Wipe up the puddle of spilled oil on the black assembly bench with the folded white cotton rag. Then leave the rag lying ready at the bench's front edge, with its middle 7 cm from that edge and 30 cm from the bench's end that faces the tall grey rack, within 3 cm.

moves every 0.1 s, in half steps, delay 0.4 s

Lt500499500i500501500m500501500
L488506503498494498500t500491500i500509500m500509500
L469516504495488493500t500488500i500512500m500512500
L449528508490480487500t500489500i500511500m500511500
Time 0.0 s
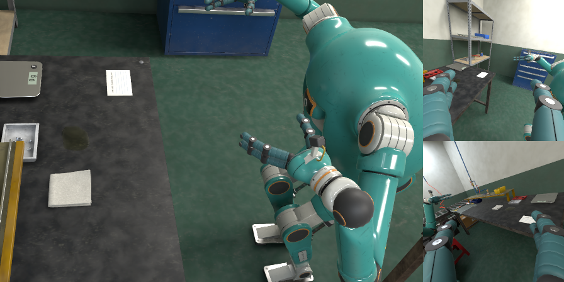C545 R540680573445507417420526554126t500425646i512574647m488574647e637713633 L559663423447506584584493554126t500575645i512426647m488426647e622727380

L434536510488474484500t500492500i500511500m500511500
L428538511486470482500t500493500i500511500m500511500
L426540511486468482500t500494500i500511500m500511500
L426540511484468482500t500494500i500511500m500511500
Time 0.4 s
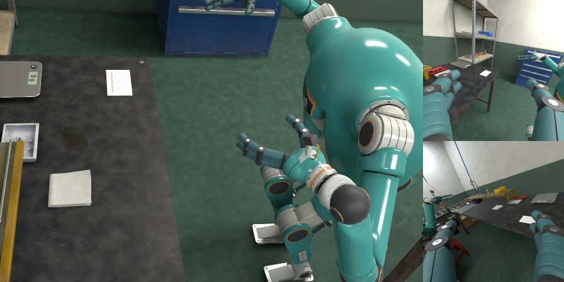C545 R540680573445507417420526554126t500425646i512574647m488574647e637713633 L555665423442511581581492559112t500565646i512436647m488436647e623727379

L426540511484468482500t500494500i500511500m500511500
L424538511486468482500t500493500i500511500m500511500
L424538511486468484500t500492500i500504500m500504500e458446485
L424538511486468484500t500491500i500505500m500505500e442448493
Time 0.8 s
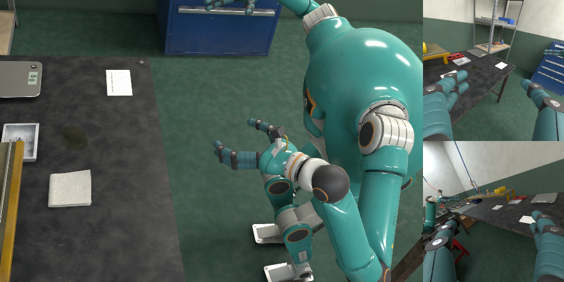C545 R540680573445507417420526555126t500425646i512574647m488574647e637713633 L539674425429527565565489576091t500557646i512449647m488449647e623720375

L424540513486468482500t500491500e429450501
L424540513486468482500t500501500i500501500m500501500e418458512
L424538513484468482500t500495499i500508499m500508499e406472527
L422538513484468482500i500501500m500501500
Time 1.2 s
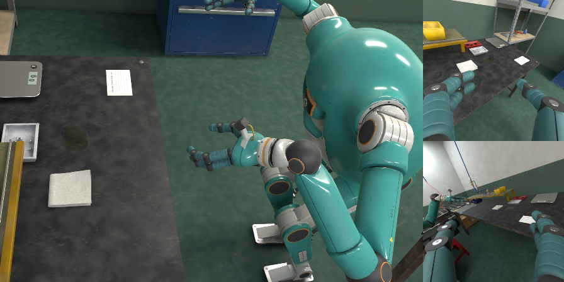C545 R540680573445507417420526555126t500425646i512574647m488574647e637713633 L522683427421543544544491589073t500548646i512459647m488459647e617709371

L422538513486468482500t500496500
L422540513486468482500t500496500i500502500m500502500
L424540515486470482500t500499500i500499500m500499500
L432536514486472484500t500499500
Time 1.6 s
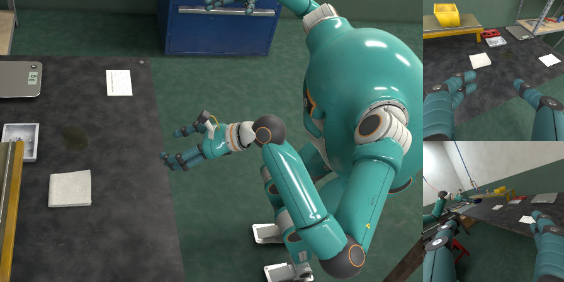C545 R540680573445507417420526555126t500425646i512574647m488574647e637713633 L505692429420557519521497598062t500543646i512464647m488464647e600700373

L442530511487476488500
L461518507491484493500
L483508504
hold
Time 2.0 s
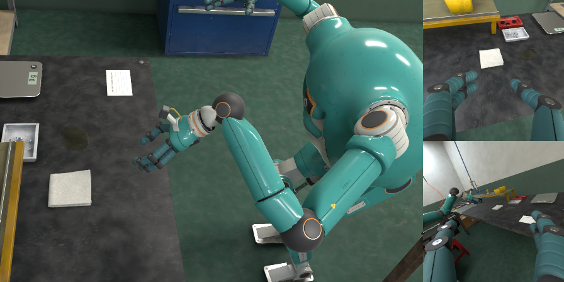C545 R540680573445507417420526555126t500425646i512574647m488574647e637713633 L489701431427568496499505600058t500539645i512464647m488464647e579698385

hold
L498502500
L480514498
L460530495
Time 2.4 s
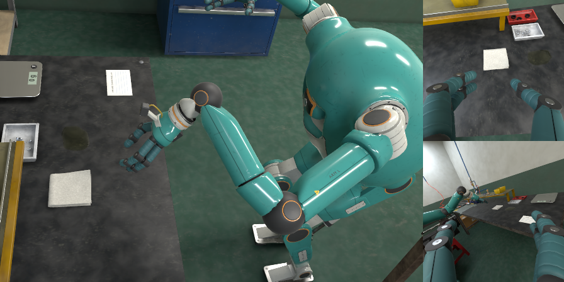C545 R540680573445507417420526554126t500425646i512574647m488574647e637713633 L482704432431571485490511599059t500539646i512463647m488463647e570696394

L443542491
L433548490
L429552491502502500500e480516536
L427552491e477516541
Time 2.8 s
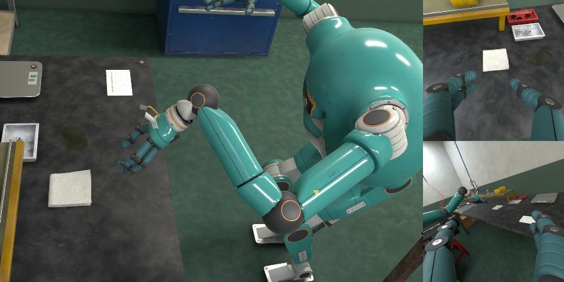C545 R540680573445506417420526554126t500425646i512574647m488574647e637713633 L479707432431571485490511599059t500539646i512463647m488463647e570697395

L427552489
L429552489
L438552492
L452548494
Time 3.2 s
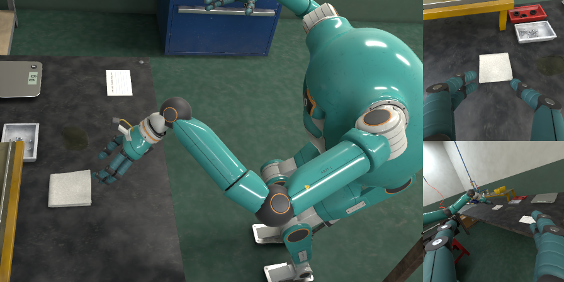C545 R540680573445507417420526555126t500425646i512574647m488574647e637713633 L465717430432572486490510599059t500539646i512463647m488463647e566699401

L470540496
L484532498
L494518499
hold
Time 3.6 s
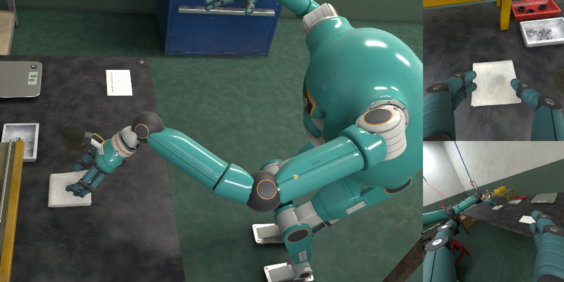C545 R540680573445507417420526555126t500425646i512574647m488574647e637713633 L451729428432572486491510599059t500539646i512463647m488463647e561700410

L500506500
hold
hold
hold
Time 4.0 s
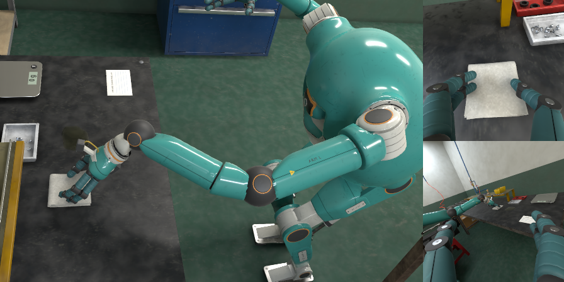C545 R540680573445507417420526554126t500425646i512574647m488574647e637713633 L447733427431571486491510599059t500539646i512463647m488462647e559701414

Lt500496500i500504500m500504500
L500506500500500500500t500495500i500505500m500505500
L500506500498500500500t500495500i500505500
Lt500495500i500505500m500505500
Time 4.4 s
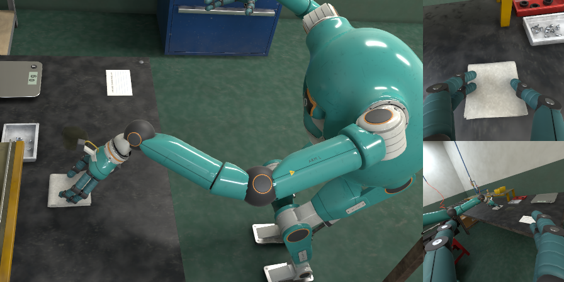C545 R540680573445506417420526554126t500425646i512574647m488574647e637713633 L447733427431571486491510599059t500539646i512463647m488462646e559701415

L500506500498500498500t500495500i500505500m500505500
Lt500495500i500505500m500505500
L500506500496500500500t500495500i500505500m500499500
L500506498496500500500t500495500i500505500m500499500
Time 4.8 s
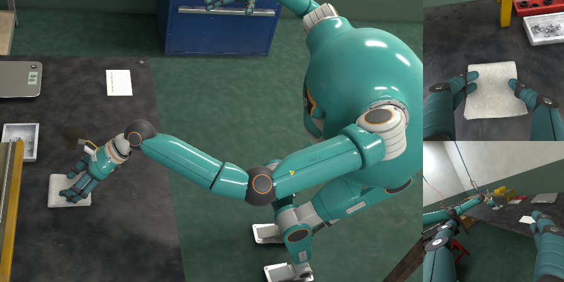C545 R540680573445506417420526554126t500425646i512574647m488574647e637713633 L447733427431571485491512599052t500535646i512467647m488464647e559701415

L500506498496500498500t500494500i500505500
L500506496496500498500t500494500i500505500
L502506498494500499500t500494500i500505500
L502506496494500499500t500494500i500505500
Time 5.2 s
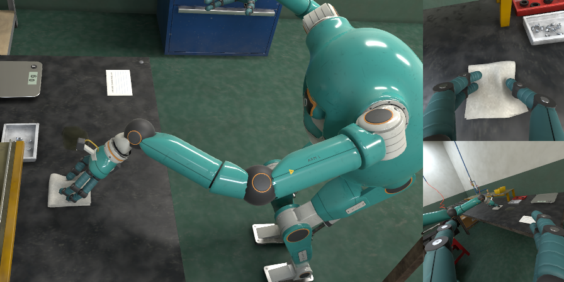C545 R540680573445506417420526554126t500425646i512574647m488574647e637713633 L447733428431570484491514599044t500530646i512473647m488465647e559701415

L500506496492500497500t500494500i500505500
L500506496492498497500t500494500i500505500
L500506498490498499500t500494500i500505500e496490502
L500506498490500499500t500494500i500505500
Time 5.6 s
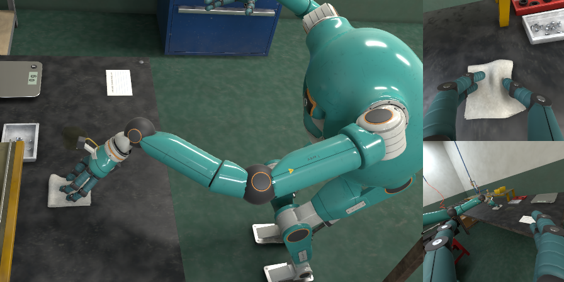C545 R540680573445506417420526554126t500425646i512574647m488574647e637713633 L447733428431570482491516598035t500524646i512478647m488464647e558701415

Lt500495500i500505500
L502504496t500495500i500506500
L502502496t500495500i500506500
L500500496t500495500i500506500
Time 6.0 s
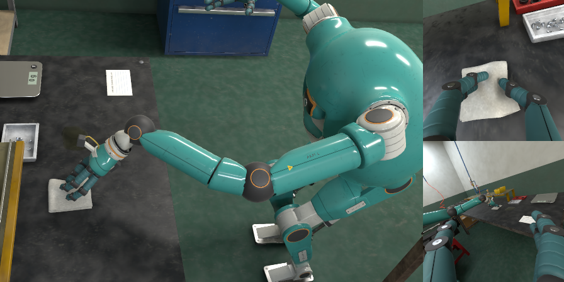C545 R540680573445506417420526554126t500425646i512574647m488574647e637713633 L447733428431569478491522597026t500517646i512484647m488464647e558699416

L500498498t500495500i500506500
L500498500498500500500t500495500i500506500
Lt500495500i500506500
L500494502t500495500i500506499
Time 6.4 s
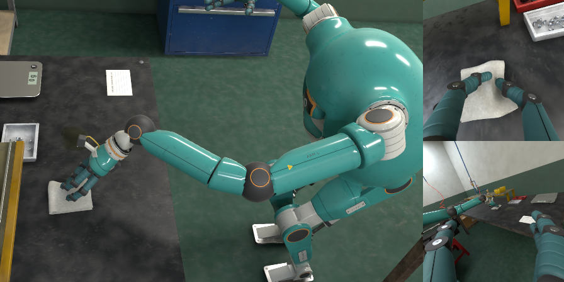C545 R540680573445506417420526554126t500425646i512574647m488574647e637713633 L447734427432569477491524597016t500511646i512490647m488464647e558699416

L500474500t500496498i500505498m500504500
L500452502t500486493i500512494m500513498
L497440510t500478487i500519490m500520496
L495440522t500498500i500503499m500504500
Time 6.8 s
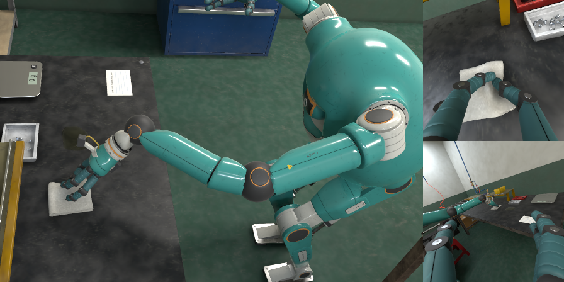C545 R540680573445507417420526554126t500425646i512574647m488574647e637713633 L447733427432569476491524597009t500506646i512496648m488464647e558699416

L493452537502506504500t500502502m500502501
L492470551503512510500t500507502i500498499m500500502
L488488567502518516500t500505501i500499499
L486498579504522519500m500504501
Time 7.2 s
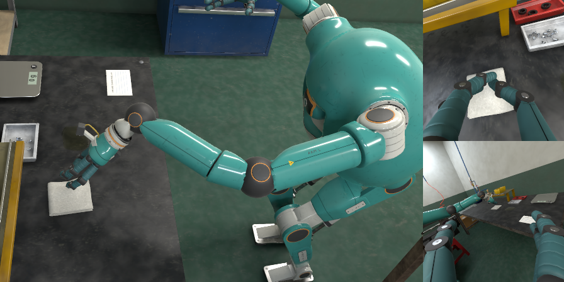C545 R540680573445507417420526554126t500425646i512574647m488574647e637713633 L447723429432569476491524597000t500498643i512498647m488478644e556694416

L485502587504524521500m500504500
L485502589504522521500i500499500m500505500
L486504581504520519500t500503501m500505500
L488504565502516514500m500505500
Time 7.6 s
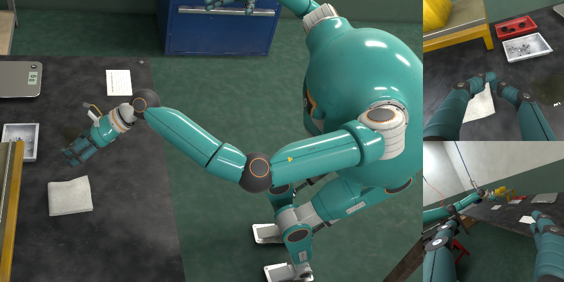C545 R540680573445507417420526554126t500425646i512574647m488574647e637713633 L445717441424563485499523597000t500502644i512496647m488478646e555693418

L493502537501508508500m500505500
Lt500504501i500498500m500505500
Lm500505500
Lm500505500
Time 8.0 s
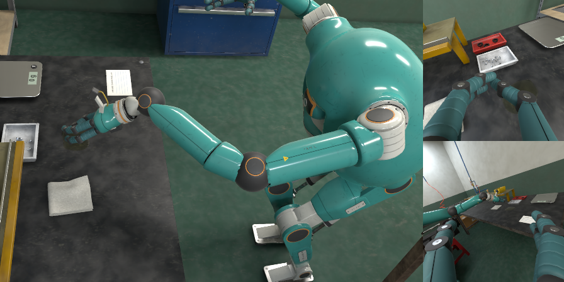C545 R540680573445506417420526554126t500425646i512574647m488574647e637713633 L441718460415552499512521597000t500503644i512497646m488483647e555697422

L500500496t500509501i500492501m500501500
L504502482503496494500t500516500i500485500m500491500
L510504467503492490500t500522500i500479500m500482500
L511504459503492490500t500525500i500475500m500475500
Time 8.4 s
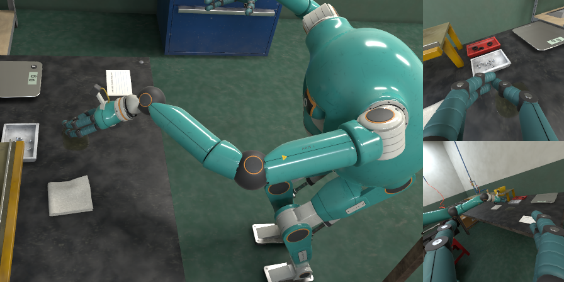C545 R540680573445507417420526554126t500425646i512574647m488574647e637713633 L441718463413550501513521597000t500505645i512495646m488489647e555698424

L511506457503490488500t500520500i500479500m500479500
L511506457503490488500t500511500i500487500
L511504457503490488500
L511506457503490488500m500498500
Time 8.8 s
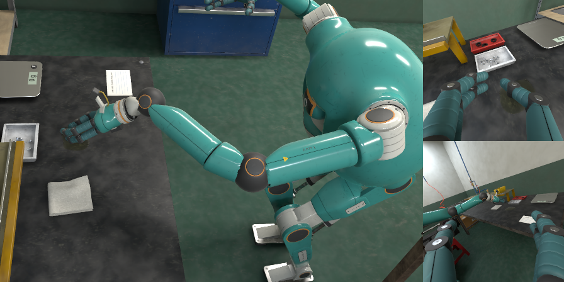C545 R540680573445507417420526554126t500425646i512574647m488574647e637713633 L442718458416554499510519598028t500524645i512479647m488479647e555698422

L509504457503490488500
L509504457503490488500
L511504457503490488500
L511506457503490488500
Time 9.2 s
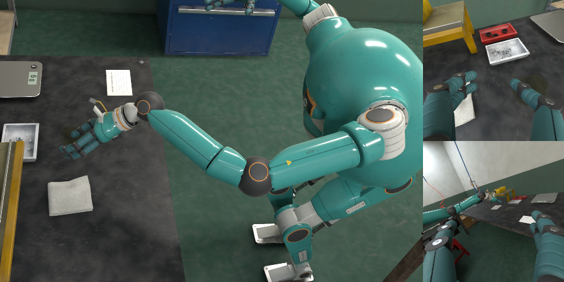C545 R540680573445506417420526554126t500425646i512574647m488574647e637713633 L445720448421561494505516599058t500538645i512463647m488463647e556696418

L511504457503488488500
L511504457503488488500
L509504459503490488500e500496498
L506504465503490488500
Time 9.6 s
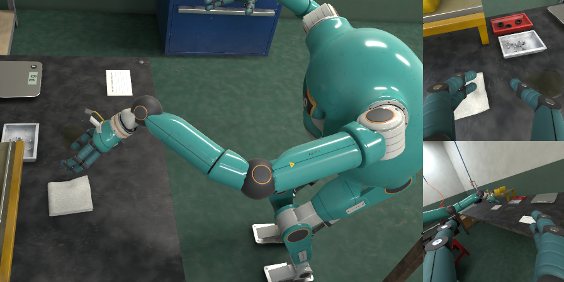C545 R540680573445506417420526554126t500425646i512574647m488574647e637713633 L447721439427567490498512599059t500538645i512463647m488462647e557695415

L507508475503490488500
L505512476503494492500
L503520472
L501528474
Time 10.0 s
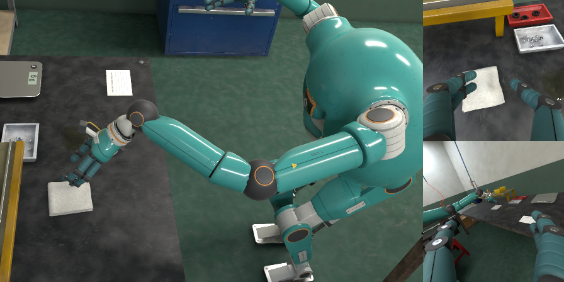C545 R540680573445506417420526554126t500425646i512574647m488574647e637713633 L450722430434574487491510599059t500538645i512463647m488462647e557693413

L498530482
L495530489
L495530495
L494526497
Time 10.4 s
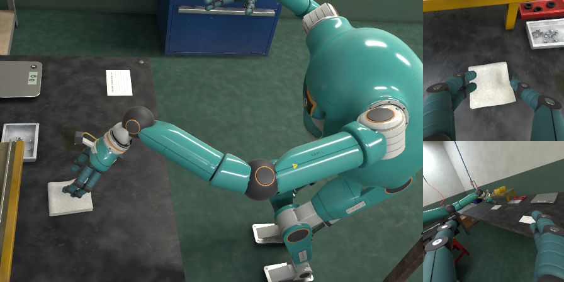C545 R540680573445507417420526554126t500425646i512574647m488574647e637713633 L451725424438577486488509599059t500538645i512463647m488462647e558693413

L496522498
L498512500
L500506500
hold
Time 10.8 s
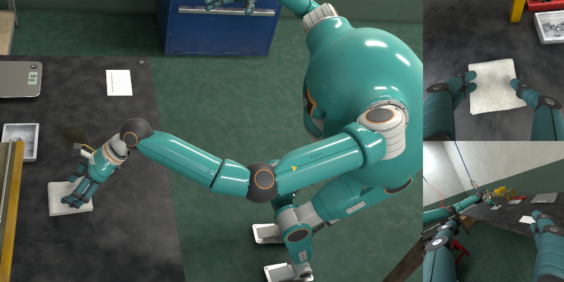C545 R540680573445507417420526554126t500425646i512574647m488574647e637713633 L450732422438577486488509599059t500538645i512463647m488462647e558695413

hold
Lt500496500i500504500m500504500
Lt500495500i500505500m500505500
Lt500495500i500505500
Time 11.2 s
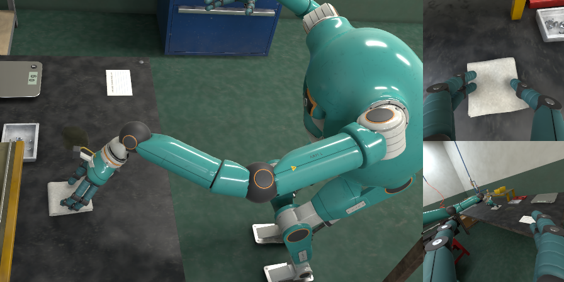C545 R540680573445506417420526554126t500425646i512574647m488574647e637713633 L449733422438577485488509599059t500538645i512463647m488462646e558696413

L500506502500500498500t500495500i500505500m500505500
Lt500495500i500505500
L500506502498500500500t500495500i500506500m500505500
Lt500495500i500506500m500501500
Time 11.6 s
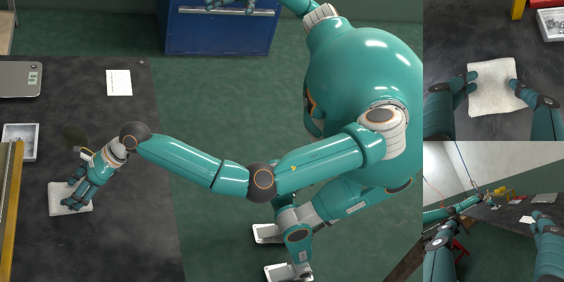C545 R540680573445506417420526554126t500425646i512574647m488574647e637713633 L449733421438577485488509599053t500535645i512466647m488463646e558696413

L500506500498500500500t500495500i500506500
Lt500495500i500506500
L500506500498500498500t500495500i500506500
L500506500496500498500t500495500i500506500
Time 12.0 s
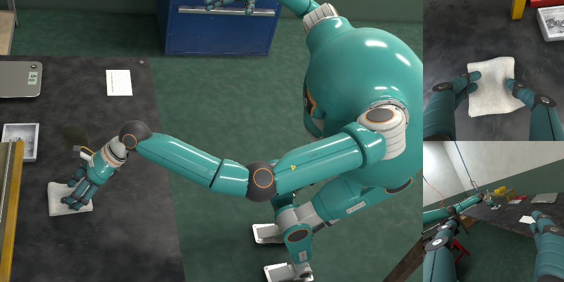C545 R540680573445506417420526554126t500425646i512574647m488574647e637713633 L449733422438577484488511599045t500530646i512472647m488464646e558696414

L500506500494500499500t500495500i500506500
L500506498494500499500t500495500i500506500
L500506498494500499500t500495500i500506500
L500506498494498497500t500495500i500506500
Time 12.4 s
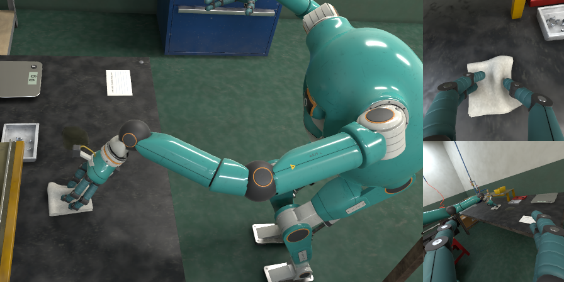C545 R540680573445506417420526554126t500425646i512574647m488574647e637713633 L449733422438577483488513598037t500525646i512479647m488464646e558696414

L500506498494498497500t500495500i500506500
Lt500495500i500506499
L500504496496500500500t500495500i500506499
L500502496t500495500i500506500
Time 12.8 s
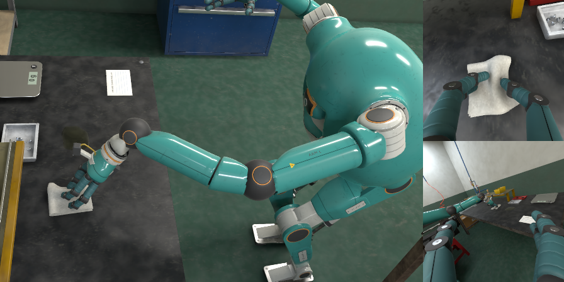C545 R540680573445506417420526554126t500425646i512574647m488574647e637713633 L449733422438576480488516598028t500520645i512486647m488464646e557696415

Lt500495500i500505500
L500500498t500495500i500505500
L500498498t500494500i500507499
Lt500494499
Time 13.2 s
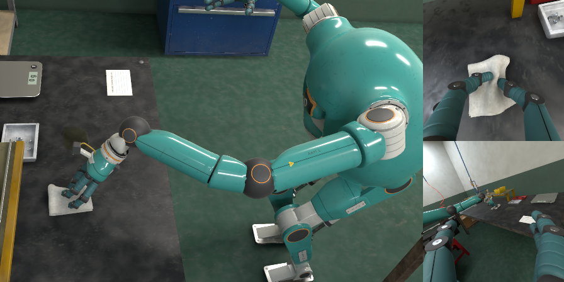C545 R540680573445506417420526554126t500425646i512574647m488574647e637713633 L449733422439576478488519597019t500514646i512492647m488464646e557695416

Lt500497499i500504498
Lt500489495i500511495m500509499
Lt500480489i500518491m500517497
Lt500474484i500523487m500521495
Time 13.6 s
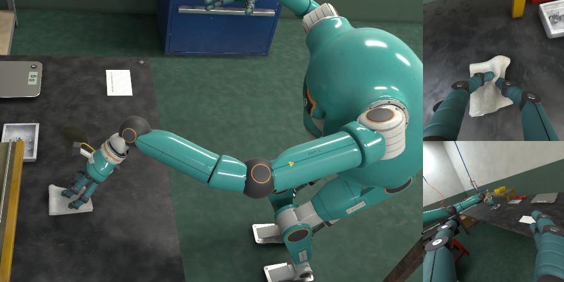C545 R540680573445507417420526554126t500425646i512574647m488574647e637713633 L449733422439576477488519597015t500511647i512494648m488464646e557695415

Lt500475485i500524487m500516496
Lt500475486
Li500525487
hold
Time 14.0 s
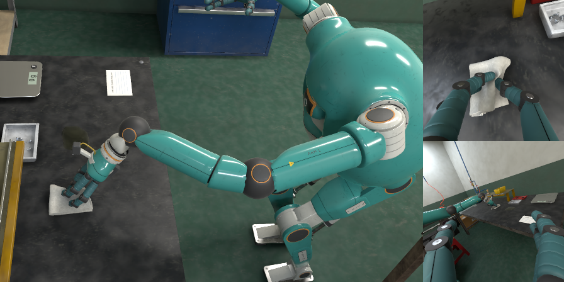C545 R540680573445507417420526554126t500425646i512574647m488574647e637713633 L449733422439576477488519597006t500508645i512495648m488475645e557695415

Lt500489494i500511494m500508501
Lt500498498i500502497m500510500
Lm500511499
Lt500497498i500504497m500513497
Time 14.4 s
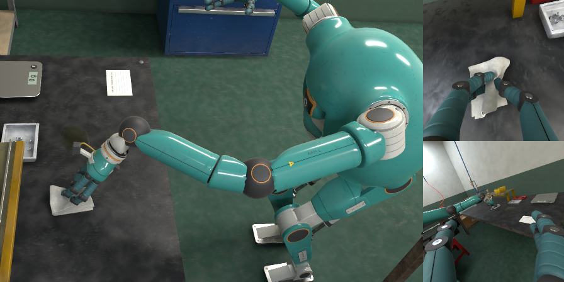C545 R540680573445507417420526554126t500425646i512574647m488574647e637713633 L449733422439576477488519597001t500506645i512494648m488483643e557695415

Li500506496m500513496
Li500507496
Li500507496
Li500507495
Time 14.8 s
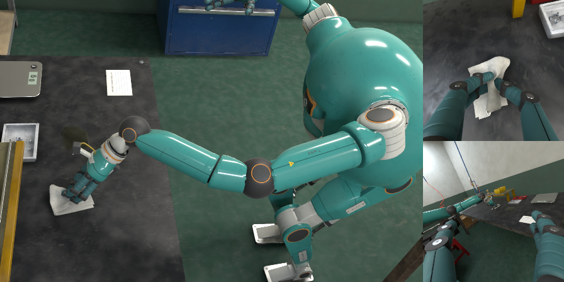C545 R540680573445507417420526554126t500425646i512574647m488574647e637713633 L449733422439576477488519597001t500508645i512492647m488488645e557695415

hold
hold
hold
hold
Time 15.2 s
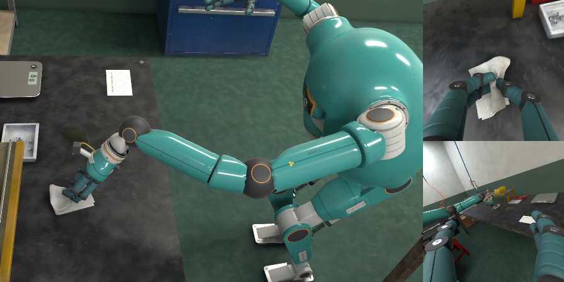C545 R540680573445507417420526554126t500425646i512574647m488574647e637713633 L449733422439576477488519597000t500510645i512494645m488492644e557695415

L500478500
L500454502
L497440508
L496442518
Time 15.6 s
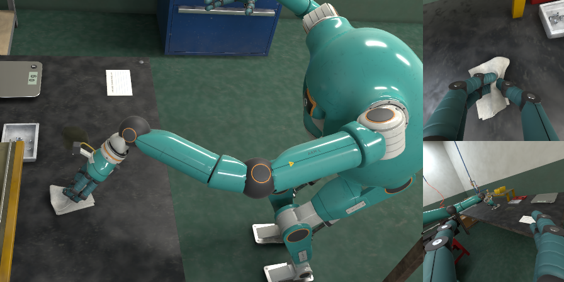C545 R540680573445507417420526554126t500425646i512574647m488574647e637713633 L449733422439576477488519597000t500510645i512496643m488493644e557695415

L494452534500504504500
L492466547501510510500
L489484555500514516500
L486496563500518520500
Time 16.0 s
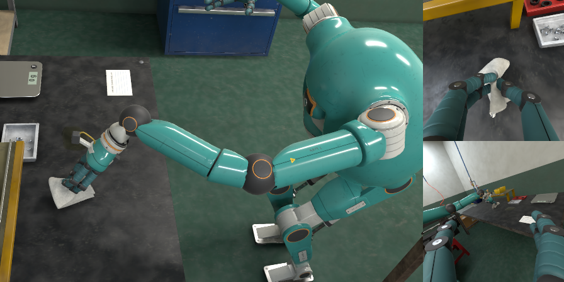C545 R540680573445506417420526554126t500425646i512574647m488574647e637713633 L449723423439576477488519597000t500510645i512497643m488493644e556691415

L485502575500522520500e503532508
L484502585499522522500
L483504589499520522500
L483502587499520522500
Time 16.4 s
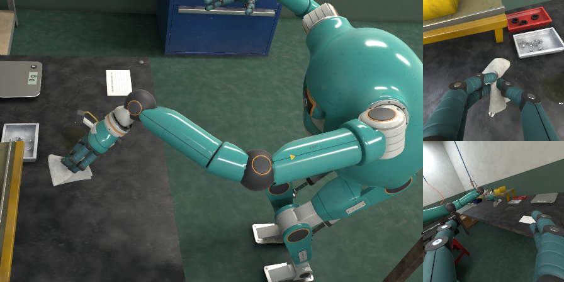C545 R540680573445506417420526554126t500425646i512574647m488574647e637713633 L447717434431570482494519598000t500510645i512497643m488493644e555689416

L485504577500518518500
L489504561500514516500
L494500534501508510500
hold
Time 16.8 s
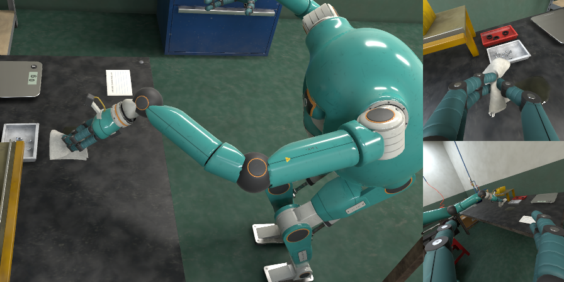C545 R540680573445507417420526554126t500425646i512574647m488574647e637713633 L443717452419558494507520598000t500510646i512497643m488493644e555695420

hold
hold
hold
hold
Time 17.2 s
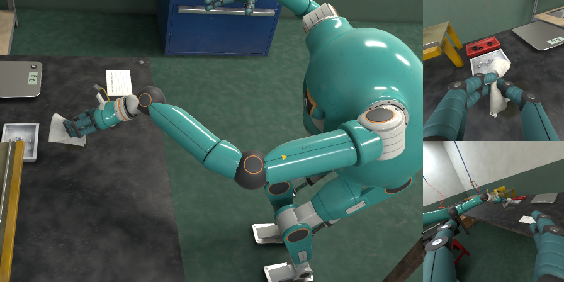C545 R540680573445507417420526554126t500425646i512574647m488574647e637713633 L441718463413550501513521597000t500510646i512497643m488493644e555698424

hold
hold
L500526500
L500552500
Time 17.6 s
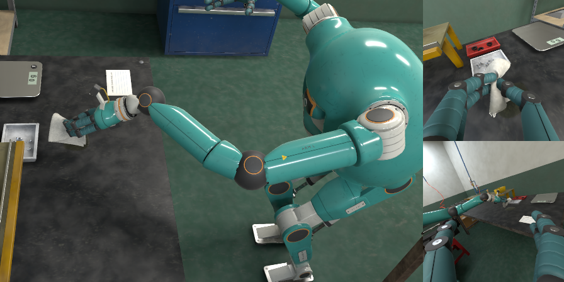C545 R540680573445507417420526554126t500425646i512574647m488574647e637713633 L441718463413550501513521597000t500510646i512497643m488493644e555698424

L500566500
L498560502
L484542514
L472524529
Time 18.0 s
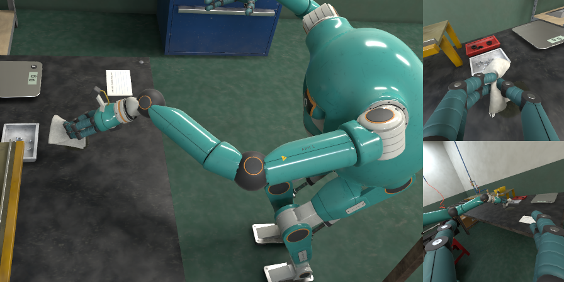C545 R540680573445506417420526554126t500425646i512574647m488574647e637713633 L441721463413550501513520597000t500510646i512497643m488493644e555699424

L472508549e478470562
L482502562e478462564
L494500568e485466557
L508500565e491474541
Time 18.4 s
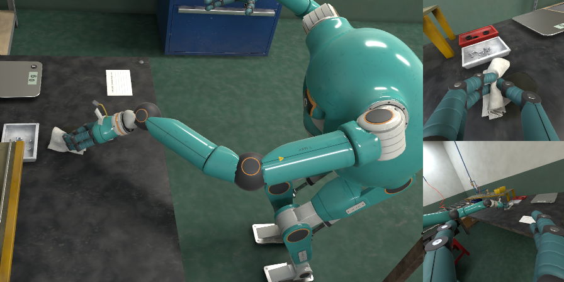C545 R540680573445507417420526555126t500425646i512574647m488574647e637713633 L438732465413550501513520597000t500510646i512497643m488493644e556704428

L522500547e495484505
L534498520
L537502480
L532500452
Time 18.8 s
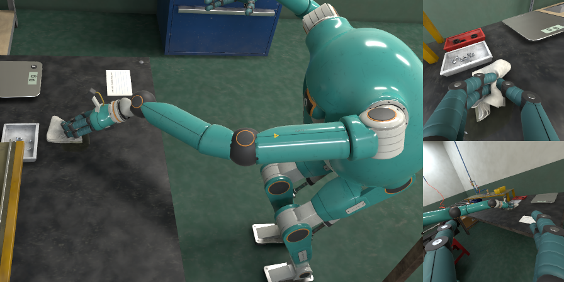C545 R540680573445507417420526554126t500425646i512574647m488574647e637713633 L435733478413550501513521597000t500510646i512497643m488493644e552697441

L520500436
L506500432
L490500436
L478502449
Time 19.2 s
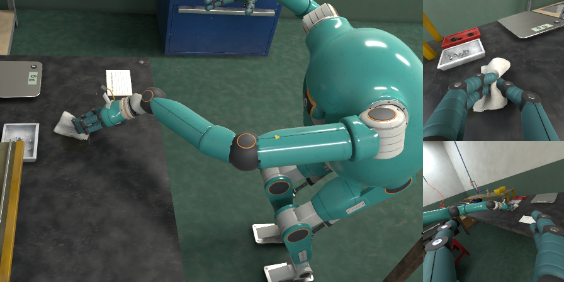C545 R540680573445506417420526554126t500425646i512574647m488574647e637713633 L442733479413550501513521597000t500510646i512497643m488493644e552696436

L466502484
L461500519
L468500548
L480500564
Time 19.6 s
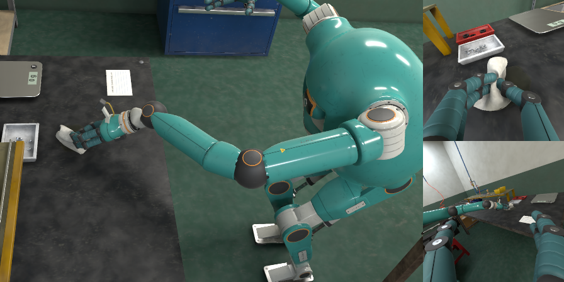C545 R540680573445506417420526554126t500425646i512574647m488574647e637713633 L442733465413550501513520597000t500510646i512497643m488493644e554696423

L495500570
L510500566
L525500545
L534500518
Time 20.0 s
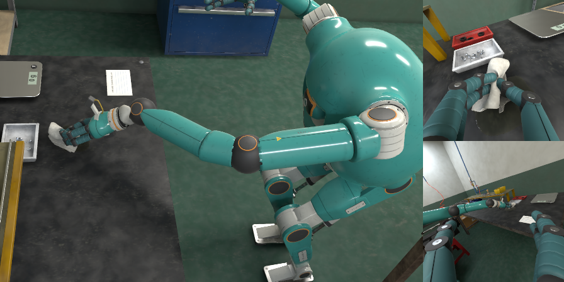C545 R540680573445507417420526554126t500425646i512574647m488574647e637713633 L435733470413550501513520597000t500510646i512497643m488493644e552695433

L535502478
L530500451
L520500434
L506500432
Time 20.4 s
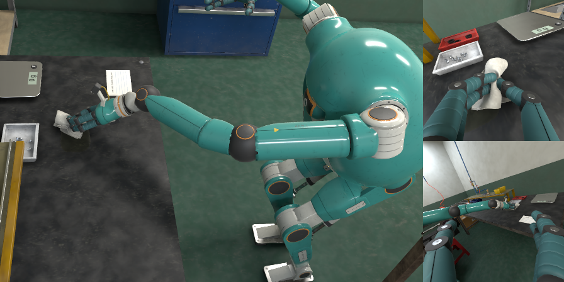C545 R540680573445506417420526554126t500425646i512574647m488574647e637713633 L438733482413550501513521597000t500510646i512497643m488493644e551695442

L489502438
L476502453
L466502484
L461500521
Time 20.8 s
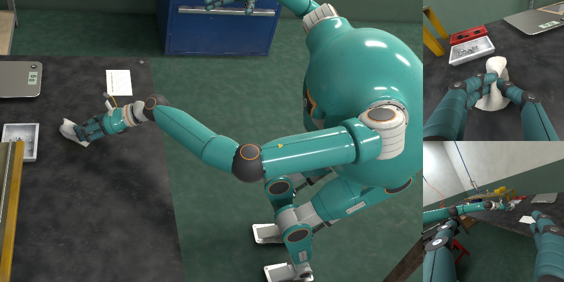C545 R540680573445506417420526554126t500425646i512574647m488574647e637713633 L444733472413550501513521597000t500510646i512497642m488494644e553696428

L468498550
L482500564
L497500570
L510500566
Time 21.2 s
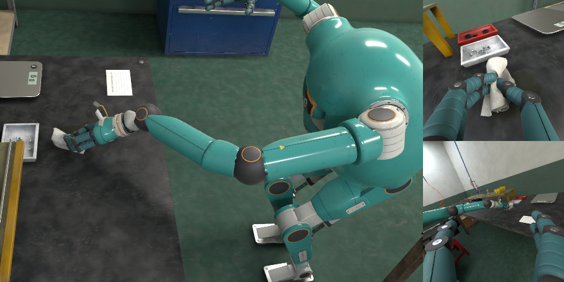C545 R540680573445507417420526554126t500425646i512574647m488574647e637713633 L438733465413550501513520597000t500510646i512497642m488493644e554695425

L523500543
L535500514
L537502476
L530500449
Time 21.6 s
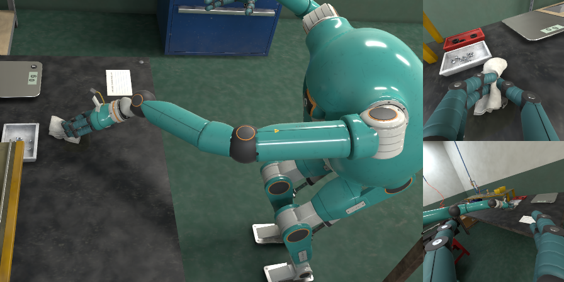C545 R540680573445507417420526554126t500425646i512574647m488574647e637713633 L435733478413550501513520597000t500510646i512497642m488493644e551694440

L518500434
L504500432
L489502438
L475500455
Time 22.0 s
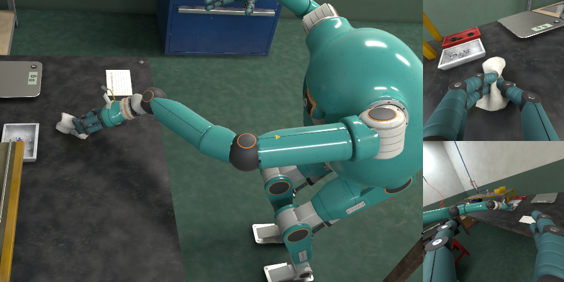C545 R540680573445506417420526554126t500425646i512574647m488574647e637713633 L442733479413550501513521597000t500510646i512497642m488494644e552695435

L463502487
L461500525
L470500551
L482500564
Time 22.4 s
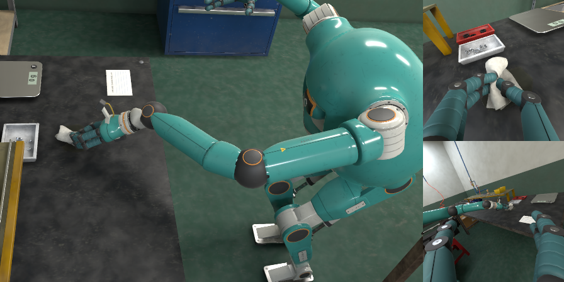C545 R540680573445506417420526554126t500425646i512574647m488574647e637713633 L442733465413550501513520597000t500510646i512497642m488493644e554695423

L497500570
L512502566
L525500541
L535500512
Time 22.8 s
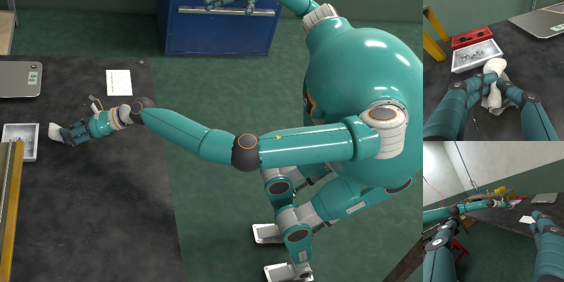C545 R540680573445507417420526554126t500425646i512574647m488574647e637713633 L435732471413550501513520597000t500510646i512497642m488493644e552694434

L535500474
L531500447
L516500431
L503500430
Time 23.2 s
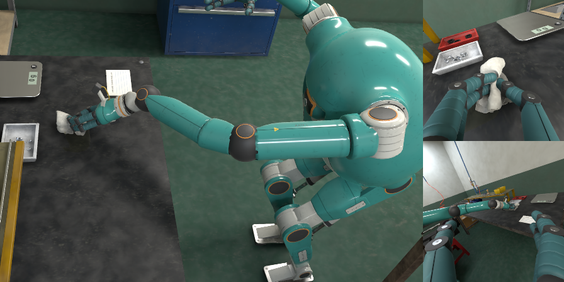C545 R540680573445506417420526554126t500425646i512574647m488574647e637713633 L439733482413550501513521597000t500510646i512497642m488493644e551694442

L487502440
L478500453
L483500474
L493500491
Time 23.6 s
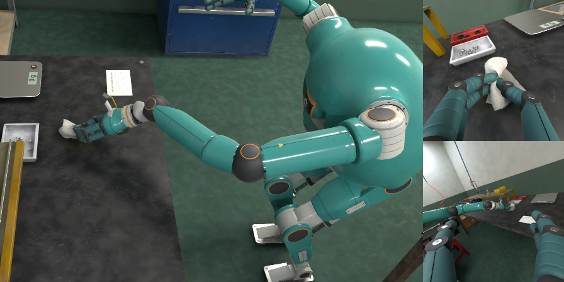C545 R540680573445506417420526554126t500425646i512574647m488574647e637713633 L444732471413550501513520597000t500510646i512497642m488494644e553695427

hold
hold
hold
hold
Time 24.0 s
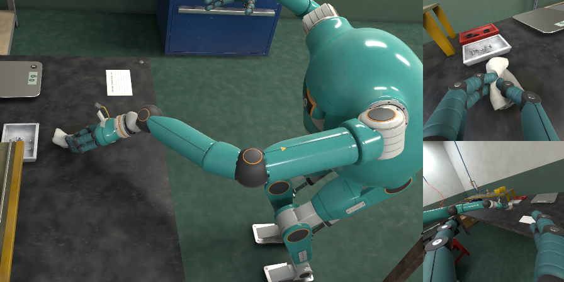C545 R540680573445506417420526554126t500425646i512574647m488574647e637713633 L441733463413550501513520597000t500510646i512497642m488494644e554695423

hold
hold
hold
hold
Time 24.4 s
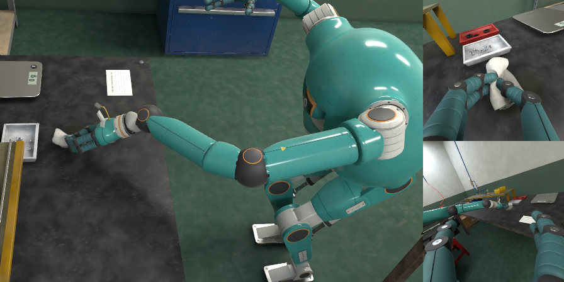C545 R540680573445507417420526554126t500425646i512574647m488574647e637713633 L441732463413550501513520597000t500510646i512497642m488494644e554694423

hold
hold
hold
hold
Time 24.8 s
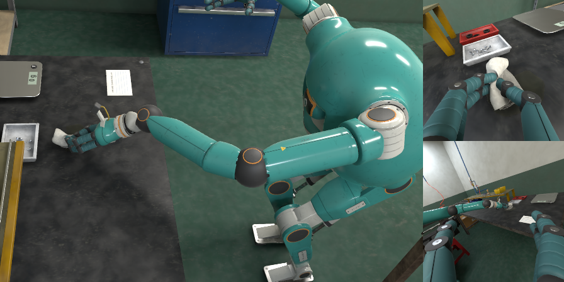C545 R540680573445507417420526554126t500425646i512574647m488574647e637713633 L441732463413550501513520597000t500510646i512497642m488494644e554694423

hold
hold
hold
hold
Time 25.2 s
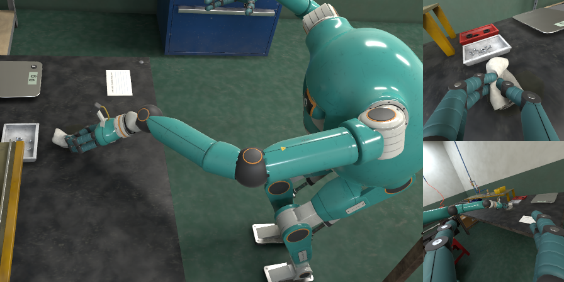C545 R540680573445507417420526554126t500425646i512574647m488574647e637713633 L441732463413550501513520597000t500510646i512497642m488494644e554695423

hold
hold
hold
hold
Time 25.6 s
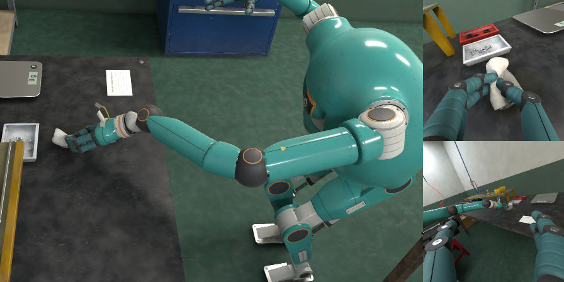C545 R540680573445506417420526554126t500425646i512574647m488574647e637713633 L441732463413550501513520597000t500510646i512497642m488494644e554695423

hold
hold
hold
L496502500
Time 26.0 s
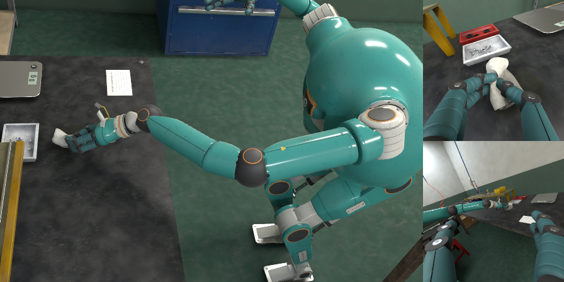C545 R540680573445506417420526554126t500425646i512574647m488574647e637713633 L441732463413550501513520597000t500510646i512497642m488494644e554695423

L482502502
L467500510
L466502534
L475502557
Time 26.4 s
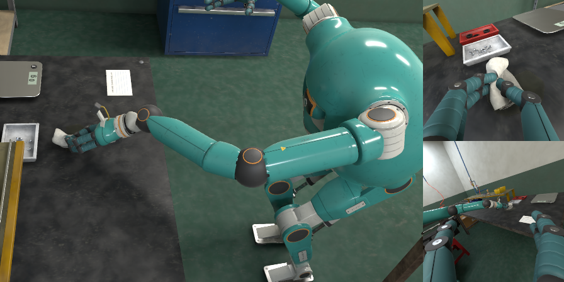C545 R540680573445506417420526554126t500425646i512574647m488574647e637713633 L440732463413550501513520597000t500510646i512497642m488494644e554695423

L487500573
L497500576
L507502571
L519500563
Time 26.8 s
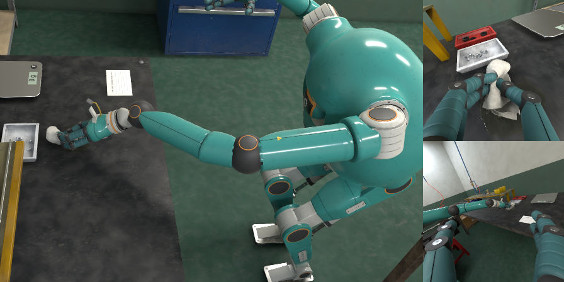C545 R540680573445507417420526555126t500425646i512574647m488574647e637713633 L434733468413550501513520597000t500510646i512497642m488493644e552694432

L532500538
L539500509
L540502469
L535502446
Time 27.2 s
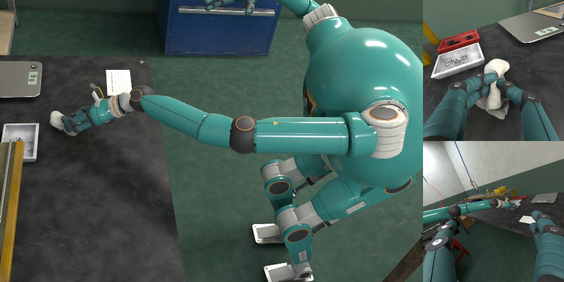C545 R540680573445507417420526554126t500425646i512574647m488574647e637713633 L435733483413550501513521597000t500510646i512497642m488493644e551693447

L523500430
L513500427
L503500426
L493502429
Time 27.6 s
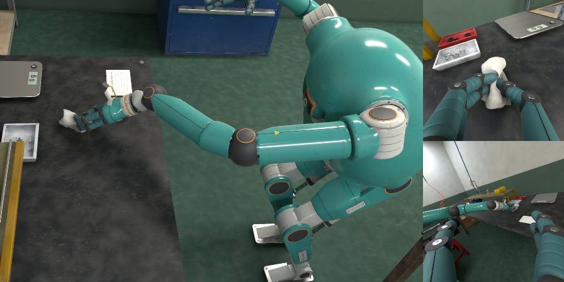C545 R540680573445506417420526554126t500425646i512574647m488574647e637713633 L443733482413550501513520597000t500510646i512497642m488494644e551694438

L479500441
L469500460
L460500495
L458500531
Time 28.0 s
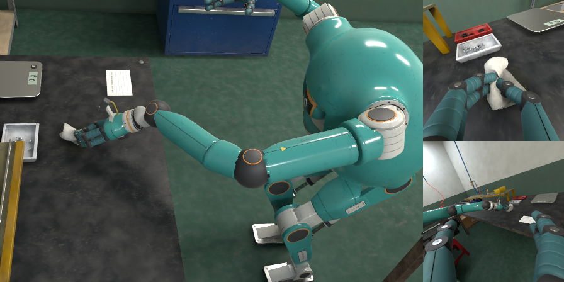C545 R540680573445506417420526554126t500425646i512574647m488574647e637713633 L445733467413550501513520597000t500510646i512497642m488494644e554695422

L465500556
L476500568
L487502573498500500500
L497500574
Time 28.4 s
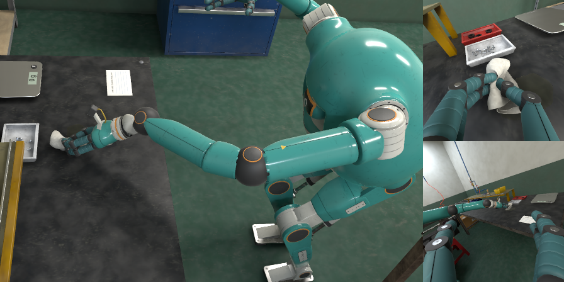C545 R540680573445507417420526554126t500425646i512574647m488574647e637713633 L438733461413550502513520597000t500510646i512497642m488494644e554694423

L509500572
L521500563
L532502534
L540502503
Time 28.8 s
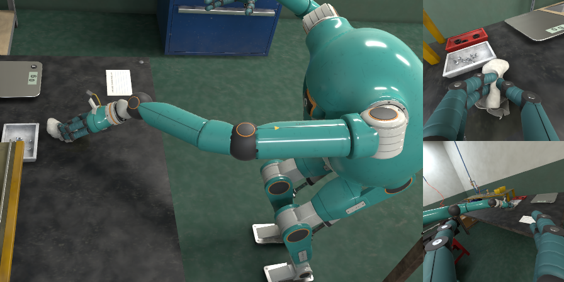C545 R540680573445507417420526554126t500425646i512574647m488574647e637713633 L433733476414550501514521597000t500510646i512497642m488493644e551693441

L540502467
L535500444
L523500430
L511500427
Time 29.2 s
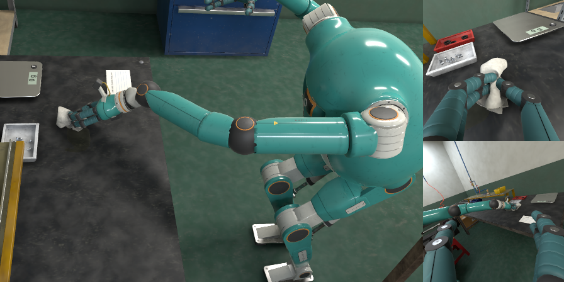C545 R540680573445506417420526554126t500425646i512574647m488574647e637713633 L438733486413550501513521597000t500510646i512497642m488493644e551693446

L501500426
L491500428
L479502443
L468502464
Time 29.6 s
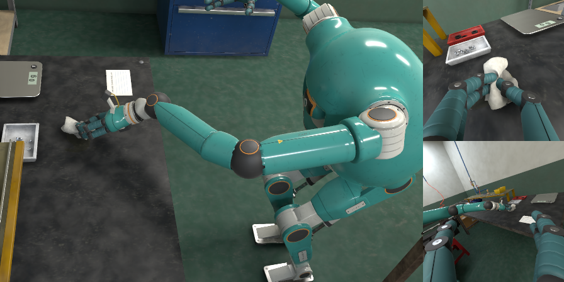C545 R540680573445506417420526554126t500425646i512574647m488574647e637713633 L445733474413550501513521597000t500510646i512497642m488494644e552694429

L460500499
L458500533
L467500558
L477502570
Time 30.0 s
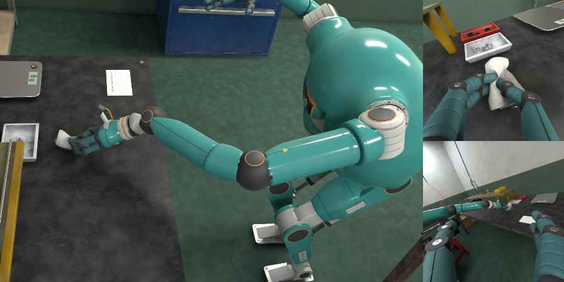C545 R540680573445506417420526554126t500425646i512574647m488574647e637713633 L442733461413550501513521597000t500510646i512497642m488493644e555693420

L489500575
L497500574
L510500570
L521502559
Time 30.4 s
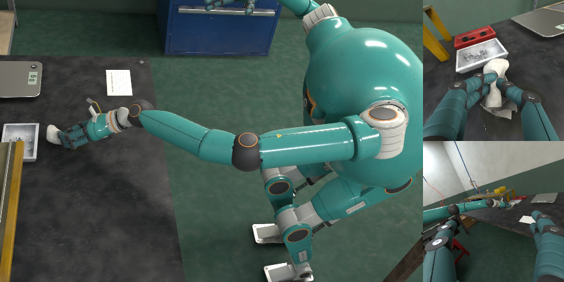C545 R540680573445507417420526554126t500425646i512574647m488574647e637713633 L434733468414550501513521597000t500510646i512497642m488493644e551692432

L534502532
L542502501
L541502465
L531500441
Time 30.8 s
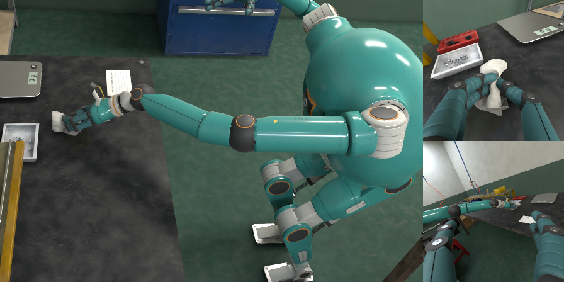C545 R540680573445507417420526554126t500425646i512574647m488574647e637713633 L435732483414550501513521597000t500510646i512497642m488493644e550692447

L521500430
L511500427e514492431
L505500426e513492441
L499500425e514492447
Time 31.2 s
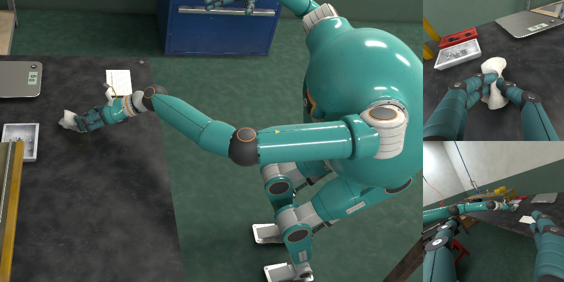C545 R540680573445506417420526554126t500425646i512574647m488574647e637713633 L443733481413550501513521597000t500510646i512497642m488494644e551693437

L493502425
L489500426
L486500432
L485502440
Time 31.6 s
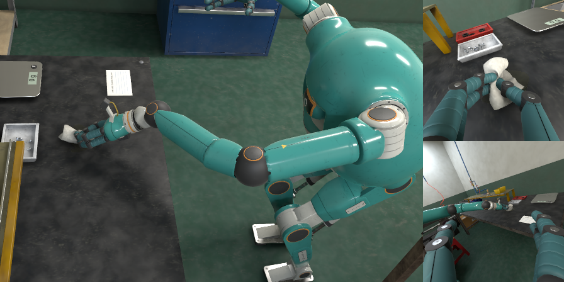C545 R540680573445506417420526554126t500425646i512574647m488574647e637713633 L445733466413550501513521597000t500510646i512497642m488494644e554692422

L490502465
L495500487
hold
hold
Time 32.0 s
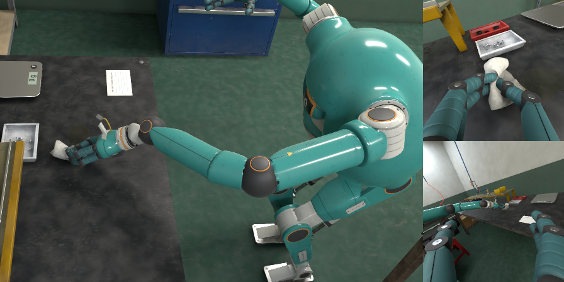C545 R540680573445506417420526554126t500425646i512574647m488574647e637713633 L443732451413550501513521597000t500510646i512497642m488494644e557691413

hold
hold
hold
hold
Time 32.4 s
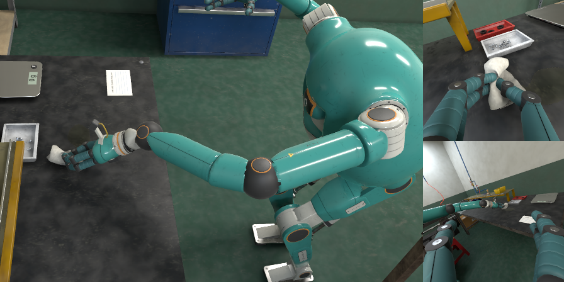C545 R540680573445506417420526554126t500425646i512574647m488574647e637713633 L442732448413550501513521597000t500510646i512497642m488494644e557690412

L500500504499498492500
L499500512498496484500
L497500522498496482500
L498500532498498484500
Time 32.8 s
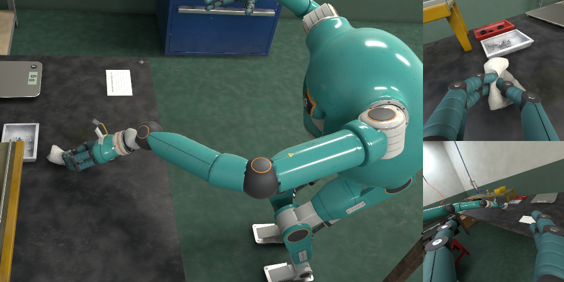C545 R540680573445507417420526554126t500425646i512574647m488574647e637713633 L442732448413550501513521597000t500510646i512497642m488494644e557691412

L500500548
L498500562498500496500
L495500570
L495500572
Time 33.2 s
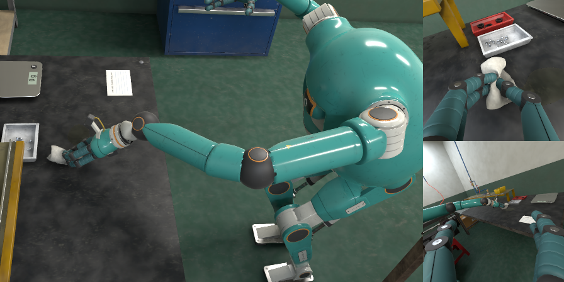C545 R540680573445507417420526554126t500425646i512574647m488574647e637713633 L442733451419559498513521597000t500510646i512497642m488493644e555688416

L494500570
L492500567
L496502568
L502502567
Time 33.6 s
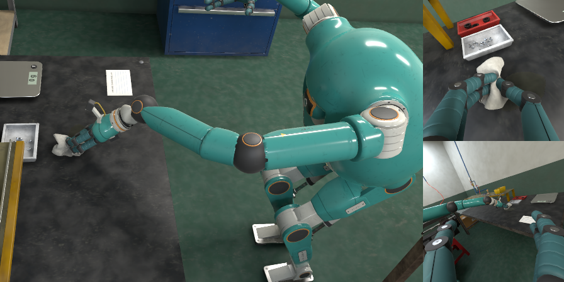C545 R540680573445507417420526554126t500425646i512574647m488574647e637713633 L441733464421562498514521597000t500510646i512497642m488493644e552687426

L513500556
L524500537
L532500502
L534500470
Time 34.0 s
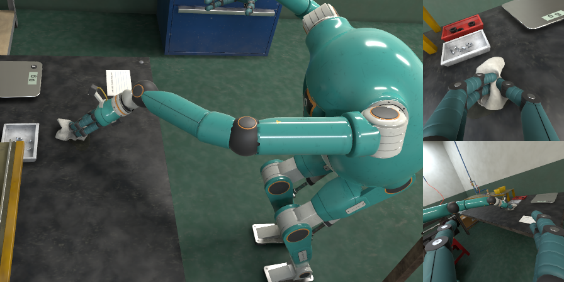C545 R540680573445507417420526555126t500425646i512574647m488574647e637713633 L440733479421562498514521597000t500510646i512497642m488493644e550687440

L527500445
L518500436
L510502431
L502502432
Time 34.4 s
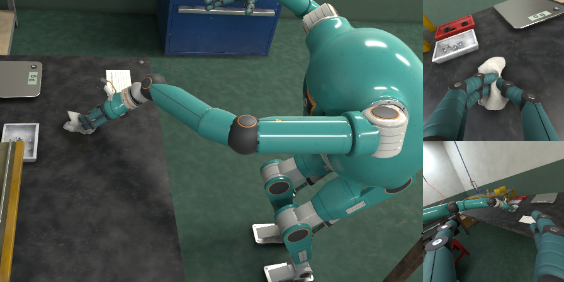C545 R540680573445506417420526554126t500425646i512574647m488574647e637713633 L446733484421561498514521597000t500510646i512497642m488493644e550687441

L492500437
L482500445
L471502474
L465502508
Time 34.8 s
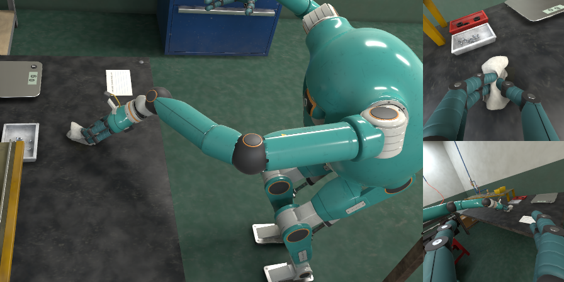C545 R540680573445506417420526554126t500425646i512574647m488574647e637713633 L449733470421561498514521597000t500510646i512497642m488493644e552686425

L469500543
L475500559
L484500569
L492502569
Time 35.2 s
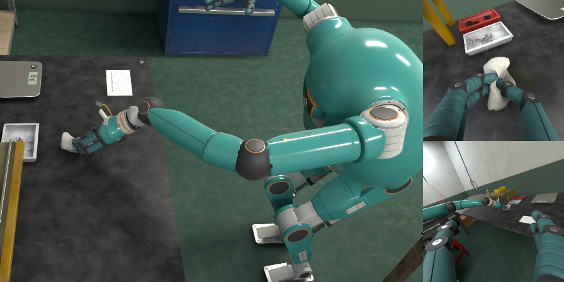C545 R540680573445507417420526554126t500425646i512574647m488574647e637713633 L445733462421562498514521597000t500510646i512497642m488493644e553686421

L502502569
L512500564
L523500543
L531500514
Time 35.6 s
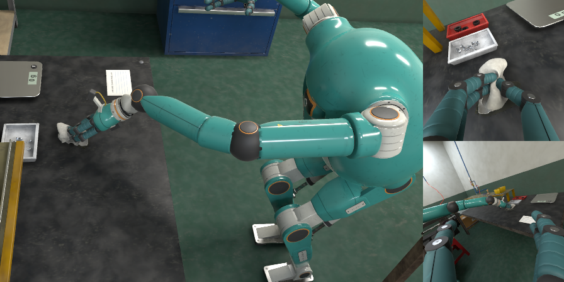C545 R540680573445507417420526554126t500425646i512574647m488574647e637713633 L440733474421562498514521597000t500510646i512497642m488493644e550687436

L531502476
L530502451
L522500436
L512500431
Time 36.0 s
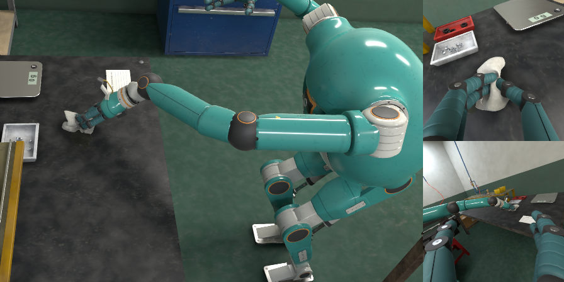C545 R540680573445506417420526554126t500425646i512574647m488574647e637713633 L443732485421561498514521597000t500510646i512497642m488493644e549687444

L503500430e513490443
L494500433e509490459
L484500446
L474502465
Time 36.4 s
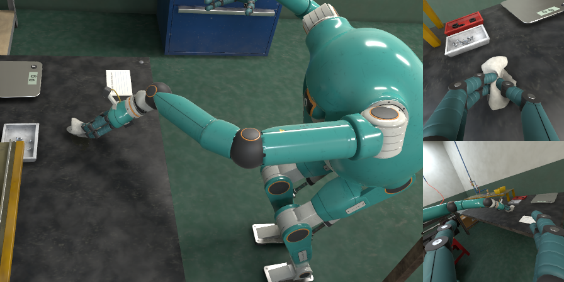C545 R540680573445506417420526554126t500425646i512574647m488574647e637713633 L449733475421561498514521597000t500510646i512497642m488493644e551686430

L468502500
L466500534
L471500557
L482502568
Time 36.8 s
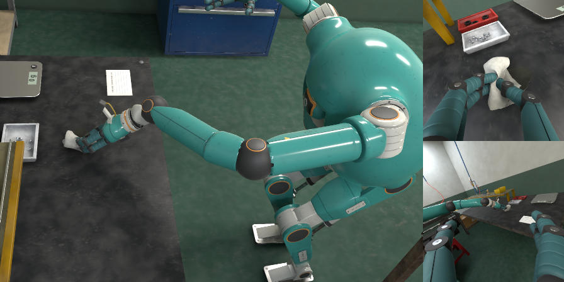C545 R540680573445506417420526554126t500425646i512574647m488574647e637713633 L447733462421561498514521597000t500510646i512497642m488493644e553685420

L491502571
L499500570
L508500563
L518502551
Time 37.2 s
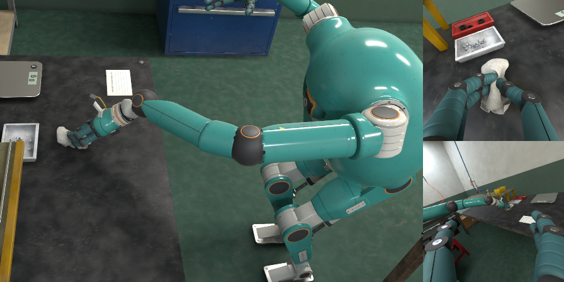C545 R540680573445507417420526554126t500425646i512574647m488574647e637713633 L441733469421562498514521597000t500510646i512497642m488493644e551685431

L530502520
L536500488
L532500456
L524502438
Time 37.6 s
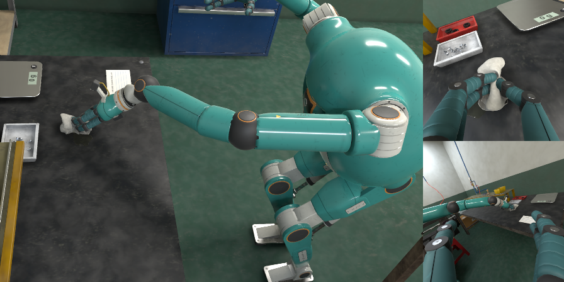C545 R540680573445507417420526554126t500425646i512574647m488574647e637713633 L441733483421562498514521597000t500510646i512497642m488493644e549686444

L514502431
L506500430
L503500430
L498500431
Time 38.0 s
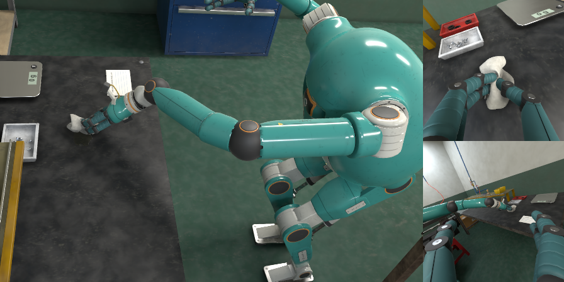C545 R540680573445506417420526554126t500425646i512574647m488574647e637713633 L448733479421561498514521597000t500510646i512497642m488493644e550685435

L494500431
L492502431
L492502435
L491500442
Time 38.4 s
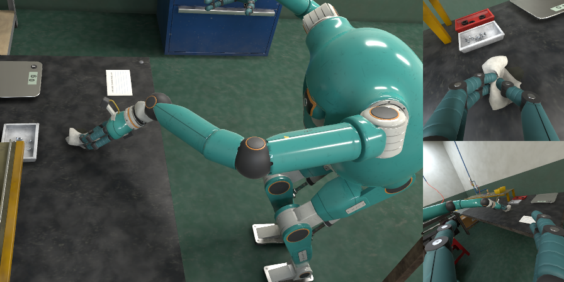C545 R540680573445506417420526554126t500425646i512574647m488574647e637713633 L450733464421561498514521597000t500510646i512497642m488493644e553685421

L494500463
hold
hold
hold
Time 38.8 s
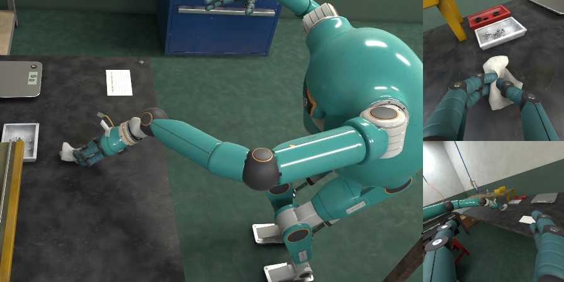C545 R540680573445506417420526554126t500425646i512574647m488574647e637713633 L448733450421561498514521597000t500510646i512497642m488493644e556684413

hold
L498502516500498496500
L496502534499498494500
L495502554
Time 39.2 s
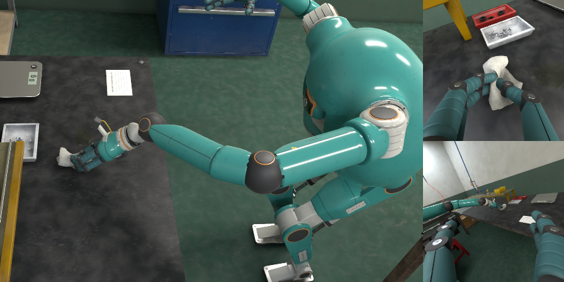C545 R540680573445506417420526554126t500425646i512574647m488574647e637713633 L448733447421561498514521597000t500510646i512497642m488493644e557684410

L496502566
L497502570
L495502572
L494500570
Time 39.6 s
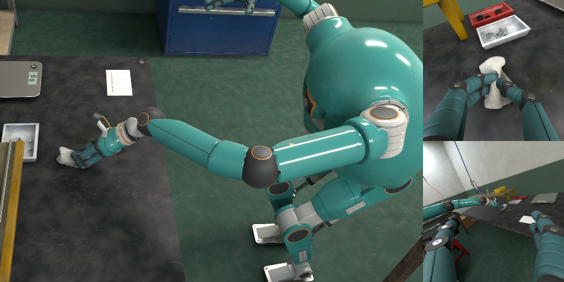C545 R540680573445507417420526554126t500425646i512574647m488574647e637713633 L447733451423563497513521597000t500510646i512497642m488493644e555684414

L491500571
L495502570
L502502565
L513500544
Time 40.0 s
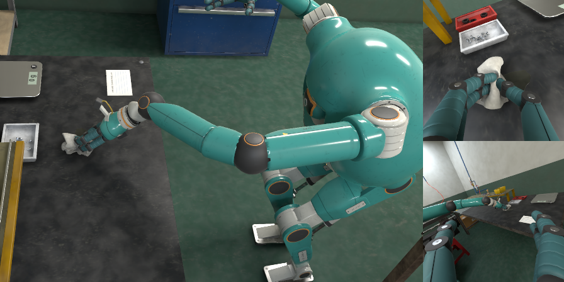C545 R540680573445507417420526554126t500425646i512574647m488574647e637713633 L446733466423564497514521597000t500510646i512497642m488493644e552685424

L522500519e499490494
L526502481
L524502451
L512502433
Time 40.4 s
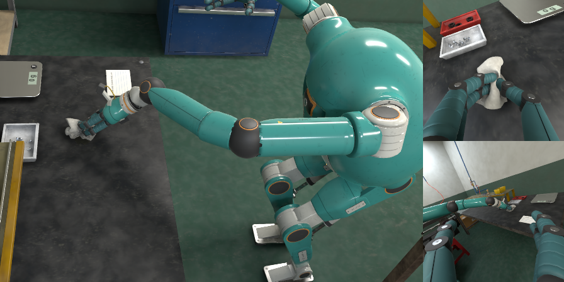C545 R540680573445507417420526554126t500425646i512574647m488574647e637713633 L446733480423564497514521597000t500510646i512497642m488493644e550685436

L500500434
L488502450
L479502475
L474500513
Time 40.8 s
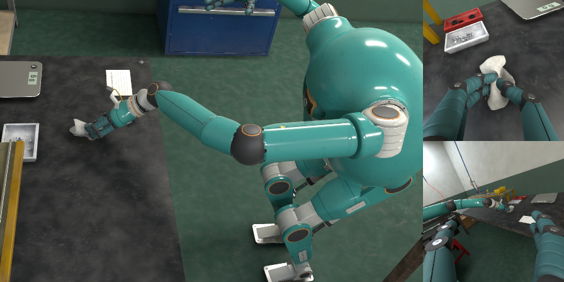C545 R540680573445506417420526554126t500425646i512574647m488574647e637713633 L451733475423563497514521597000t500510646i512497642m488494644e551684430

L475500543
L482500562
L496502568
L509502556
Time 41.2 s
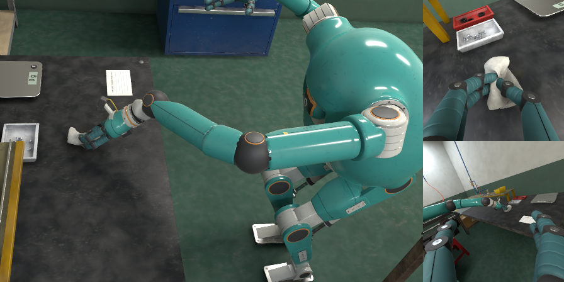C545 R540680573445506417420526554126t500425646i512574647m488574647e637713633 L448733467423564497514521597000t500510646i512497642m488493644e552683423

L520502533
L527502495
L527502461
L518502438
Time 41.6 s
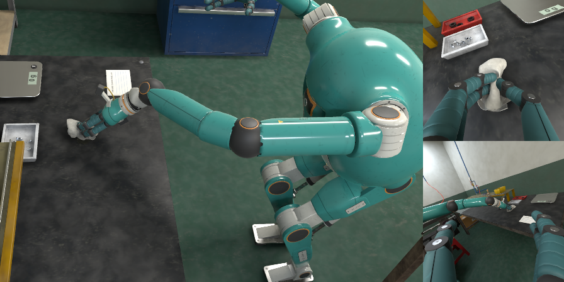C545 R540680573445507417420526554126t500425646i512574647m488574647e637713633 L446733479423564497513521597000t500510645i512497642m488493644e550684436

L506502432
L493502445
L480500465
L474502501
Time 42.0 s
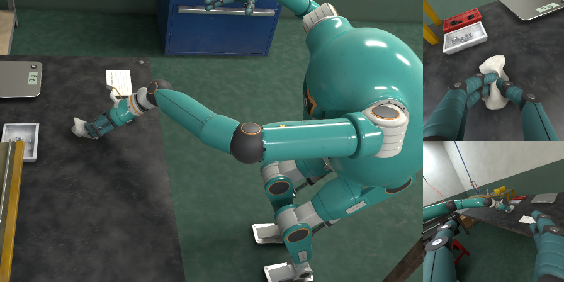C545 R540680573445506417420526554126t500425646i512574647m488574647e637713633 L451733477423563497514521597000t500510646i512497642m488493644e550684431

L472502535
L481500558
L492500567
L505500561
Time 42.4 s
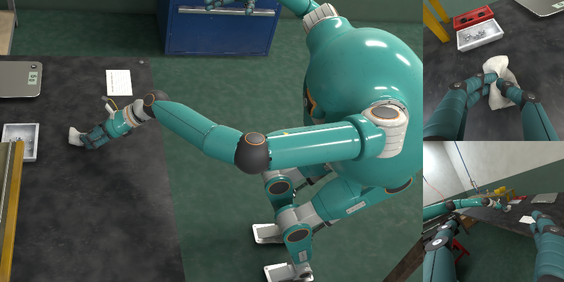C545 R540680573445506417420526554126t500425646i512574647m488574647e637713633 L449733467423564497513521597000t500510646i512497642m488493644e552683423

L517500542
L525502507
L528502471
L519502444
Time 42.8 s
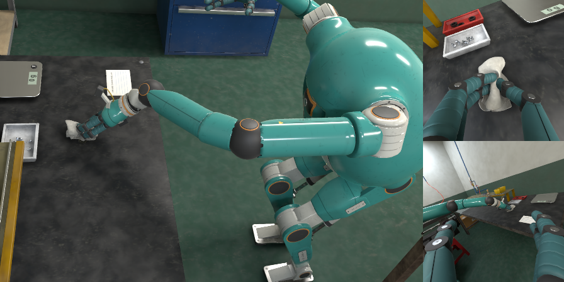C545 R540680573445507417420526554126t500425646i512574647m488574647e637713633 L446733478423564497514521597000t500510646i512497642m488493644e550684435

L508500434
L495500439
L485500456
L477500489
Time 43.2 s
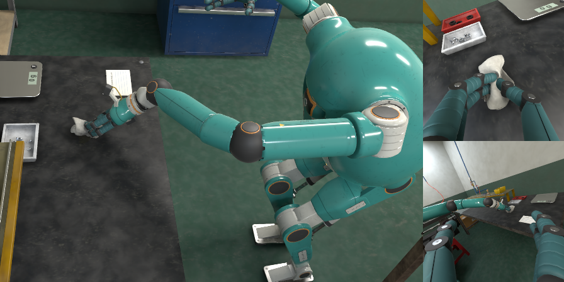C545 R540680573445506417420526554126t500425646i512574647m488574647e637713633 L451733478423563497514521597000t500510646i512497642m488494644e550684432

L471502525
L477500554
L488500565
L502502563
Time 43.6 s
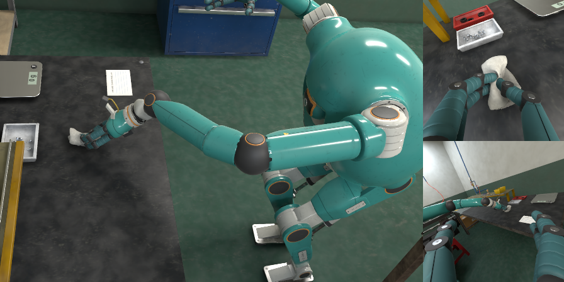C545 R540680573445506417420526554126t500425646i512574647m488574647e637713633 L449733467423564497514521597000t500510646i512497642m488494644e552683423

L514502550
L524502517
L528502483
L522502452
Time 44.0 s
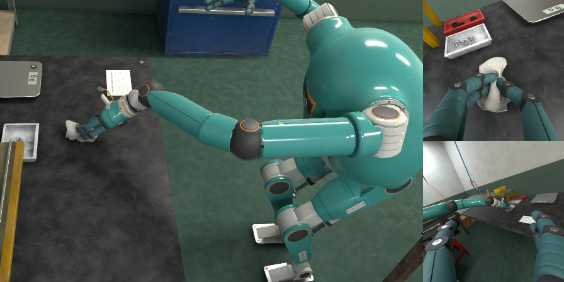C545 R540680573445507417420526554126t500425646i512574647m488574647e637713633 L445733477423564497514521597000t500510645i512497642m488493644e550684434

L514500437
L507500428
L501502428
L499502429
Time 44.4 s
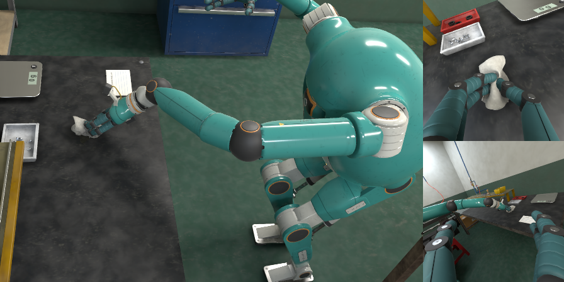C545 R540680573445506417420526554126t500425646i512574647m488574647e637713633 L450733479423563497514521597000t500510646i512497642m488493644e550684433

L498502431e516488456
L496500431
L495500439
L496502463
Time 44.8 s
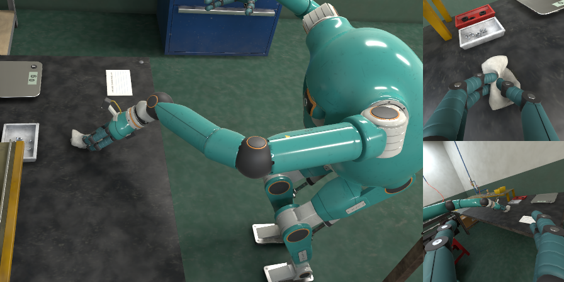C545 R540680573445506417420526554126t500425646i512574647m488574647e637713633 L452733464423563497514521597000t500510646i512497642m488494644e553683420

hold
hold
L495502524
L490502547
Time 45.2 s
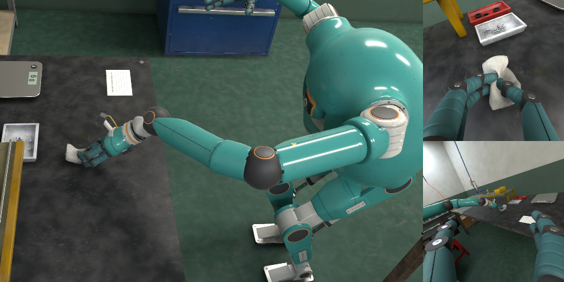C545 R540680573445506417420526554126t500425646i512574647m488574647e637713633 L451733450423563497514521597000t500510646i512497642m488494644e556681411

L486502563
L486504567
L488502569
L490502569
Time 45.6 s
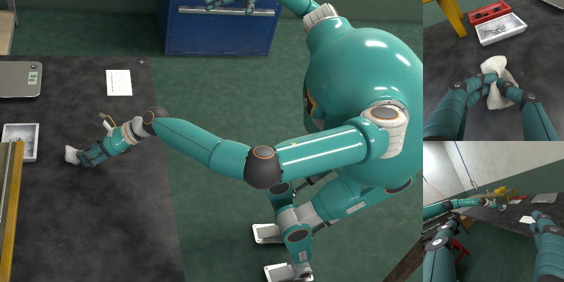C545 R540680573445507417420526554126t500425646i512574647m488574647e637713633 L450733453423564497513521597000t500510646i512497642m488493644e556682412

L490502569
L492502566
L499502558
L507502543
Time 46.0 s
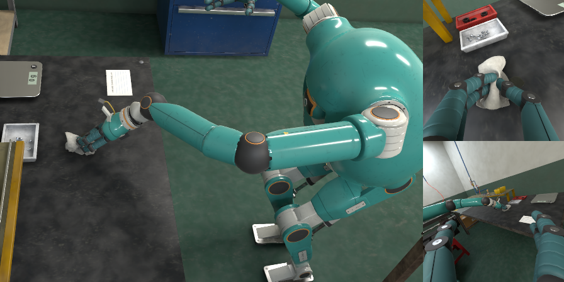C545 R540680573445507417420526554126t500425646i512574647m488574647e637713633 L448733466423564497513521597000t500510645i512497642m488493644e552683423

L513502506
L516502470
L513502445
L505502442
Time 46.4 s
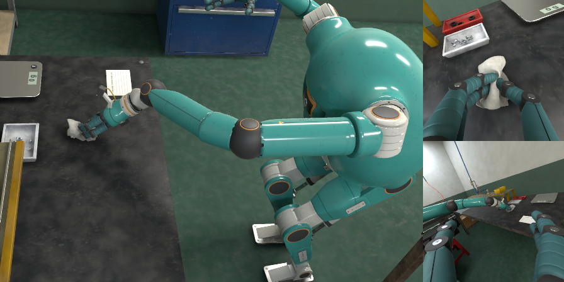C545 R540680573445507417420526554126t500425646i512574647m488574647e637713633 L447733478423564497513521597000t500510645i512497642m488493644e550684434

L495502459
L486502486
L484500518
L486500547m500508496
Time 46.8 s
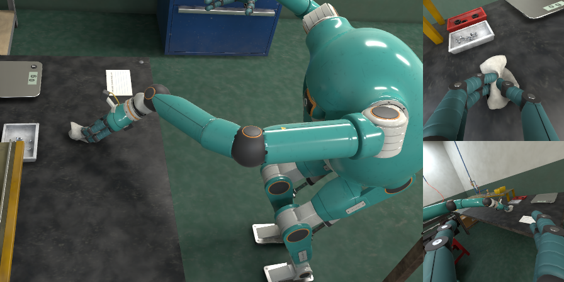C545 R540680573445506417420526554126t500425646i512574647m488574647e637713633 L449733472423563497514521597000t500510646i512497642m488494644e551683428

L492502562
L501502557
L511502526m500508496
L517502492
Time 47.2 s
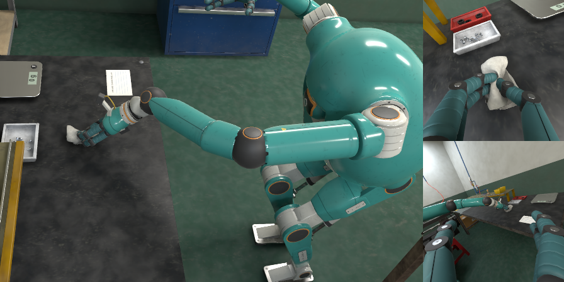C545 R540680573445507417420526554126t500425646i512574647m488574647e637713633 L447733471423564497513521597000t500510646i512497642m488493644e551683427

L515502462
L509502445
L499502445
L490502463
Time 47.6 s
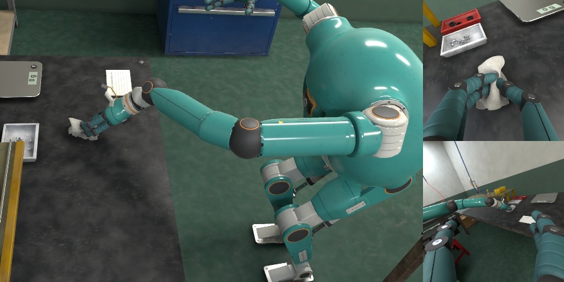C545 R540680573445507417420526554126t500425646i512574647m488574647e637713633 L448733478423564497514521597000t500510646i512497642m488493644e550684435

L486500500
L486500533
L489502557
L494502562
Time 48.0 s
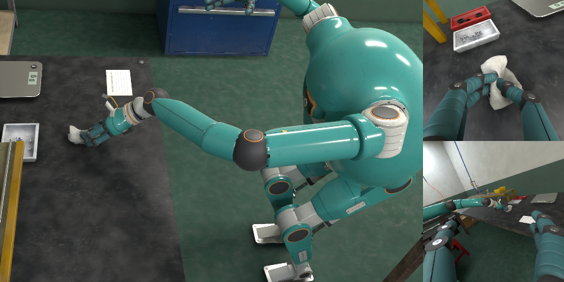C545 R540680573445506417420526555126t500425646i512574647m488574647e637713633 L449733469423563497514521597000t500510646i512497642m488494644e552683425

L505502543
L514502516
L516502482
L514502455
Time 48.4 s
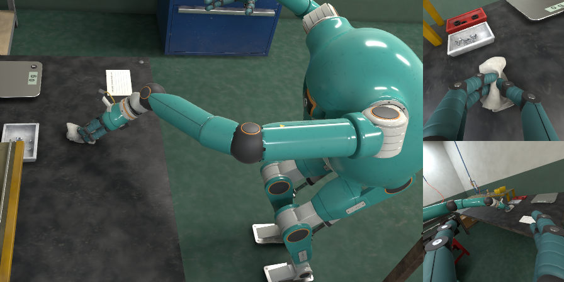C545 R540680573445507417420526554126t500425646i512574647m488574647e637713633 L446733475423564497513521597000t500510645i512497642m488493644e550684431

L510502439
L506502434m500507497
L502500434
L500500434e514488455
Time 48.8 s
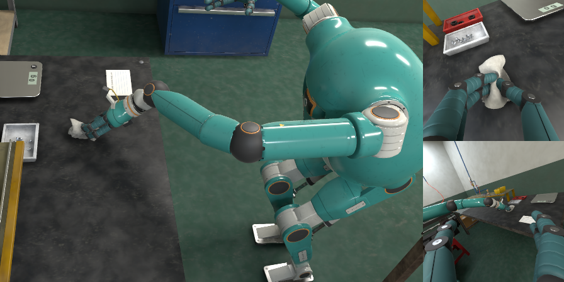C545 R540680573445506417420526554126t500425646i512574647m488574647e637713633 L449733476423563497514521597000t500510646i512497642m488494644e550684432

L500502436
L501500444
L500502466
hold
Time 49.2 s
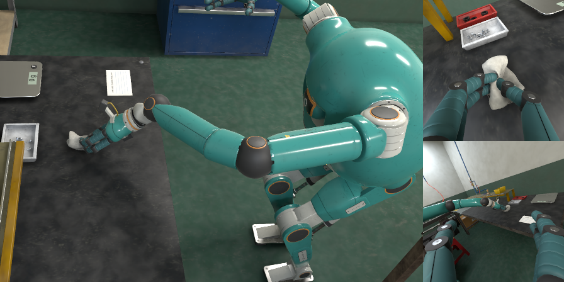C545 R540680573445506417420526554126t500425646i512574647m488574647e637713633 L450733462423563497514521597000t500510646i512497642m488494644e553683420

hold
hold
L500474500
L502446502
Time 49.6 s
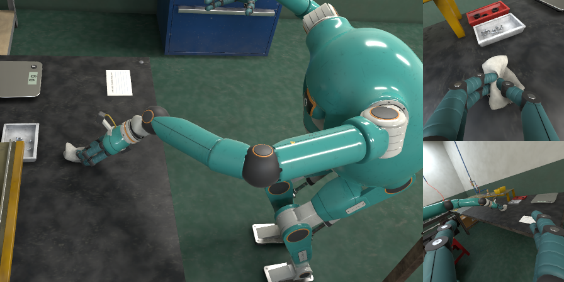C545 R540680573445506417420526554126t500425646i512574647m488574647e637713633 L450733452423563497514521597000t500510646i512497642m488494644e556682413

L506426513500500500500
L517426528500500498500
L530440550501504494500
L540458567503508490500
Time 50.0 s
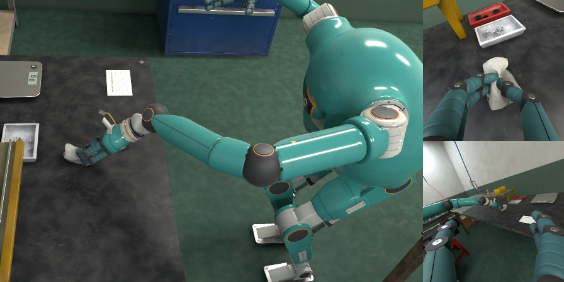C545 R540680573445507417420526554126t500425646i512574647m488574647e637713633 L450730452423564497513521597000t500510646i512497642m488494644e556681413

L549476578503510488500
L552488585503512488500
L554496587503510488500
L554496587503510488500
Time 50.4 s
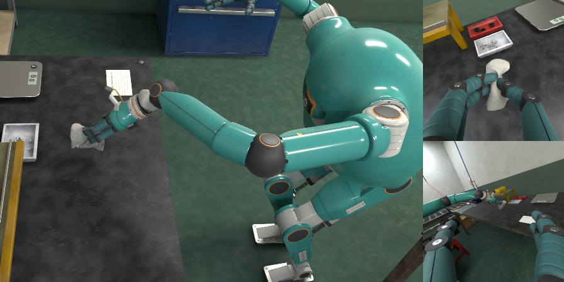C545 R540680573445506417420526554126t500425646i512574647m488574647e637713633 L455716460425566499516520597000t500510646i512497642m488494644e556673412

L554498585504512486500
L552506583504514484500e490490533
L544524572503510488500
L535542557
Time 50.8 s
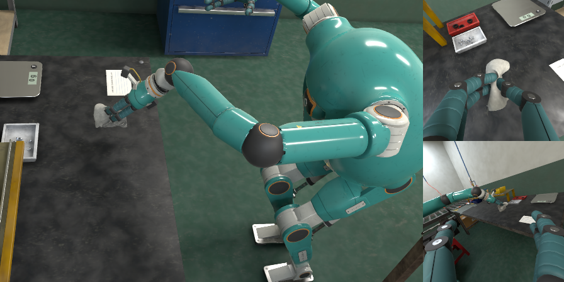C545 R540680573445506417420526554126t500425646i512574647m488574647e637713633 L467714479431572506525516596000t500510646i512497642m488494644e554669416

L524558535
L512560520
L505556507
L502546502
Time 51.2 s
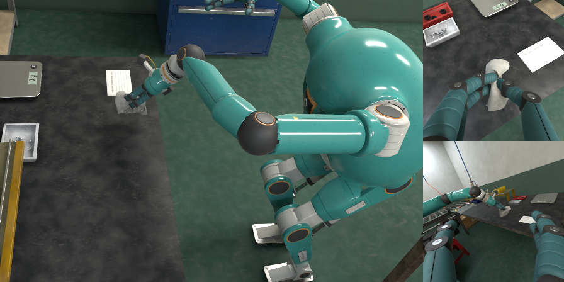C545 R540680573445506417420526554126t500425646i512574647m488574647e637713633 L477717496438577513534511594000t500510646i512497642m488494644e552668423

L500528500
L500510500
hold
hold
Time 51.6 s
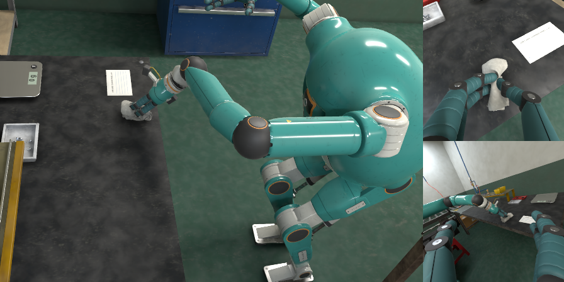C545 R540680573445507417420526554126t500425646i512574647m488574647e637713633 L480729499438577513533511594000t500510646i512497642m488494644e551675426

Lt500506500i500487505m500491503
Lt500516500i500475505m500480504
Lt500528499i500466504m500468503
Lt500528499i500472501m500472501
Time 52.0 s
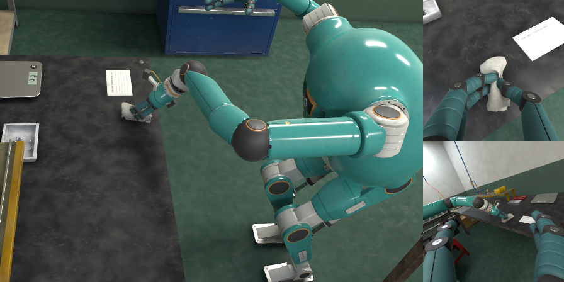C545 R540680573445507417420526554126t500425646i512574647m488574647e637713633 L480732500438577513534511594000t500510646i512497642m488494644e551677427

Lt500519499i500481499m500481499
L500498500t500508500i500491499m500492499
hold
Li500499500
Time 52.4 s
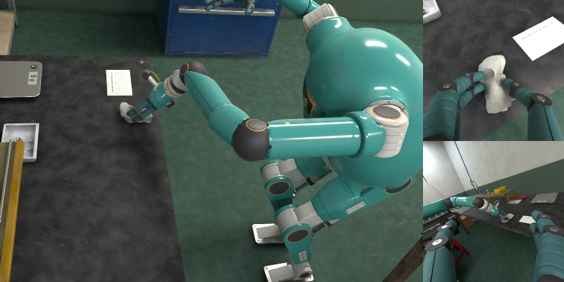C545 R540680573445507417420526554126t500425646i512574647m488574647e637713633 L480732500438577513534511594041t500530645i512472647m488472647e551677427

hold
hold
L500498500
L500496500
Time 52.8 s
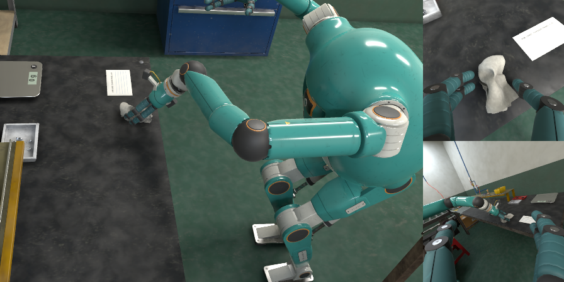C545 R540680573445506417420526554126t500425646i512574647m488574647e637713633 L480732500438577513533511594066t500542645i512459646m488459647e551677427

L500494500
L500490500
L500484500
L504470498
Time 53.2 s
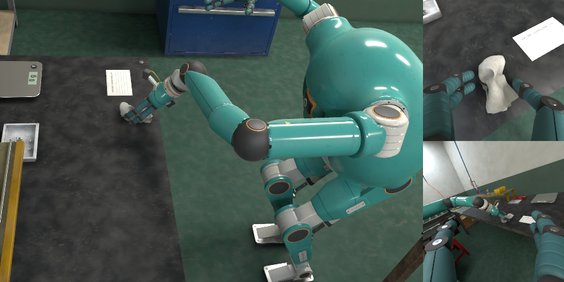C545 R540680573445507417420526554126t500425646i512574647m488574647e637713633 L480731500438577513533511594067t500542645i512459646m488459647e551677427

L510454497
L517442496
L523436495
L533434492
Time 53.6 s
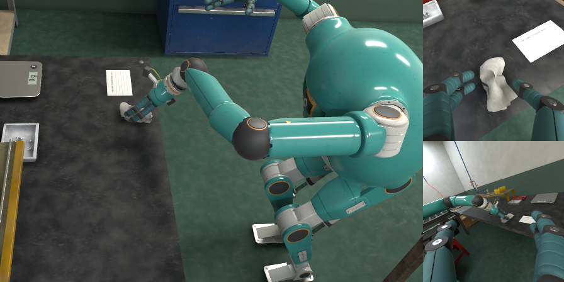C545 R540680573445507417420526554126t500425646i512574647m488574647e637713633 L480729499438577513533511594067t500542645i512459646m488459647e551675426

L543432491
L550432488
L552434488e517454474
L548444488e517456478
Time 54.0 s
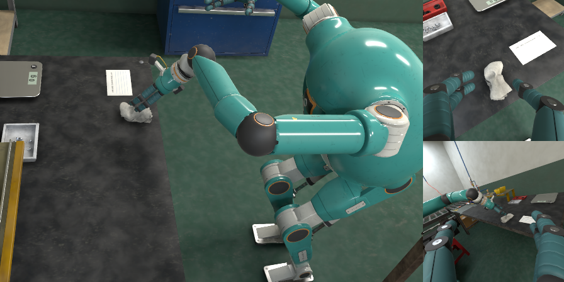C545 R540680573445506417420526554126t500425646i512574647m488574647e637713633 L484716499438577514534510594067t500542645i512459646m488459647e552669424

L539456491
L523476497
L506492499
hold
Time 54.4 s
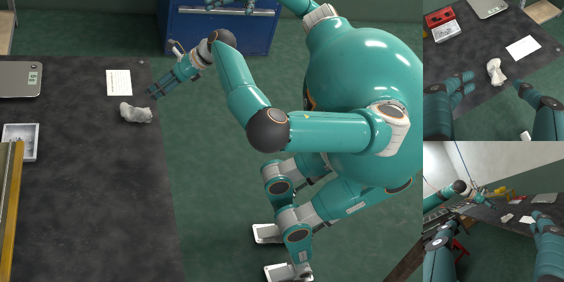C545 R540680573445506417420526554126t500425646i512574647m488574647e637713633 L495701496438577514534510594067t500542645i512459646m488459647e555660418

hold
hold
hold
hold
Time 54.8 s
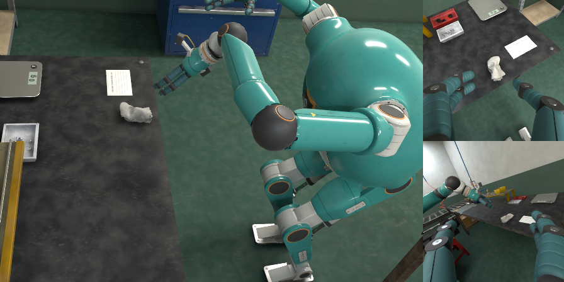C545 R540680573445506417420526554126t500425646i512574647m488574647e636713633 L499697495438577514534510594067t500542645i512459646m488459647e557655416

hold
hold
hold
hold
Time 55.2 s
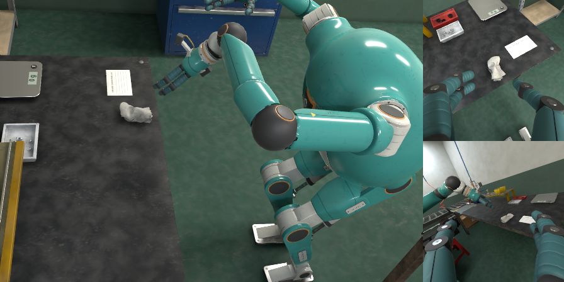C545 R540680573445507417420526554126t500425646i512574647m488574647e636713633 L499697495438577514534510594067t500542645i512459646m488459647e557655416

hold
hold
hold
hold
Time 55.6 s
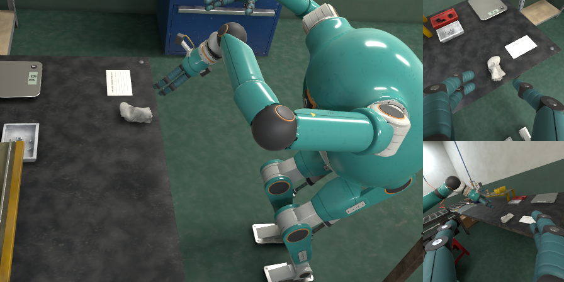C545 R540680573445507417420526554126t500425646i512574647m488574647e636713633 L499697495438577514534510594067t500542645i512459646m488459647e557655416

hold
hold
hold
hold
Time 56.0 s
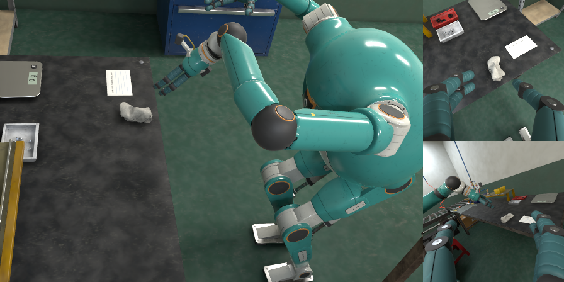C545 R540680573445507417420526554126t500425646i512574647m488574647e636713633 L499697495438577514534510594067t500542645i512459646m488459647e557655416

hold
hold
hold
hold
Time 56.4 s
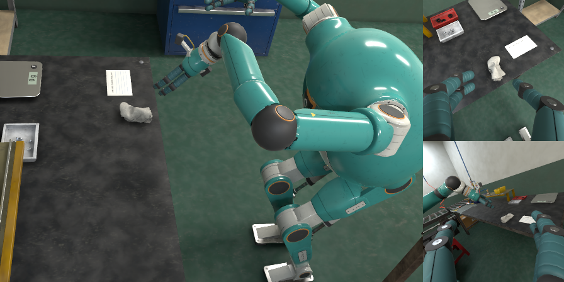C545 R540680573445507417420526554126t500425646i512574647m488574647e636713633 L499697495438577514534510594067t500542645i512459646m488459647e557655416

done
